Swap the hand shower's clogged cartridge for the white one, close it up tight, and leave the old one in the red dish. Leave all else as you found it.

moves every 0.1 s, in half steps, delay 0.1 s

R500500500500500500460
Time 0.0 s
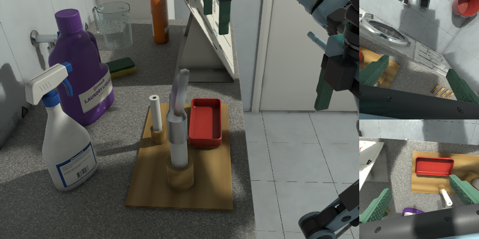C538 R517575436499600500522500402110e547549502 L558581347500600500522500402110e585546277

R498508491497498505460 L500500500505498497500
R494522478494494515460 L498500501514496495500
R490540460489490526500 L495498505527494493500
R486552444484486537500e493530513 L493498504538490489500
R482560435482484543500e487538511 L492496506550490484500
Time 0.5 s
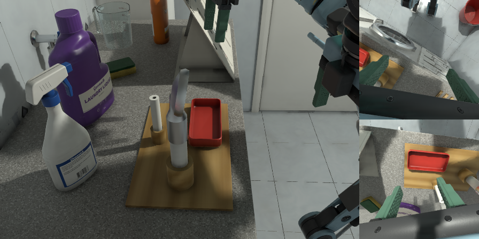C538 R515581430485599493528497404066e547551503 L558581348504599515526514404110e586549274

R480564426479484546500 L494492509560492477500
R480562418479484546500 L495490511565494472500
R481560414479484546500 L496488514568496470500e523576459
R485558409480484544500 L495482519570496471500e518570470
R486552405481484540500 L489476524569494473500e512570476
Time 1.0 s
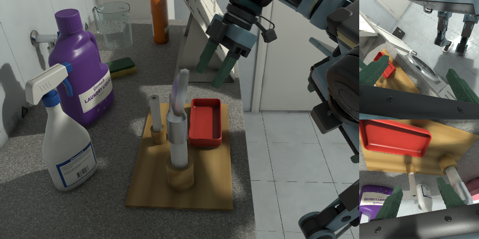C538 R510598409448581471543496410066e541559502 L556578351522570568540557428110e591567262

R484548405481484539500 L480472528567490472500
R484546405482484537500 L469468531565482472500
R489540416485488531500 L458466532560472468500e508556492
R493532434487492526500 L448466534555466465500e508550494
R495518457492494516500 L440468532548460461500e507542496
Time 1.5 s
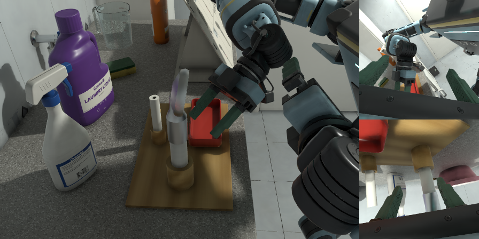C538 R507611384431555453556499417066e529569486 L547570359518511598567572480110e594585257

L433472528543456456500e504534499
R501502498 L432476523536454452500
R501502502499500502500 L433480519528454449500
R500500500 L438482517524454448500
L444484514523456446500
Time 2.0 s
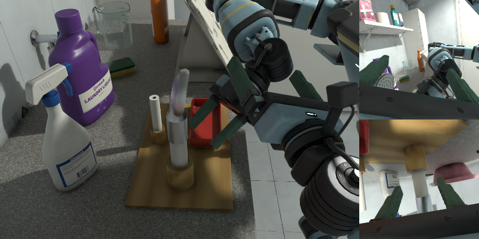C538 R506612380429550450557500418066e526573482 L529563365473479594588534533110e594593257

L451484512519458445500
L459484514515458444500
L463486515506458446500e473410522
Re500502500 L461494514496460445500e473396532
L461500508487462449500e479382542
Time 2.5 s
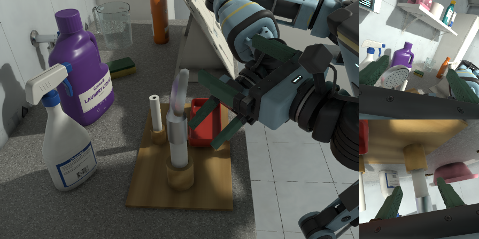C538 R506612380429550450557500418066e526573482 L516559368430494571571485568110e590579260

Re502492501 L461502500481464454500e488382546
L462504494476466456500e489392555
L463502490474468456500e486406560
L468504489474470452500e472434565
L473506491473472447500e454460573
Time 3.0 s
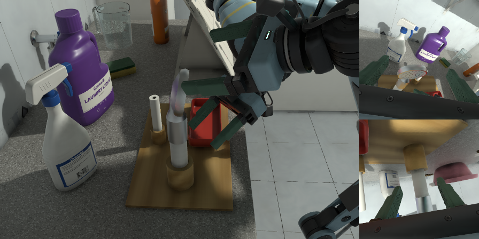C538 R506612380429550450557500418066e526572482 L505560366418539542535476591110e585550273

L484512498472478441500e447470581
L492512506474484435500
L498510516476492436500
L503508521477498438500
L501506521482502443500
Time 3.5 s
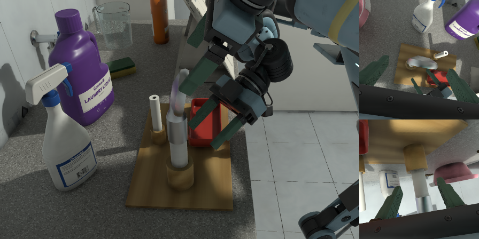C538 R506612380429550450557500418066e526572482 L502563368452586516511488599110e572541297

L495506519486502451500
L492506516489502458500
L489506511489500464500e482508607
L488506507489496472500e488510607
L493502504490494483500
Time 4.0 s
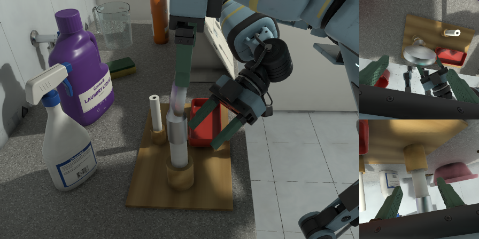C538 R506612380429550450557500418066e526572482 L500564373492600505510496599110e562541327

hold
L499500498498498499500
hold
L498500499
hold
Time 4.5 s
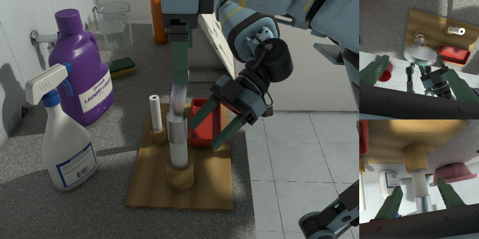C538 R506612380429550450557500418066e526572482 L500565373497600502508499600110e561543338

hold
R482506489500500500486 L495526503499498498500
R464512478 L490554506
R449518468 L488576507499498496500
R443518464 L491582504e482528466
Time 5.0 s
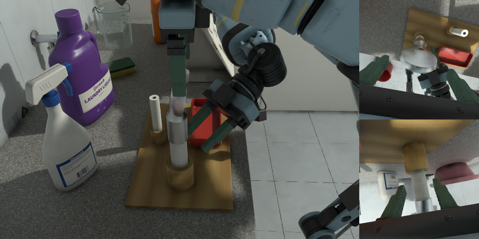C538 R501614377429550450557500418052e526573480 L498572374499600501506499600110e560546336

R451516468 L497574503e486522465
R465510476 L502554501500500500500e491516471
R482506489 L502530501
R494502498
hold
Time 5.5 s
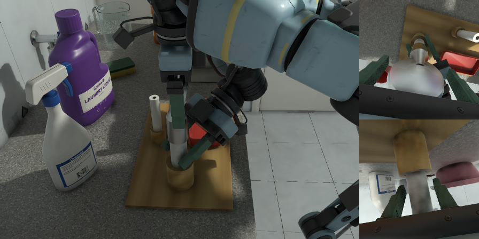C538 R491617371429550450557500418052e523576474 L497587375500600500506500600110e557551329

R500500500500500500460 L500500500500500500460
R500500500500500500460 L500500500500500500460
R500500500500500500460 L500500500500500500460
R500500500500500500467 L500500500500500500460
L501500502500500500490
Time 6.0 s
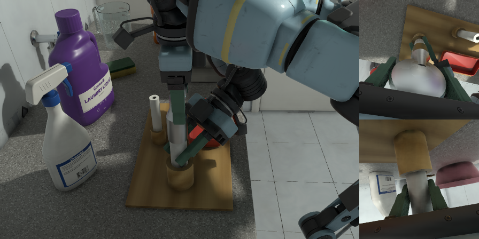C538 R491617371429550450557500418033e523576474 L497587375500600500506500600085e557551329

L501500502500500500490
L499500502500502500490
hold
hold
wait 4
Le495514497
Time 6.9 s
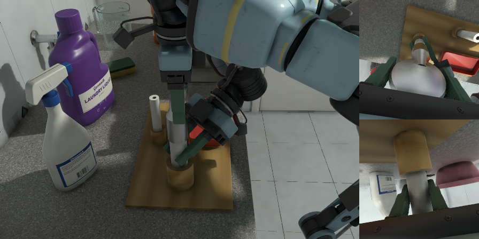C538 R491617371429550450557499418033e523576474 L497587375500600500506500600084e557551329

Le488526497
Le488526499
Le490524499
L499500504502478501500
L500500508500430500500
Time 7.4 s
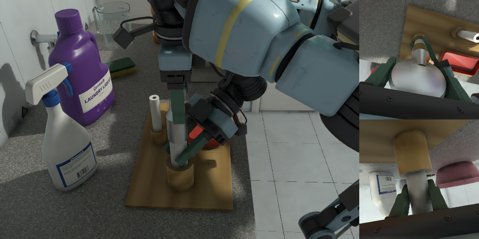C538 R491617371429550450557499418033e523576474 L497587375500600500506500600084e554557329

L499500512500392500500
L495500511499382502500
L494500509502382501500
L492500506500380500500e504494518
L490500506500380500500e505490520
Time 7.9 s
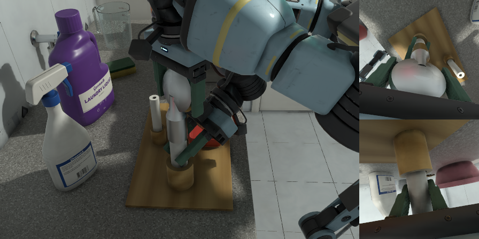C538 R491617371429550450557499418033e523577474 L497587377500600500426500567084e554557332

L491500504499382502500e502494517
Re501490496 L491500502498402499500e501502519
L496500501500446500500
L499500502500484500500
hold
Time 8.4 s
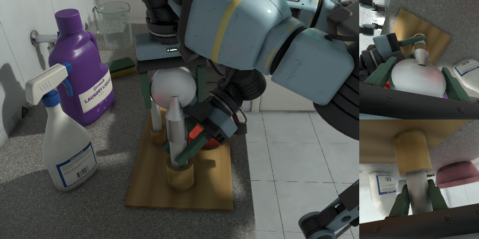C538 R491617371429550450557499418033e524576474 L494587377500600500402500482084e555556335

hold
R501500496 L501500498 B500500499
R503500490504498501500 L502500492501500498500 B500500496
R505500483504496501500 L502500484501498498500 B500500492
R505500474501494502500 L504500476500496500500 B500500488
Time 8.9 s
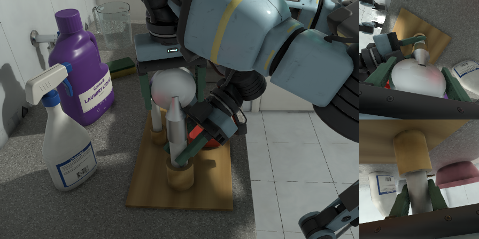C538 R491617371429550450557499418033e524576474 L494587377500600500402500480084e554556334

R506500467501494502500 L505500470500494500500 B500500485
R507500463502492500500 L506500466500494500500 B500500482
R509500459502492500500 L507500463500494500500 B500500481
R509500459502492500500e493496464 L506500462500494500500 B500500480
R508500459502490500500e495492464 L505500462500492498500 B500500480
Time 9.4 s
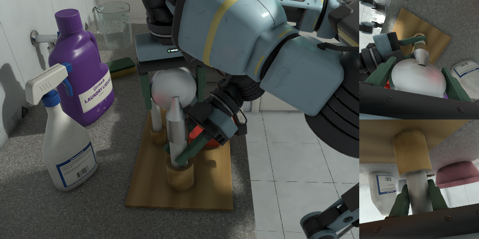C538 R491617371429550450557499418033e527577474 L494587377500600500402500480084e550556329

R509500463504492501500e495492471 L504500464500494500500 B500500482
R508500467504492503500e495498471 L505500470500496500500 B500500484
R506500473e495498479 L504502476500496500500e502498476 B500500487
R505500480502496502500e498494486 L504500484 B500500491
R502500488e499492490 L501500492 B500500495
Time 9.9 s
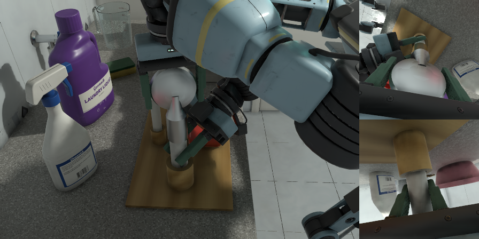C538 R491617371429550450557499418033e530576475 L495587377500600500402500481084e546557325

R501504494504498500500e499500496 L498504498500500498500
hold
hold
hold
hold
R500500500500500500500 L496500498500452500500
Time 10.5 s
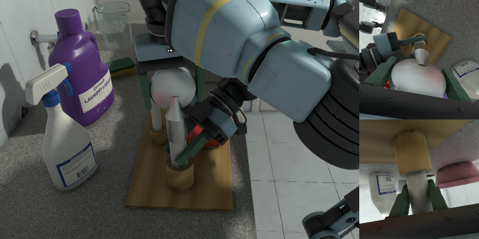C538 R491617371429550450557499418033e531576475 L494587377500600500402500480084e546556325

L493500495500402500500
L491500493500386500500e504490502
L493500493500386500500e506486501
L495500491500384500500e504490497
L497500490500394500500e505490495
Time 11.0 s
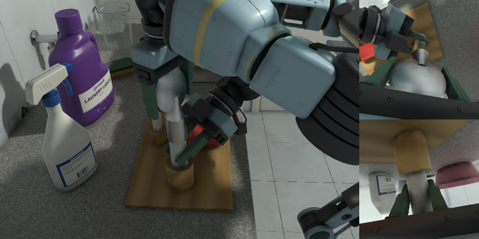C538 R491617371430551450557499418033e531576475 L493587376500600500446500416084e547554325

L499500494500434500500e502496496
L500500498500478500520
hold
hold
hold
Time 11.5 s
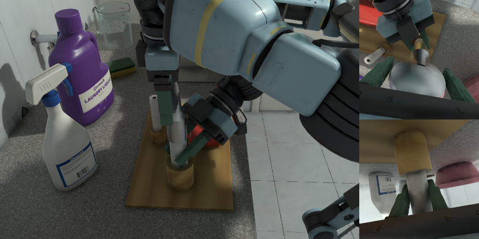C538 R491617371430550450557499418033e531576475 L492587375500600500495500400100e547553325

L500500500500508500500
L500500500500550500500
L500500500500594500500
L498500500500614498500e498508502
L498500500500618498500
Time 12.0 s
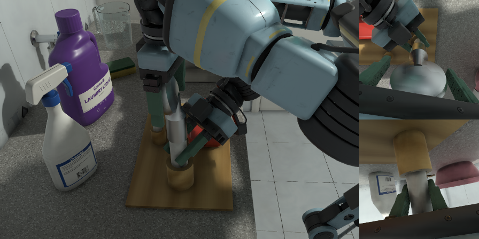C538 R491617371430550450557498418033e531576475 L492587375499600500459500409104e546555324

L500500500500618498500
L502502500500618500500e496504500
L500500500500616500500
L500498500500614500500
L500500502500612498500
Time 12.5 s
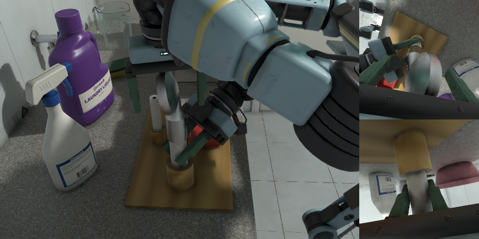C538 R491617371429550450557499418033e531576475 L492587375500600500400500497104e546557325

L500502502500612498500e500504502
L500500500500612500500
L500500498500610500500
L500500500500612500500
L500500502500612500460e500502500
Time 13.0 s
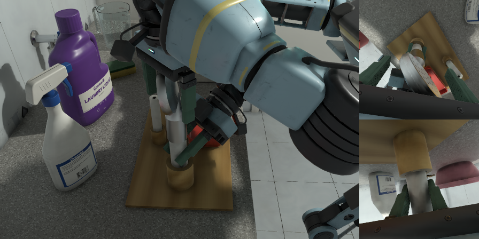C538 R491617371429550450557499418033e531576475 L492587375500600500450500586104e545559325

L500500502500582500460
L500500500500536500460
L500500498500506500460
L500500498500500500490
L500500496500470500490e509480493
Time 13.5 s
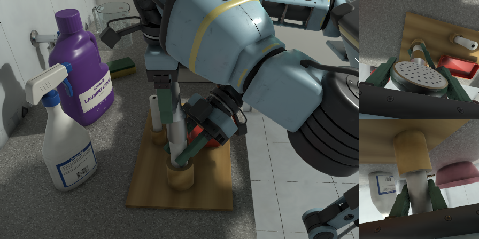C538 R491617371429550450557499418033e531576475 L492587375500600500506500600084e545559325

L501500492500420500490e517456492
L503500490500392500500e518462488
L505500491498386500500e511482489
L507500491498388500500e507486491
L509500493500388500500e507486489
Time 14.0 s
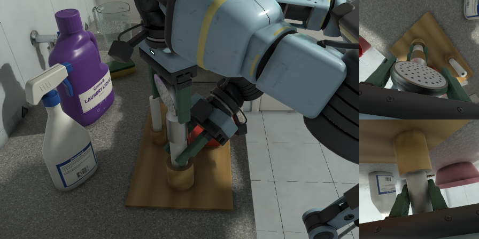C538 R491617371429550450557499418033e531576474 L493587373500600500439500579084e548553323

L509500495500388500500e509484491
L510500497498386500500e509486493
L510500499498388500500e509486495
L510500501500390500500e511484495
L510500503500386500500e510482501
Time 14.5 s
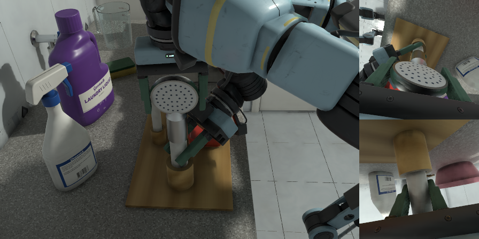C538 R491617371429550450557499418033e531576475 L495587372500600500401500485084e550548320

L509500507500384500500e509482505
L507500509500384500500e509482507
L505500509500384500500e509480511
L505500509500396500500e507484511
L503500504500442500500e503492506
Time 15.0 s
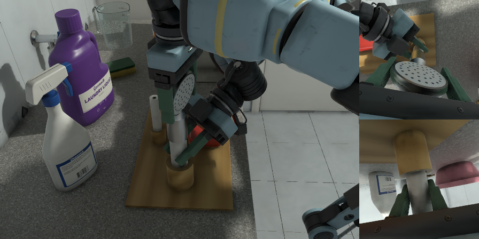C538 R491617371429550450557499418033e531576475 L497587374500600500469500405084e553543322

L502500502500482500500
hold
hold
L500500500500500500520
hold
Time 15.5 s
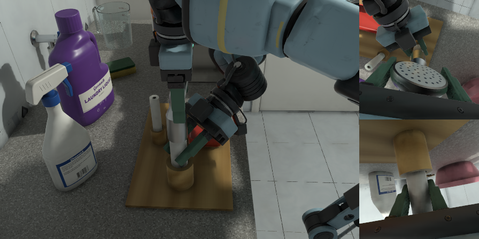C538 R491617371429550450557499418033e531576475 L497587374500600500495500400084e553542323

hold
hold
L500500500500514500500
L500500500500554500500
L500500500500590498500e493514495
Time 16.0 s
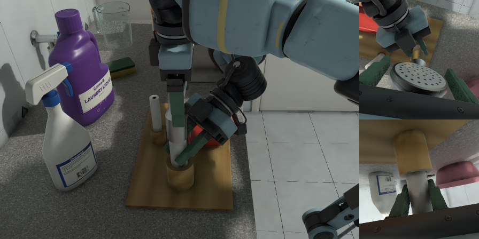C538 R491617371429550450557499418033e531576475 L498587375500600500490500400104e553542322

L500500500500602498500
L500500500500604500500e493514495
L500502498500606500500
L500500500500606498500e495514495
L498500500500606498500
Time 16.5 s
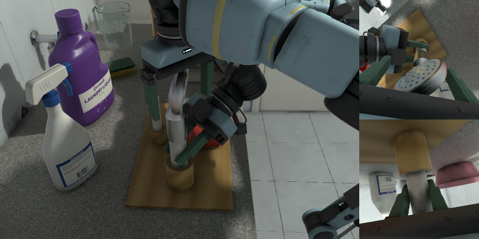C538 R491617371429550450557499418033e531576475 L498587374500600500414500449104e551547321

L500500500500606500500
L500500500500606500500e494512497
L500500500500606498500
L500500500500606498500
L500502500500606500500e494510497
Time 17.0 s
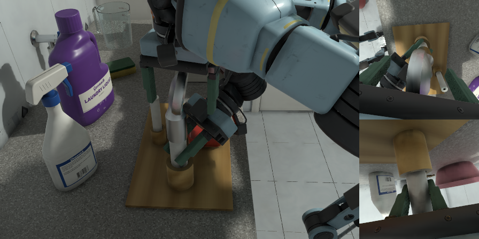C538 R491617371429550450557499418033e531576475 L497586374500600500411500546104e549551320

L500500500500606500500
L500500500500606500500
L500502500500604498500e496510500
L500500500500592498460
L500498500500552500460
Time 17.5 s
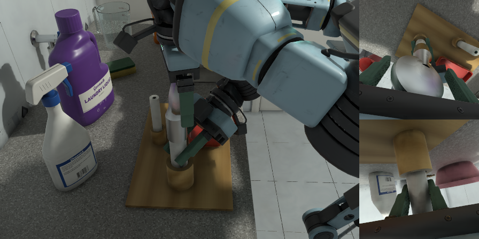C538 R491617371429550450557499418033e531576475 L497587374500600500491500600104e547554320

L500500500500516500460
L500500500500502500460
L500500500500500500490
L500500500500500500490
L500500502500484500490e506488501
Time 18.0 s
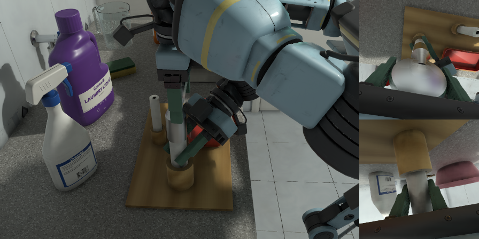C538 R491617371429550450557499418033e531576475 L498587374500600500515500599085e547555320

L499500506500440500500e511474507
L499500510500400502500
L497500510500384502500e507482511
L493500507500384502500e506482513
L491500507500382502500e506486515
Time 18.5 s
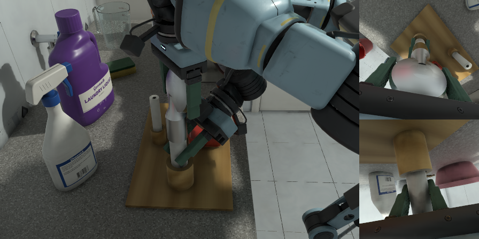C538 R491617371429550450557499418033e531576475 L497586376500600500443500582084e549550322

L491500505500382502500e504488515
L492500503500382502500e505488513
L490500501500384502500e505488513
L490500499500388500500e501496510
L490500497500390500500e501496508
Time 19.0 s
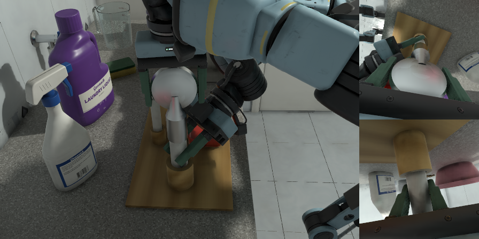C538 R491617371429550450557499418033e531576474 L494586377500600500401500485084e550547326

L493500495500390502500e501492506
L493500493498384502500e505492505
L495500491498382502500e507486505
L495500489500390500500e510484503
L499500494500432500500e506490501
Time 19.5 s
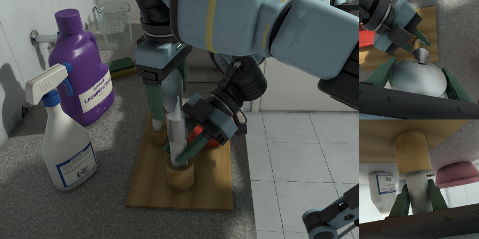C538 R491617371429550450557499418033e531576475 L492586376500600500467500406084e551545328

L500500498498478500520
hold
L500502500500500500500
hold
L500500500500508500500
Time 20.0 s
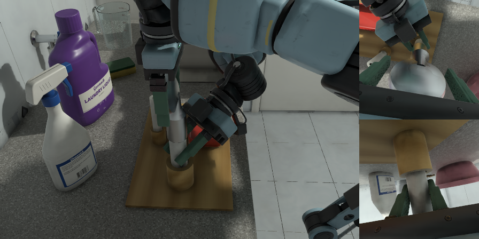C538 R491617371429550450557498418033e531576475 L492586375500600500486500401104e552544328

L500500500500550500500
L500500500500594500500
L500500500500614498500e492514497
L500500500500618498500
L500500500500618500500e495510495
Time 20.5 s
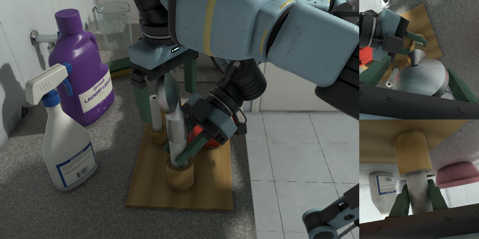C538 R491617371429550450557499418033e531576475 L492586375500600500425500434104e551546327

L500500500500618500500
L500500500500618498500e494512497
L500500500500618498500
L500500500500618498500
L500500500500616500500e496510498
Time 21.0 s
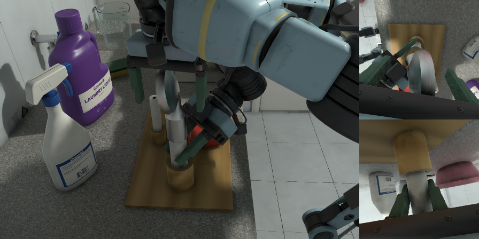C538 R491617371429550450557499418033e531576475 L492586375500600500408500539104e549550326

L500500500502616500500
L500500500500618498500e496508500
L500500500500618498500
L500500502500610500460
L500502500500568500460
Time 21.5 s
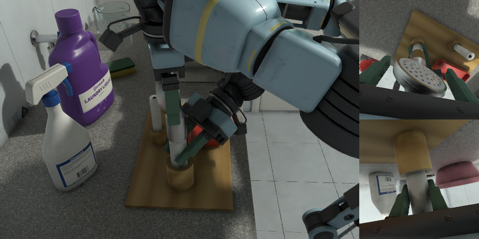C538 R491617371429550450557499418033e531576475 L492586375500600500494500600104e547553325

L500500500500524500460
L500500500500502500460
L500500500500490500490e504492500
L500500496500450500490e506490497
L501500492500406500490
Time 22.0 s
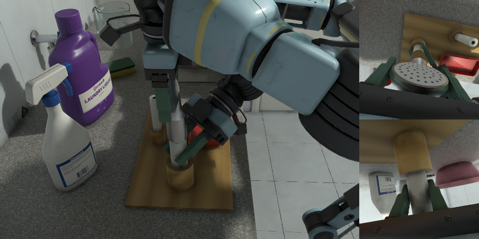C538 R491617371430550450557499418033e531576475 L492586375500600500507500600084e547553325

L503500490500388500500e505490491
L505500491500386502500e507482489
L507500493500386502500e507484489
L507500493500388500500e507488491
L509500495500390500500e507486493
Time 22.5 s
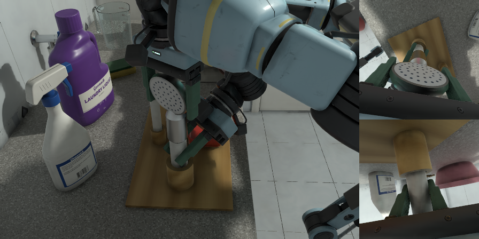C538 R491617371429550450557499418033e531576475 L494586372500600500417500556084e549550322

L508500497500388500500e509484493
L510500499498388502500e511482495
L510500501498388502500e510482497
L510500503500386500500e510480501
L507500505500384500500e511480505
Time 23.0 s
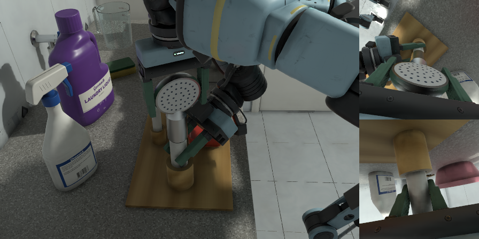C538 R491617371429550450557499418033e531576475 L496586372500600500411500454084e551546321

L507500507498384502500e511480509
L505500509498384502500e511482511
L503500506500412500500e509484511
L502500502500460500500
hold
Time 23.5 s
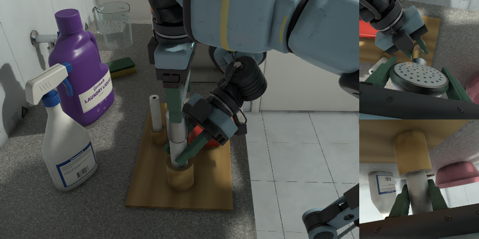C538 R491617371429550450557499418033e531576475 L497586374500600501485501401084e554541323

hold
L500500500498500500520
hold
L500500500500500500500
hold
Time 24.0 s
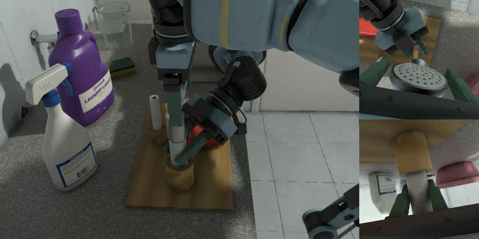C538 R491617371429550450557498418033e531576475 L498586374500600500486500401104e555540324

L500500500500512500500
L500500500500554500500
L500500500500596500500e491516491
L500500500500614498500
L500500500500618498500e491518495
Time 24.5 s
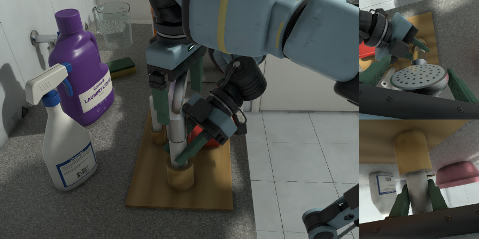C538 R491617371429550450557499418033e531576475 L498586374500600500440500420104e553542322

L498502500500618500500
L500500500500618500500e491516495
L500500500500618498500
L500500500500618498500e492514497
L500502500500618498500
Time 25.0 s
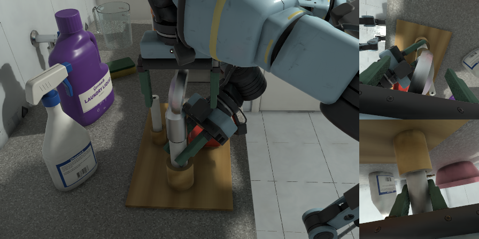C538 R491617371429550450557499418033e531576475 L497586374500600500402500520104e550548321

L500500500500616500500e494512497
L500500502502616500500
L500498500500616500500e494510499
L500500500500618498500
L500500502500606498460
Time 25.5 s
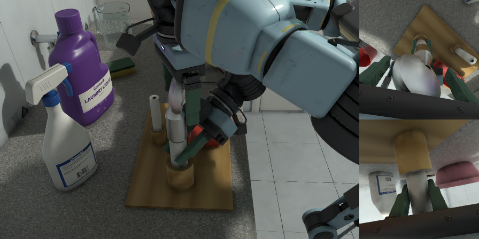C538 R491617371429550450557499418033e531576475 L497586374500600500475500597104e549551320

L500502500500564500460
L500500500500520500460
L500500500500502500460
L500500502500488500490e504492500
L499500506500444500490
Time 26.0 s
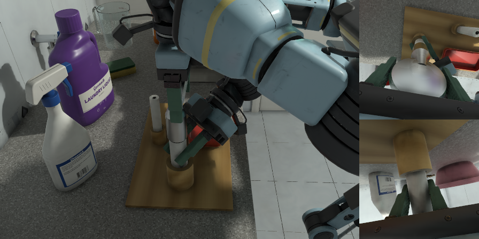C538 R491617371429550450557498418033e531576475 L497586374500600500514500599084e547554320

L499500508500402502490e505486509
L497500510500386502500e507484511
L495500509500382502500e505486513
L493500507500382500500e505488513
L491500505500382500500e504488515
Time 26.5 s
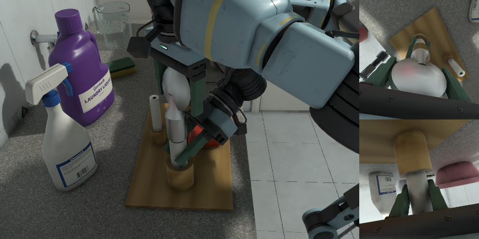C538 R491617371429550450557499418033e531576475 L497586377500600500428500569084e549550323

L492500503500382502500e502488514
L490500501498382502500e504488515
L490500499498384500500e506490513
L490500497500382500500e505490511
L493500495500382502500e505488507
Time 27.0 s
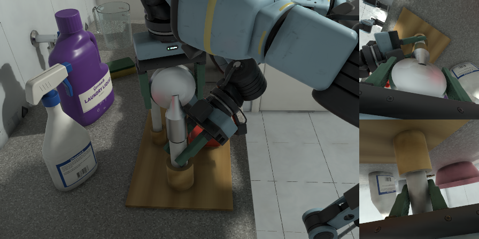C538 R491617371429550450557499418033e531576475 L494586377500600500406500465084e550547326

L493500493500382502500e505486507
L495500491500382500500e505488505
L497500490498394500500e506490503
L499500494498436500500e504494502
L500500498500480500520
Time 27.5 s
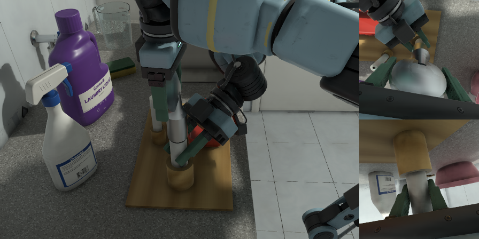C538 R491617371429550450557499418033e531576475 L492586375500600500483500402084e552544328

hold
hold
hold
L500500500498512500500
L500500500500554500500
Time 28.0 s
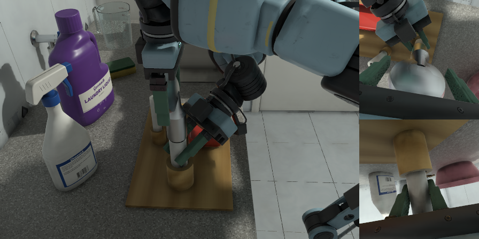C538 R491617371429550450557498418033e531576475 L492586375500600500485500401104e552544328

L500500500500596500500e495510493
L498500500500614500500
L500500500500618498500e492514497
L500500500500618498500
L500500500500618500500e495510495
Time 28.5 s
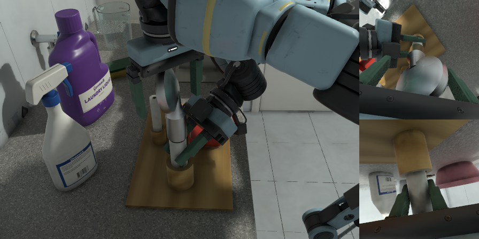C538 R491617371429550450557499418033e531576475 L492586375500600500411500454104e550547327

L500502500500618500500
L500500500500618498500e494512499
L500500500500616498500
L500500502500618500500e494510499
L500500500500618500500
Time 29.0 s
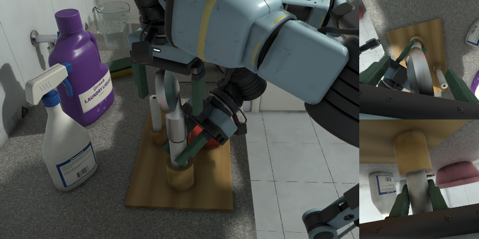C538 R491617371429550450557499418033e531576475 L492586375500600500420500560104e548550326

L500500500500618498500e496510500
L500500500500618498500
L500500500500606500460
L500502500500564500460
L500500500500520500460
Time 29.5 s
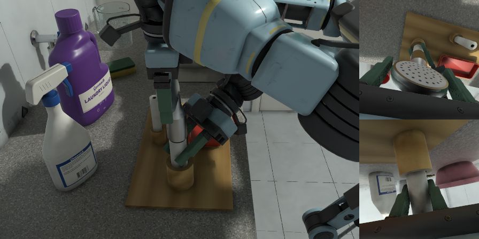C538 R491617371429550450557499418033e531576475 L492586375500600500511500599089e547554325

L500500500500502500460
L500500498500488500490e504492498
L501500494500444500490
L501500492500402500490e509482495
L503500490500386500500e515472492
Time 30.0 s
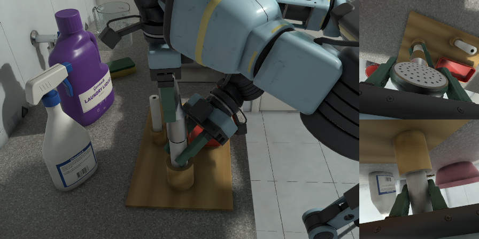C538 R491617371430550450557499418033e531576475 L492586374500600500486500599084e547553325

L505500491500384500500e513474492
L507500493500384500500e511482491
L507500495498388500500e511484495
L508500497498394502500
L508500497498398502500
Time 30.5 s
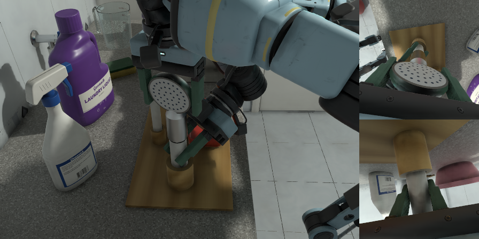C538 R491617371429550450557499418033e531576475 L494586372500600500406500534084e551547323

L510500499500396500500
L510500501500392500500
L510500503500388500500e512480501
L509500505500386500500e515474506
L507500507498384500500e513478512
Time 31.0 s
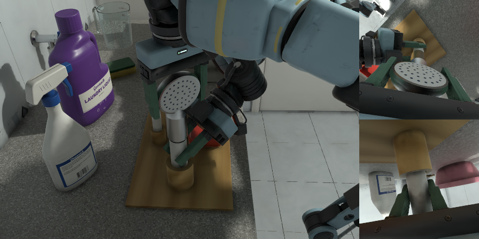C538 R491617371429550450557499418033e531576475 L496586373500600501422500437084e553543322

L505500509498382500500e510482515
L503498508498400500500e506490513
L503496506498434502500
L502494502500456502500
L500494502500462500500e494508499
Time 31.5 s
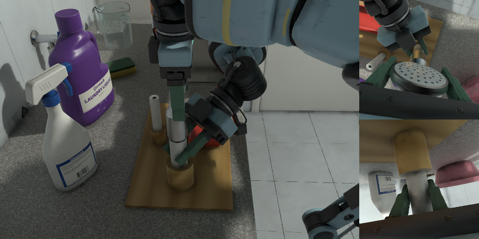C538 R491617371429549449557498418033e531576475 L498585375500600500498500400084e555539324

L500496502500470500500
hold
L500498500
hold
hold
L500472500
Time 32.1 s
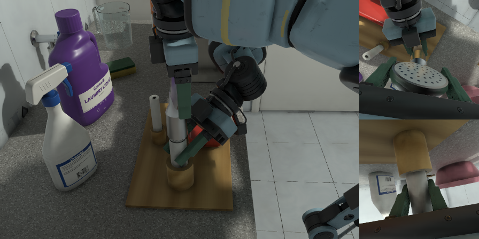C538 R491617371429550450557499418033e531576475 L497585375500600500515500401084e555540324

R500500500500500500527 L500444498
L501434488
L501444474500502500500
L501466440500506500500
R502498500500500500521 L503490408500512498500e518492432
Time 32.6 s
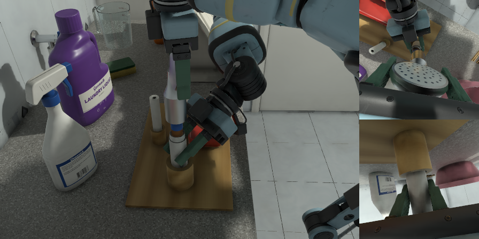C538 R491617371429550450557498418035e531576475 L498572372500600500514500401084e556537326

R515490508 L505502390500514498500e522496418
R530478520 L507502394498512500500e522502422
R539460529498500504500 L505500412498510500500e518506438
R539444527495500507500 L504500434500508500500e515504456
R524430515492500513500 L502502464e509504475
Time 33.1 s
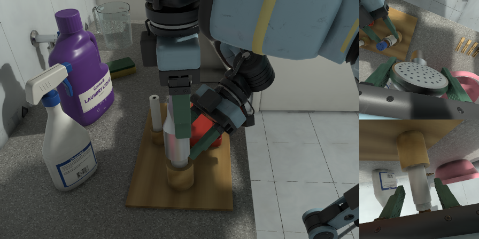C538 R497612375429549449557498418056e532573479 L499571346500600500503500400084e562537306

R510424503492500517500
R502434500492500515500
R500452500493500511500e506484503
R500472500495500507500 L500500500
hold
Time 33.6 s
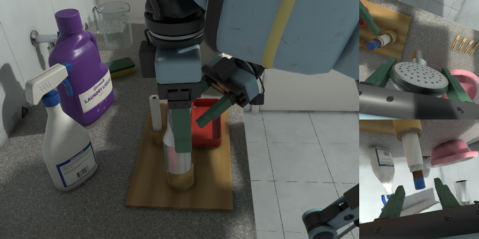C538 R500594377424536446557500418056e535567483 L499571341500600500501500400084e563537303

hold
hold
R483508490500500500484
R468514478
R465516476
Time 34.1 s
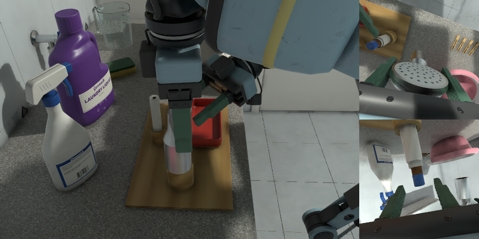C538 R498594375423534446557500418048e535568482 L499571341500600500501500400084e563537303

R468514480
R481508488
hold
R500500500
R500500500500500500460
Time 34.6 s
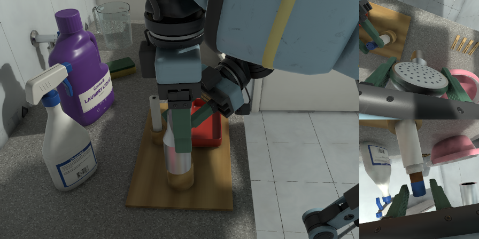C538 R492596371423534446557500418040e533570478 L499571341500600500501500400084e563537303

hold
hold
hold
hold
hold
R497482506e505484507
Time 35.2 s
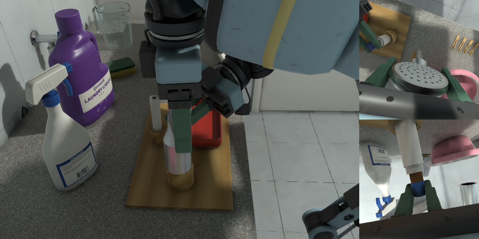C538 R492597371423534446557500418021e533571478 L499571341500600500501500400084e563537303

R494468515e510476517
R483476542e517482542
R474492567
R468504581
R466512582
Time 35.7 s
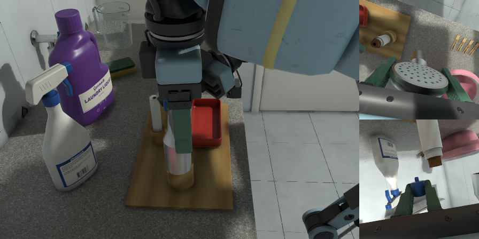C538 R488592382423534446557500418021e536567487 L499571341500600500501500400084e563537303

R464518582e533516573
R466520579e534514565
R474518565e530514552
R480516550e522512535
R489506527
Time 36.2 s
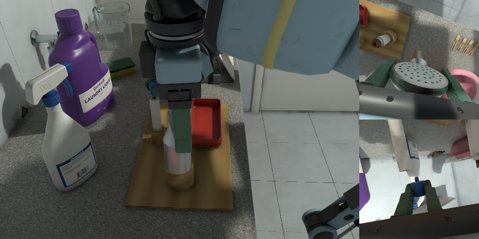C538 R479597403423534446558500418021e545572505 L499571341500600500501500400084e563537303

R497502508
hold
hold
R500510498
R500522498
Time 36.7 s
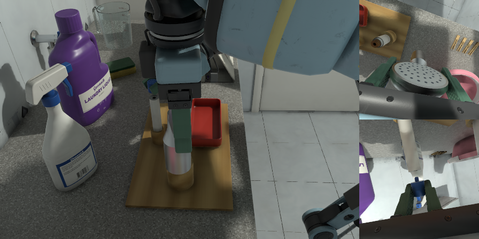C538 R478597405423534446557500418021e546573507 L499571341500600500501500400084e563537303

R500524500
R500518500
R500510500
hold
hold
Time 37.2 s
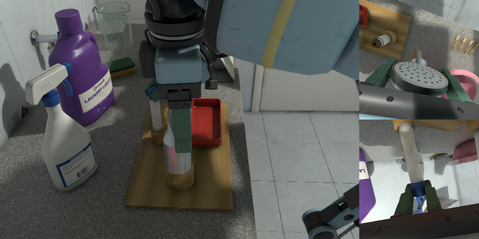C538 R478602405423534446557500418021e545577507 L499571341500600500501500400084e563537303

R500500500500500500527
hold
hold
hold
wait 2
R504482502
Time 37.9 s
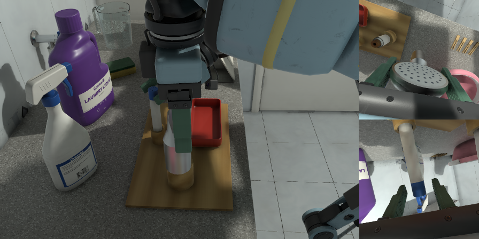C538 R478602405423534446557500418048e545577507 L499571341500600500501500400084e563537303

R511448509
R525442493e508460499
R542470457e487470474
R551496430e469486454
R552506424e463494439
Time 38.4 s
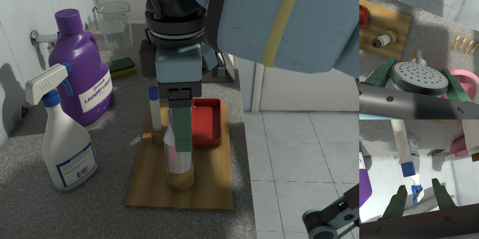C538 R484593402423534446558500418048e546570506 L499571341500600500501500400084e563537303

R551510428e465496439
R551510428e466496433
R546510435e470498432
R539510448
R524508467
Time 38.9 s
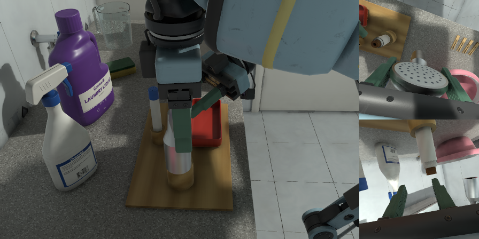C538 R498595382423534446557500418048e536569488 L499571341500600500501500400084e563537303

R510506487
hold
hold
R483508488500500500490
R467514476
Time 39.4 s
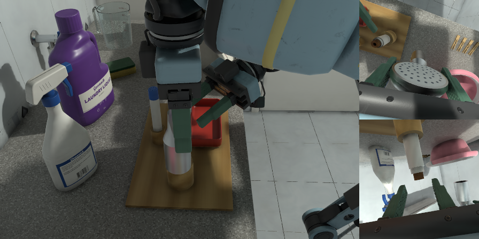C538 R501597378423534446557500418048e535569484 L499571341500600500501500400084e563537303

R461518473
R466514478e492506479
R481508488
hold
hold
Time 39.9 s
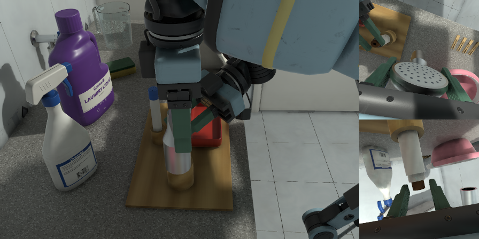C538 R493600372423534446557500418038e532572478 L499571341500600500501500400084e563537303

R500500500500500500462
hold
hold
hold
hold
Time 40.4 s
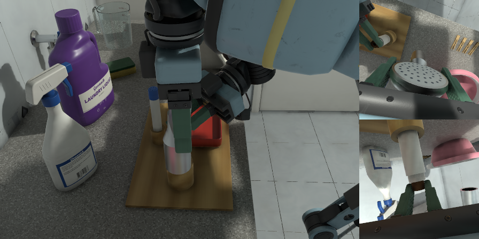C538 R493600372423534446557500418021e532572478 L499571341500600500501500400084e563537303

hold
R500470500
R500438500
R500410500e516442504
R500398500e522430505
R498390500e524432501
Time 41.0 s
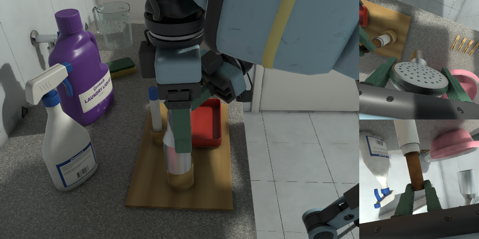C538 R493585372423534446558500418021e534565479 L499571341500600500501500400084e563537303

R500398502502500498500e524442503
R505436509509496495500e521458509
R510474519515492492500e520468517
R514496534528486485500e523472527
R519506543539480479500
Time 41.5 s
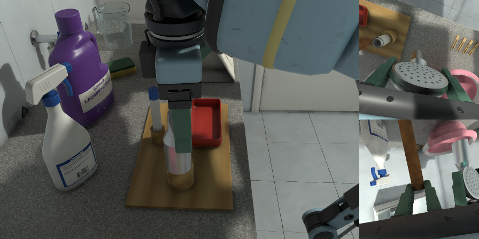C538 R494568375427543446561505421021e540551481 L499571341500600500501500400084e563537303

R525536545548474472500
R529570546556470467500
R526600548563468463500
R527618546565468464500
R527622546565468464500e475520455
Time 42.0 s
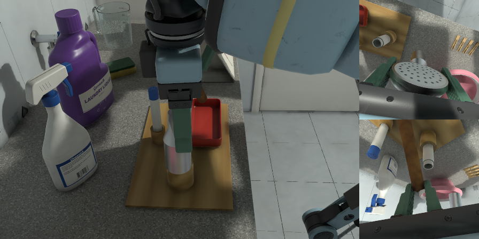C538 R501584388458583464583518447021e542549483 L499571341500600500501500400084e563537303

R524620547565468464500e475520445
R524614547565468464500e473526436
R523602545560470467500e474532434
R519588541552474472500e479532441
R514568532541478477500e484528448
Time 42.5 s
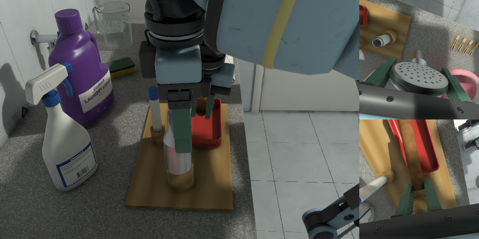C538 R507615400493599512598509483021e535556468 L499571341500600500501500400084e563537303

R509548523530484484500
R506530515519490490500
R503518508
hold
R500500500502500500500
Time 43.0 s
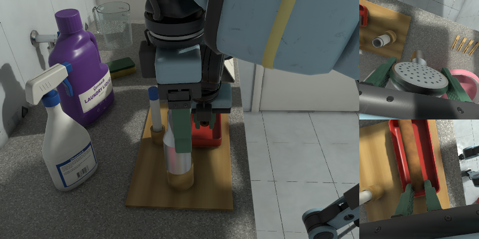C538 R509625405502595532600500495021e533562460 L499571341500600500501500400084e563537303

hold
R500500498500500500500
R500502500
R500520500500502500500
R500538500
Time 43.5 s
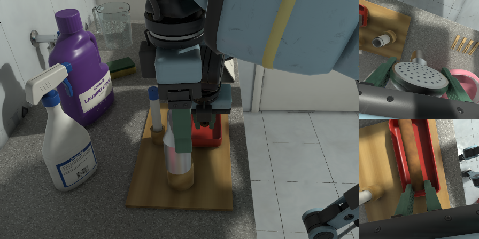C538 R509626405502595533600500494021e533562459 L499571341500600500501500400084e563537303

R500540500500502500500
R502532500
R502526500
R500520500e498504496
R500512500
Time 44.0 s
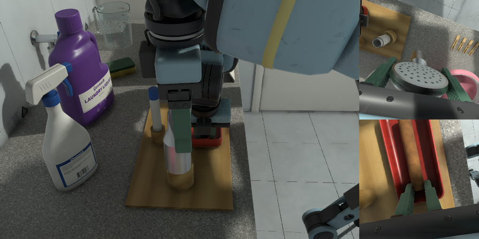C538 R509635405502595533600500493021e531567459 L499571341500600500501500400084e563537303

hold
hold
hold
R500502500500502500510
R500502500500502500509
hold
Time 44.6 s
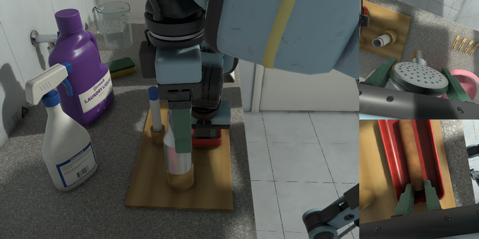C538 R509635405502594533600501492025e531566458 L499571341500600500501500400084e563537303

hold
R500500500
R500484500
R500462500
R500442500
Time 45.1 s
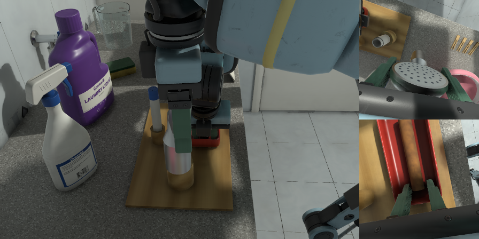C538 R509634405502594533600500492030e531566459 L499571341500600500501500400084e563537303

R500436500498500500500
R498456502494502503500
R493478505487506508500e509480529
R491486507476512513500
R487480508468516518516
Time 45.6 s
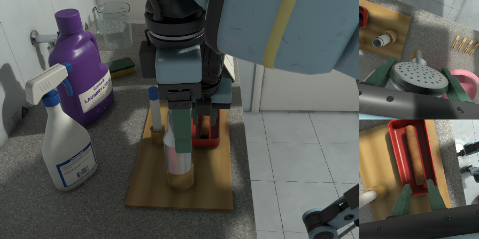C538 R508622405500596527599503490030e533560463 L499571341500600500501500400084e563537303

R482474512459520523500
R480468514452524526500
R478464515448526530500
R476462515446528530500e540512606
R476460515444528529500e545516598
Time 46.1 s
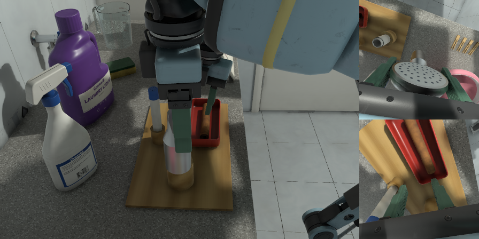C538 R503614408479597490593517466046e539559488 L499571341500600500501500400084e563537303

R476456517444528531500e547522590
R476456519446528532500
R476458519446528532500
R472464515448526530500
R469474506450524528500
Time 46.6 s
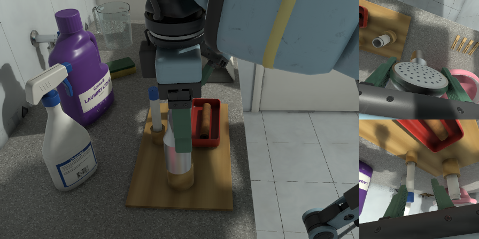C538 R497602413445570454574515434046e551566512 L499571341500600500501500400084e563537303

R465494494459522525500
R463510485465518520500
R470516482474512515500
R479512487482508512500
hold
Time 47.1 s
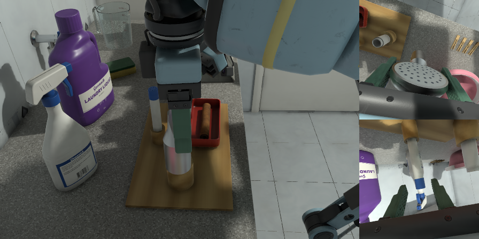C538 R488601412425538446559501419046e552581516 L499571341500600500501500400084e563537303

R498502500
hold
hold
R481508488500500500492
R465514476e475504473
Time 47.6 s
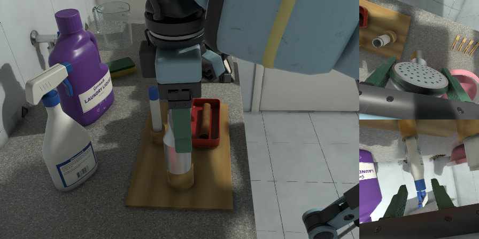C538 R487602411423534446558500418046e551584515 L499571341500600500501500400084e563537303

R461516471e472504466
R465514476e477504471
R479508487
hold
hold
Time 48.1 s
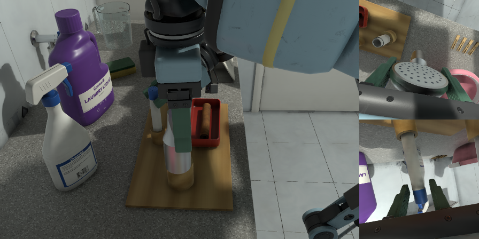C538 R478605405423534446558500418038e545585508 L499571341500600500501500400084e563537303

R500498500500500500462
hold
hold
hold
hold
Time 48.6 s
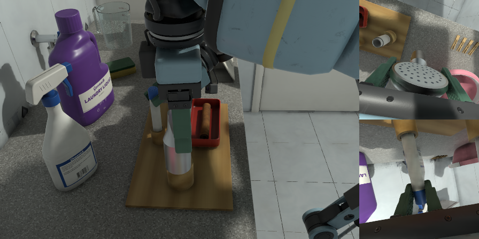C538 R478605405423534446558500418021e545585508 L499571341500600500501500400084e563537303

hold
R500470500
R500438498
R503420494e501446494
R506416485
R514414465
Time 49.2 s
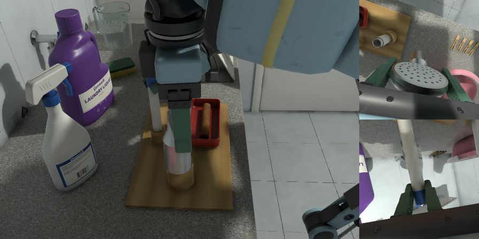C538 R478594404423534446558500418021e545578508 L499571341500600500501500400084e563537303

R520412448
R526422437e480446445
R529430429e481446439
R536452418e478454429
R539476412e475470422
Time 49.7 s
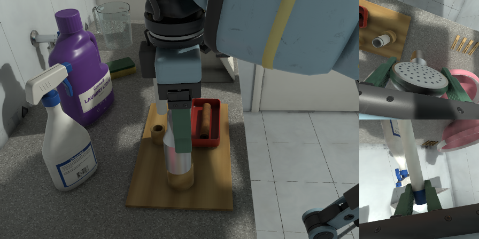C538 R485572390423535446558500418021e541563495 L499571341500600500501500400084e563537303

R534492420e479480427
R526498439e487484442
R514500467e492496467
R505500491e497500490
hold
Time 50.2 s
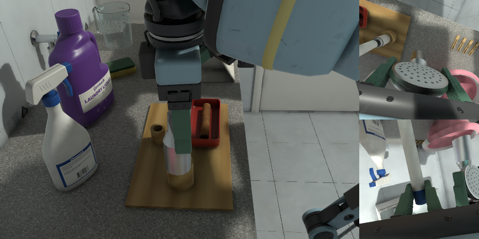C538 R493569372423535446558500418021e537558479 L499572341500600500501500400084e563537303

hold
R500512500
R500526498
R500536498
R500544500
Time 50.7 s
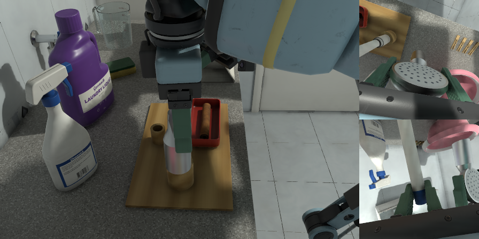C538 R493572372423534446558500418021e536559479 L499571341500600500501500400084e563537303

R500564502e490534501
R500584502e488544501
R500588500e486554498
R502582500e488550497
R502562500e494536499
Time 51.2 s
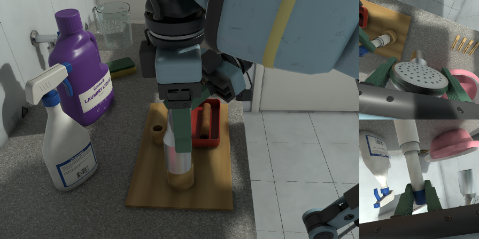C538 R492590372423534446558500418021e533570479 L499571341500600500501500400084e563537303

R502538500
R500516500
hold
hold
hold
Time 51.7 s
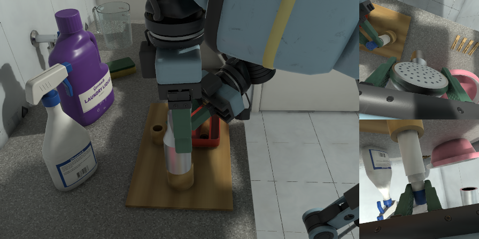C538 R493600372423534446558500418021e532576479 L499571341500600500501500400084e563537303

R500500500500500500527
hold
hold
hold
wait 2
R513500510
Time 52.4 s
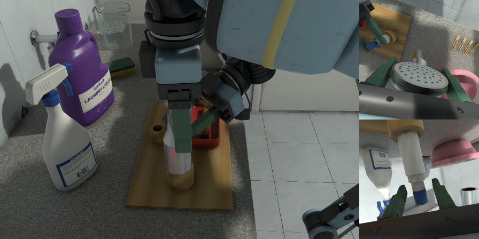C538 R493600372423534446558500418048e532576479 L499571341500600500501500400084e563537303

R535498524502500498500
R548496534502500496500 L500500516
R550496534502500496500e511486526 L497500540500498500500
R537500527e510484519 L494502566500496500500
R514500514e505492509 L494502584500494500500
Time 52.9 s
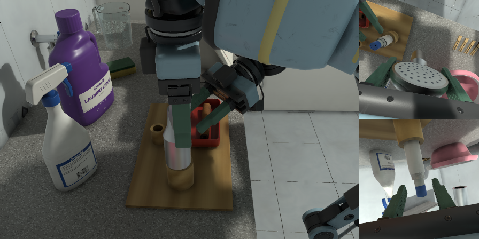C538 R502600378424537446558500418048e534574484 L499571345500600500502500400084e562537306

R502500502500500498500e500496500 L493500594500494500500
Re498500498 L493504594500494500500
L496500584
L498502568500496500500
L497502542e496500536
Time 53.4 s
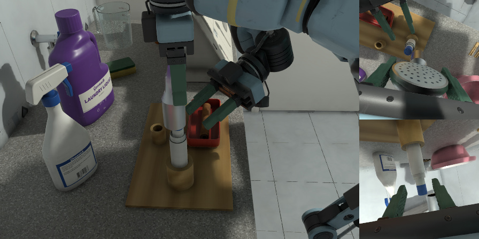C538 R504600380424538446558500418048e534573486 L497572369500600500507500400084e556538325

L498500518
hold
hold
hold
hold
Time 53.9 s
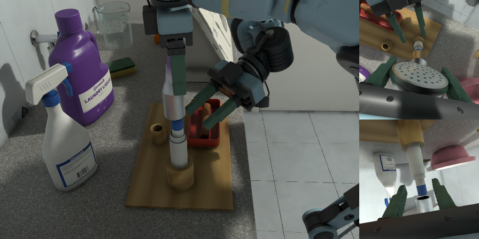C538 R504600379424538446558500418048e534573486 L497572375501600500508500400084e556538330

R493528495505500495504 L504516500
R481556488509500489500 L506534501
R467572476510500485500 L502546500
R457572469510500485500 L500546500
R454550468507500491500 L500536500
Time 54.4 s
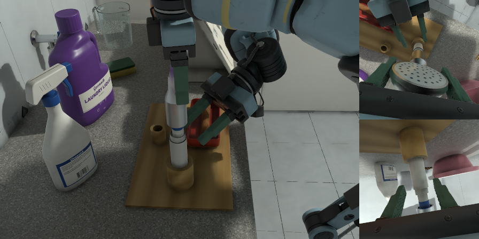C538 R499610377427546449558500418052e533577482 L498579375501600500508500400084e555539326

R457522473e492506469 L502524500
R476508483e496498481 L502518500e503500494
R493500495 L500514500
L500506500
L500504500
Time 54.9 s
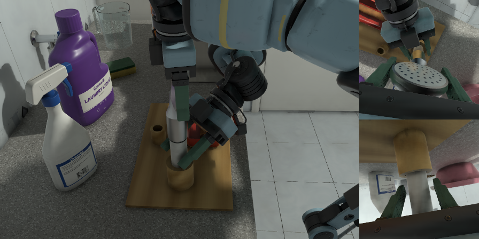C538 R491617371429550450558500418052e531579475 L498586375501600500508500400084e554541324

hold
R500500498500500500460
R500500500500500500460
R500500500500500500460
R498500500500500500467 L500504500500500500500
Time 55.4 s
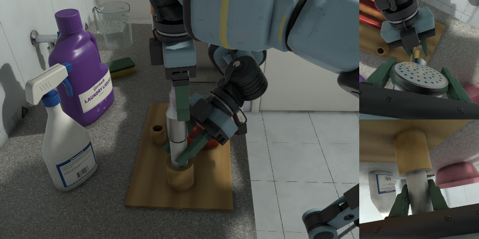C538 R491617371429550450558500418033e531580475 L498586375500600500508500400084e554541324

hold
hold
L498504496500550500500
L497504494500600500500e489518489
L495504491500616498500
R500500500 L495504493500618498500e489522491
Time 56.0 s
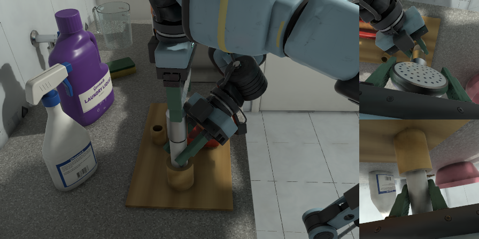C538 R491617371429550450558500418033e531580475 L497586374500600500472500404084e553543322

R500500500500500500500 L493504495500616498500
L493504495502616498500e490518497
L492504497502614498500e492514499
L492504501502614498500e490518503
L492504503500614498500e489518507
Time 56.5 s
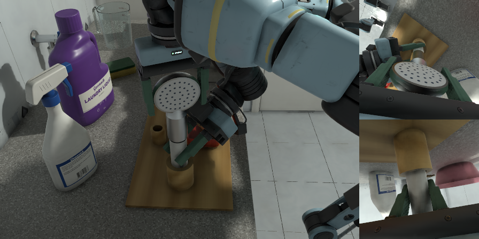C538 R491617371429550450557500418033e531580475 L495586372500600500402500480084e551547321

L491504505500614498500e491518507
L493504505500614498500e491516507
L495504507500614498500
L495504507500616498500
L497504510500618498500e493512511
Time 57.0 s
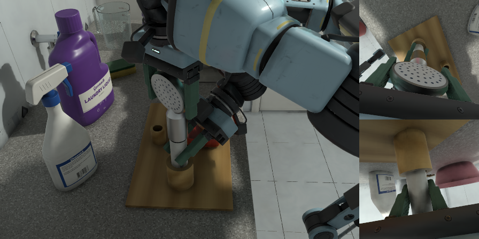C538 R491617371429550450557500418033e531580475 L493586373500600500436500576084e548552323

L499504508500588498500e497506508
L500504504500540498520
hold
hold
hold
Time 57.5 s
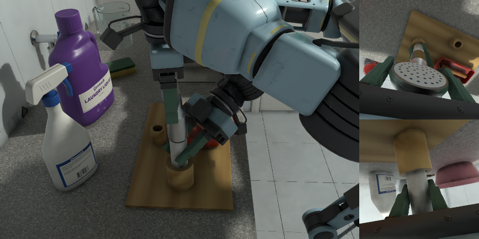C538 R491617371429550450558500418033e531580475 L493586375500600499492501600100e547554325

hold
L500500500500468502500
L500500500500420502500
L500498500500392500500e506488503
L500498500500384500500
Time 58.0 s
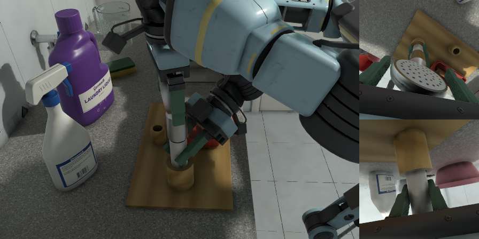C538 R491617371429550450558500418033e531580475 L493586375500600499464500593104e547553325

L500498500500382502500e506486501
L500500500500382502500
L500498500500384500500e508486503
L500500500500382500500
L500498500500382502500
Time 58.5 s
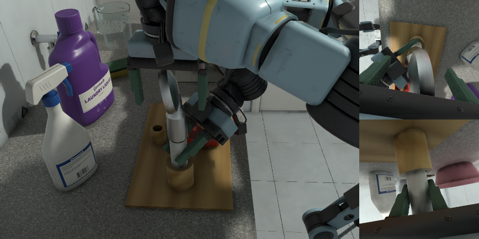C538 R491617371429550450558500418033e531580475 L493586375500600500400500508104e549550325

L500500500500384502500e508484503
L500500500500382500500
L500498500500382500500
L500498500500382500500e509484507
L500498500500384502460
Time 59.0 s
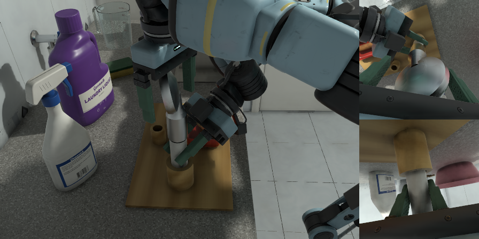C538 R491617371429550450558500418033e531580475 L493586375500600500450500414104e550547326

L500498500500414502460
L500500498500462500460
L500500500500492500460
L500500500500500500490
L500500504500532500490
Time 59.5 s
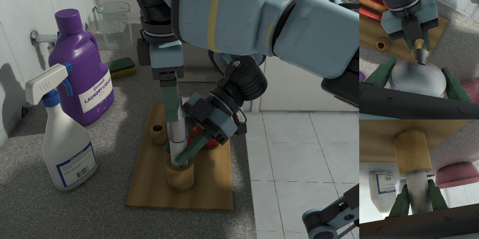C538 R491617371429550450558500418033e531580475 L493585375500600500509500400085e552544327

L501500508500580498490e498506504
L503500510500610498500e496508503
L505500511500616498500e492514501
L507500509502616498500e493514495
L509500505502618498500e495508491
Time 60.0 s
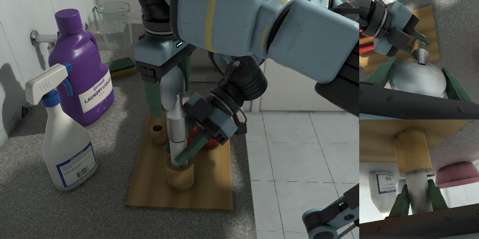C538 R491617371429550450557500418033e531580475 L493586376500600499440499420084e550546328

L510500503502618498500e495510489
L512500503502618498500e491514489
L512500501500618498500e494514487
L510500497500616498500e495510487
L509500495500618496500e497512488
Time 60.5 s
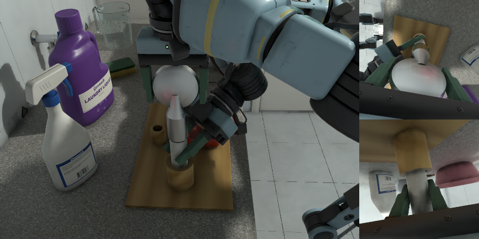C538 R491616371429550450557500418033e531580475 L496586377499600500402499520085e549549324

L509500493500618498500e496514485
L507500491500618498500e496514485
L505500491500618498500e495512489
L503500492500586498500
L500500496500538498500
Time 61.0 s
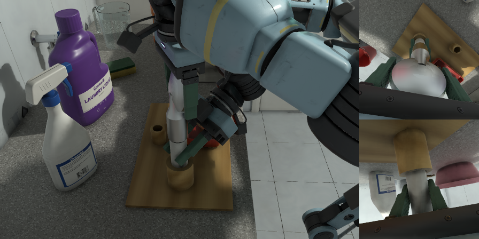C538 R491617371429550450558500418033e531580475 L498586375500600500475500597084e548553321

L500500500
hold
hold
L500500500500500500500
L500500500500500500520
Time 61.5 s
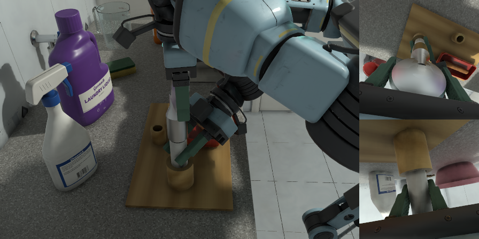C538 R491617371429550450558500418033e531580475 L498586375500600500492500600084e548553320

hold
hold
hold
hold
L500500500500468500500
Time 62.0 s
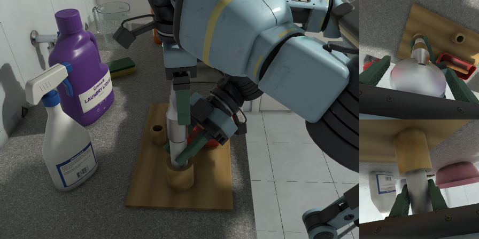C538 R491617371429550450558500418033e531580475 L498586375500600500492500600104e548553320

L500500500500420500500
L500500500500392502500e506484501
L500500500500384502500
L500498500500382500500e508482503
L500500500500382500500
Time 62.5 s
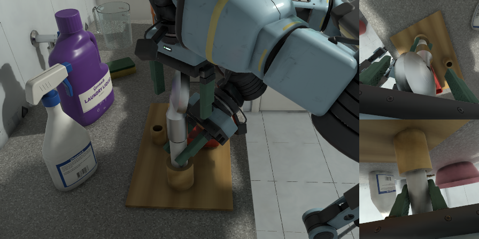C538 R491617371429550450558500418033e531580475 L498586375500600500421500561105e549551320

L500500500498382500500e507486505
L500500500500382500500
L500500500500382502500e510482503
L500500498500384500500
L500498500500384500500e511480505
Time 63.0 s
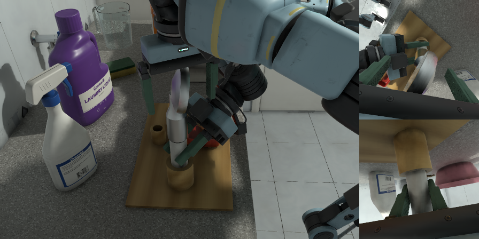C538 R491617371429550450558500418033e531580475 L498586375500600500411500454105e551547321

L500500500500382500500
L500500500500382502500e511478507
L500502500498384502460
L500500500500414500460
L500500500500462500460
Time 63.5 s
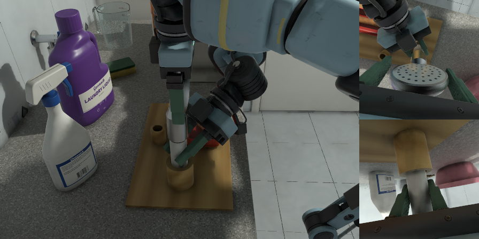C538 R491617371429550450558500418033e531580475 L498586375500600500499500400093e554542323

L500500498500490500460
L500500500500500500490
L500500496500532500490
L499500492500580500490e495508491
L497500490500610500500e493510491
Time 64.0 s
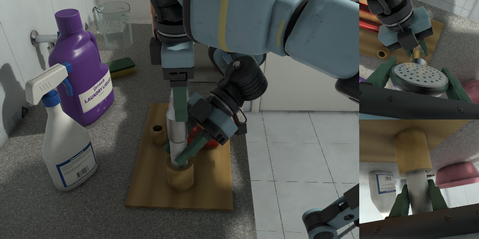C538 R491617371429550450557500418033e531580475 L498586374500600500491500400084e554542322

L495500491500616500500e489518491
L493500493500616498500e489522495
L491500495500614498500e488520499
L490500497500614498500e492518499
L490500499502612498500e490518503
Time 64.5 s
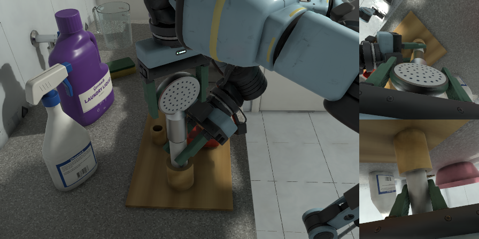C538 R491617371429550450557500418033e531580475 L496586372500600500407500462084e551546321

L490500501502614498500e489520505
L491500505502612500500e489516507
L493500507500612498500e493516509
L493500507500614498500e492512513
L495500509500612498500e495512511
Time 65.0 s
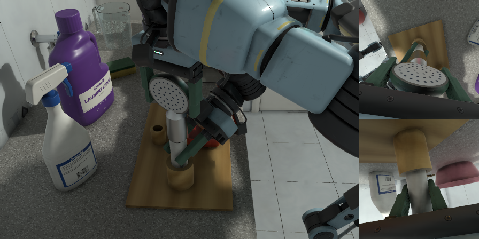C538 R491617371429550450557499418033e531580475 L493586373500600500423500564084e548551322

L497500510500612498500e495514509
L499500510500602498500e495512509
L499500506502560498500e497504506
L500500502500520500520
L500500502500502500500
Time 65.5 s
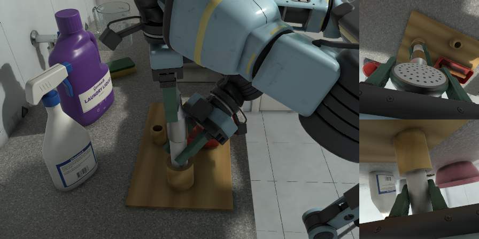C538 R491617371429550450557499418033e531580475 L493586374500600500492500600087e547554325

L500500500
hold
L500500500500488500500
L500500500500446500500
L500500500500404502500
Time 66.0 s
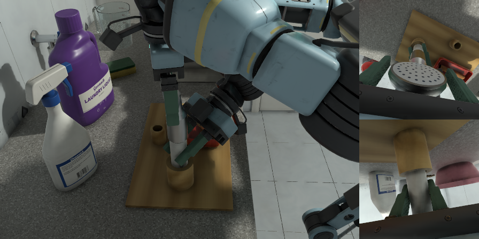C538 R491617371429550450558500418033e531580475 L493586375500600500483500599104e547553325

L500500500500386502500e506486499
L500500500500382500500
L500500500500380500500
L500500500500382502500e506488501
L500500500500382502500
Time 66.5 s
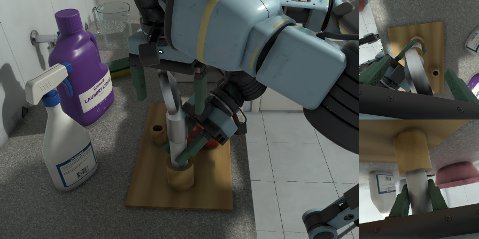C538 R491617371429550450558500418033e531580475 L493586375500600500405500530104e548552325

L500500500500382500500e508486503
L500500500500382500500
L500498500500384500500e507484505
L500500500500382500500
L500500500500382502500
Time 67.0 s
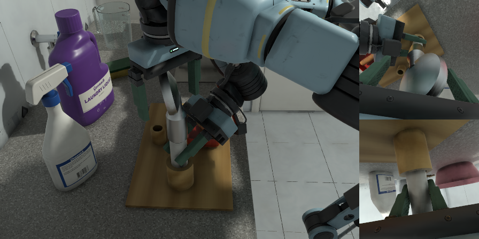C538 R491617371429550450558500418033e531580475 L493586375500600500431500427104e550547326

L500502500500382500500e509484505
L500500498500394500460
L500498500500438500460
L500500500500480500460
L500500502500498500460
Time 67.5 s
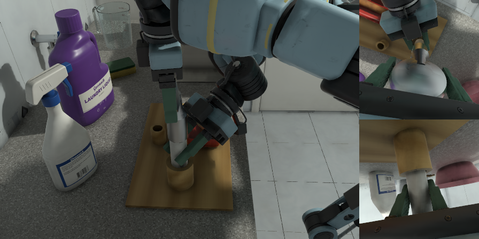C538 R491617371429550450558500418033e531580475 L493586374500600500509500400085e552544327

L500500502500512500490
L501500506500556500490
L503500510500598500490e494510499
L505500511502614498500e494510499
L507500509502618498500e494510497
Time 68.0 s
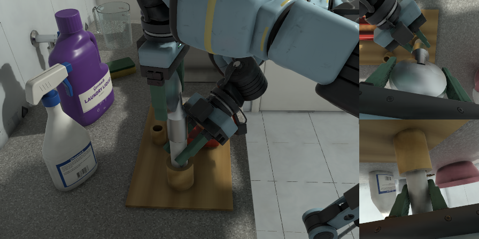C538 R491617371429550450557500418033e531580475 L493586376500600499459499409084e551546327

L509500507502618498500e495510493
L509500507502618498500e493514491
L509500505502616498500e493514489
L512500501500618498500e493512489
L512500499500616496500e497512488
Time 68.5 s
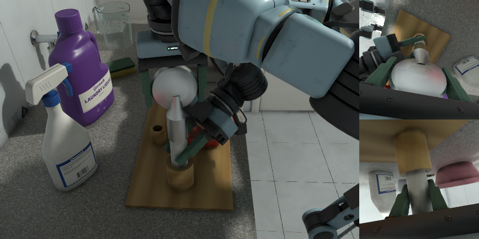C538 R491617371429550450558500418033e531580475 L495586377499600500400499497084e549549325

L511500495500618496500e495512487
L509500493500618496500e495514487
L509500491500618498500e496512485
L507500491500618498500e495512487
L503500490500606498500e495512491
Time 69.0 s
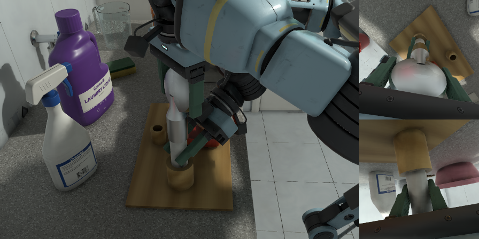C538 R491617371429550450558500418033e531580475 L498586376499600500454499589084e548552321

L501500494498562498500
L500500498498520498500
hold
L502500500500500500500
hold
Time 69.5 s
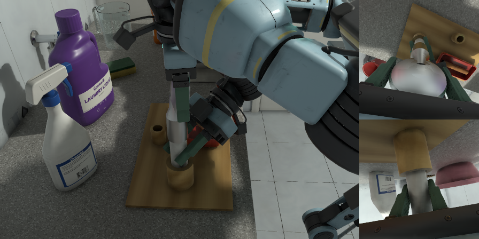C538 R491617371429550450557500418033e531580475 L498586375500600500492500600084e548554320

hold
L500500500500500500520
hold
hold
hold
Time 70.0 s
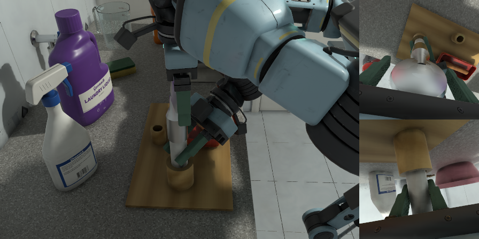C538 R491617371429550450558500418033e531580475 L498586375499600500492500600104e548554320

L500500500500490498500
L500500500500452500500
L500500500498412500500e506488503
L500498500500396500500
L500500502500394500500
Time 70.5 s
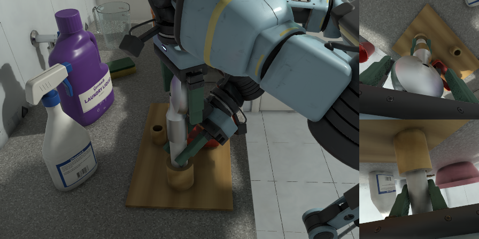C538 R491617371429550450558500418033e531580475 L498586375500600500449500586104e548553320

L500502500500394500500e506486503
L500500500500394502500
L500498500498392502500
L500500500500394500500e507482505
L500500500500394500500
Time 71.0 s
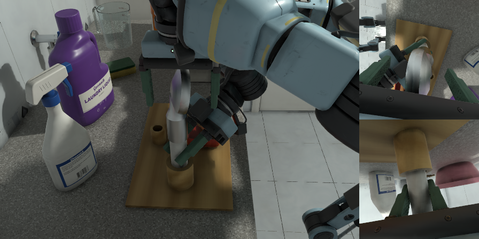C538 R491617371429550450558500418033e531580475 L498586375500600500400500502104e550549321

L500498500500394500500
L500500500500394500500e507484505
L500500500500394502500
L500500500500394502500
L500500500500394500500e509484509
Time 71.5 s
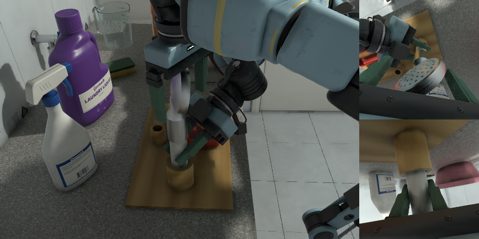C538 R491617371429550450558500418033e531580475 L498586375500600500446500416104e552545322

L500500500500392500500
L500500502500404500460
L500500500500444500460e505488507
L500500500500482500460
L500500500500498500490
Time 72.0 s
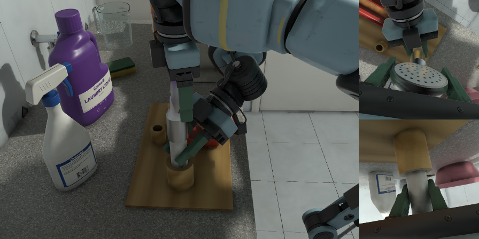C538 R491617371429550450558500418033e531580475 L498586375500600500519500402085e554541323

L500500498500512500490
L498500496500554500490
L499500492500598500500e492516487
L497500490500616500500e492516487
L495500491500616498500e491518491
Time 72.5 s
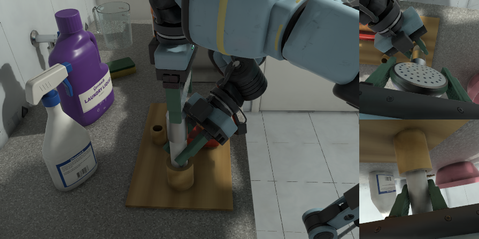C538 R491617371429550450557500418033e531580475 L498586374500600500469500405084e553543322

L493500493500616498500e489520495
L493500495502612498500e491518495
L492500497502612498500e490518499
L492500499500612498500e490518503
L492500503500612498500e489518507
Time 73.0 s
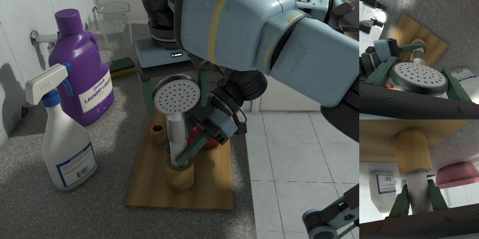C538 R491617371429550450557500418033e531580475 L495586372500600500401500483084e550548320

L491500505500612498500e491516509
L491500505500612498500e491518511
L493500507500612498500e492512513
L495500507500612498500e492510513
L497500510500612498500e492512513
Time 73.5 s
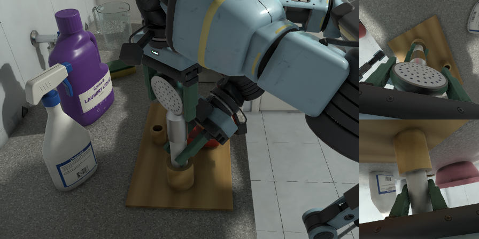C538 R491617371429550450557499418033e531580475 L493586373500600500438500578084e548552322

L497500508500582498500e497508510
L500500504500538498520
hold
hold
hold
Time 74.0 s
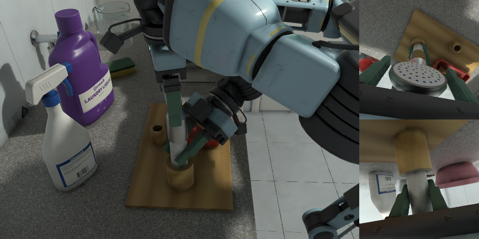C538 R491617371429550450558500418033e531580475 L493587374500600500482500598104e547554324

hold
L500500500500468502500
L500500500500420502500
L500498498500392500500e504490500
L500500500500384500500
L500500500500382500500e506486503
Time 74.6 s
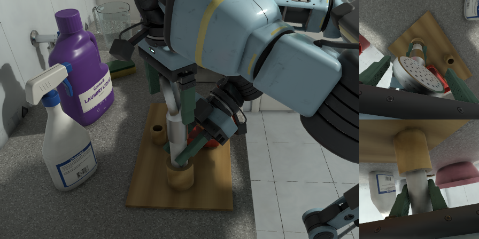C538 R491617371429550450558500418033e531580475 L493586374500600500437500577104e547553324

L500502500500382500500
L500498500498382502500
L500500500498382500500e510486503
L500500500500382500500
L500500500500382502500
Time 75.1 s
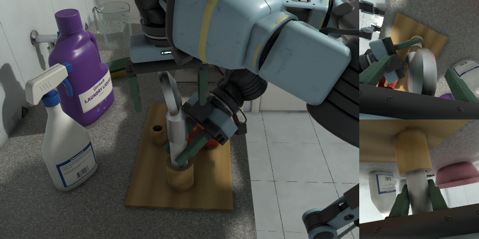C538 R491617371429550450558500418033e531580475 L493587374500600500403500476104e549549325

L500500500500384502500e508484503
L500500500500384502500
L500500500500384500500e507484507
L500500500500384500460
L500498500500412502460
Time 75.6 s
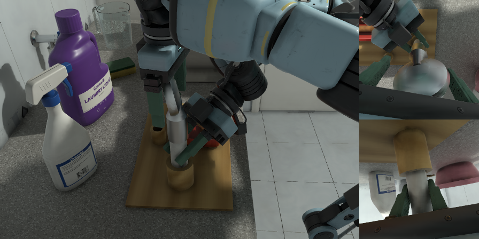C538 R491617371429550450558500418033e531580475 L493587374500600500479500402104e551546326

L502502500500462500460
L500502502500492500460
L500502502500500500490
L500502504502532498490
L501502508502580498490e496508502
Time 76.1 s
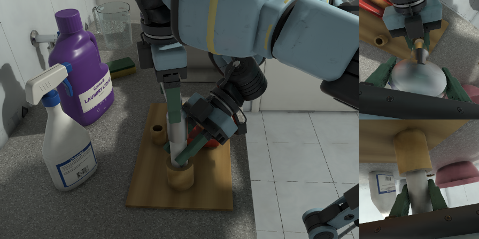C538 R491617371429550450558499418033e531580475 L493586374500600499519499402084e552544327

L503502510502610498500e496508502
L505502513502618498500e494512499
L507502511502620498500e493514495
L509502509502618498500e493514491
L509502507502618498500e493514489
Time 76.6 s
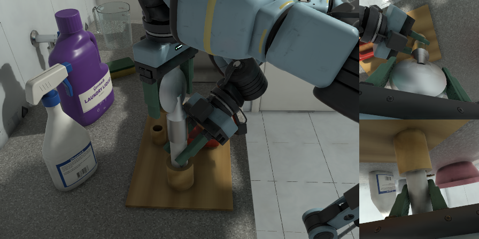C538 R491617371429550450558500418033e531580475 L493586376500600499431499427084e550547327

L511502505502618496500e493514489
L512500501502618496500e494514487
L512500499500620496500e495514487
L511500495500618496500e495514487
L511500493500616496500e496514485
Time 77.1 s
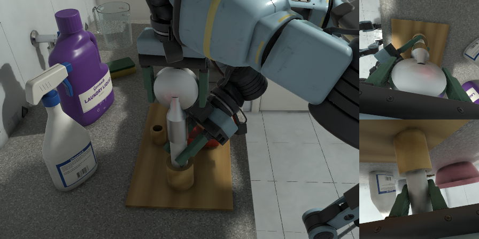C538 R491617371429550450558500418033e531580475 L496587377499600500405499532084e549550324

L509500491500616496500e493514489
L507500491498618496500e495514491
L503500490498596498500e497510494
L501500494498566498500e500506496
L501500494498546500500
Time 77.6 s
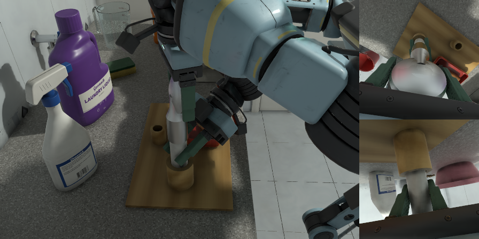C538 R491617371429550450557500418033e531580475 L498587375500600501481499598084e548554320

L500500496498542500500
L500500496498532500500
hold
hold
R500500500500496500540 L500500500498504500526
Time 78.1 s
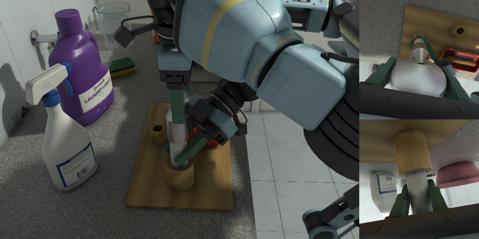C538 R491617371429550451556500417032e531580475 L498587374500600501511499599084e547555319

R500500500500496500540
R500500500502498500540
R502500500502498500530
hold
hold
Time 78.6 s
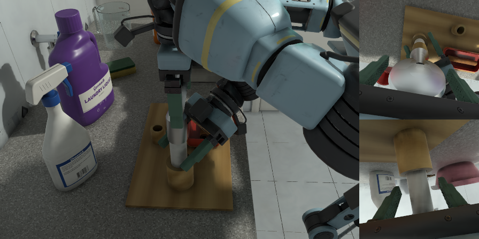C538 R491617371429550450557500418078e531579475 L498587374500600500513500599110e547555320

R500500500500500500530
R513492510 L504484498
R535480524 L512460497
R558466539 L529444493e521458492
R571458549e517468546 L546438483e531448476
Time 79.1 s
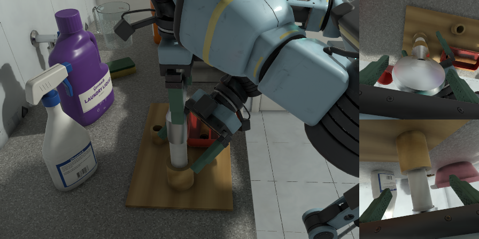C538 R494615373429550450558500418109e531578478 L499583374500600500513500599110e548553320

R569460547e519468543 L560438473e533456460
R556468537e516474534 L566448468e530470451
R533480524 L560460469e528480453
R513492510 L549470476e522486464
L530480486e515490480
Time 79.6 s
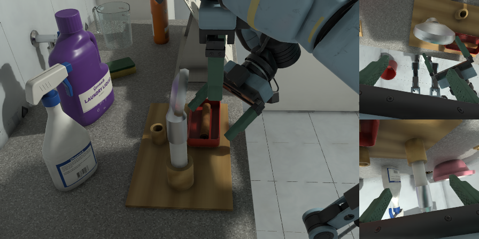C538 R510606384429550450558500418109e536572488 L515568367499600500513500599110e556543309

L511490493
L502500498
hold
R500500500
hold
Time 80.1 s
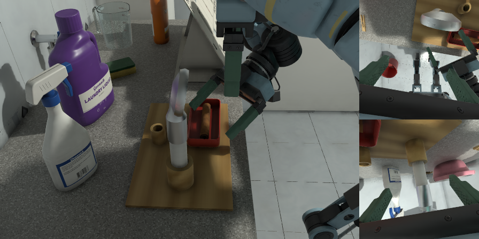C538 R510605384429550450558500418109e536571488 L519566365500600500513500599110e558541307

hold
hold
hold
hold
hold
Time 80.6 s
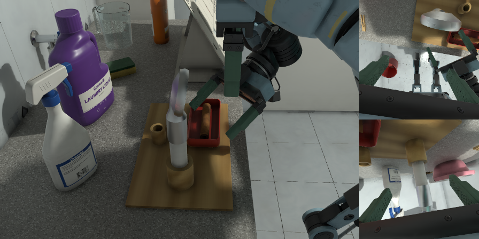C538 R510605384429550450558500418109e536571488 L519566365500600500513500599110e558541307

hold
hold
hold
hold
hold
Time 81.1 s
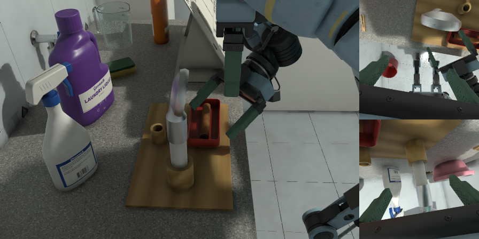C538 R510605384429550450558500418109e536571488 L519566365500600500513500599110e558541307

done
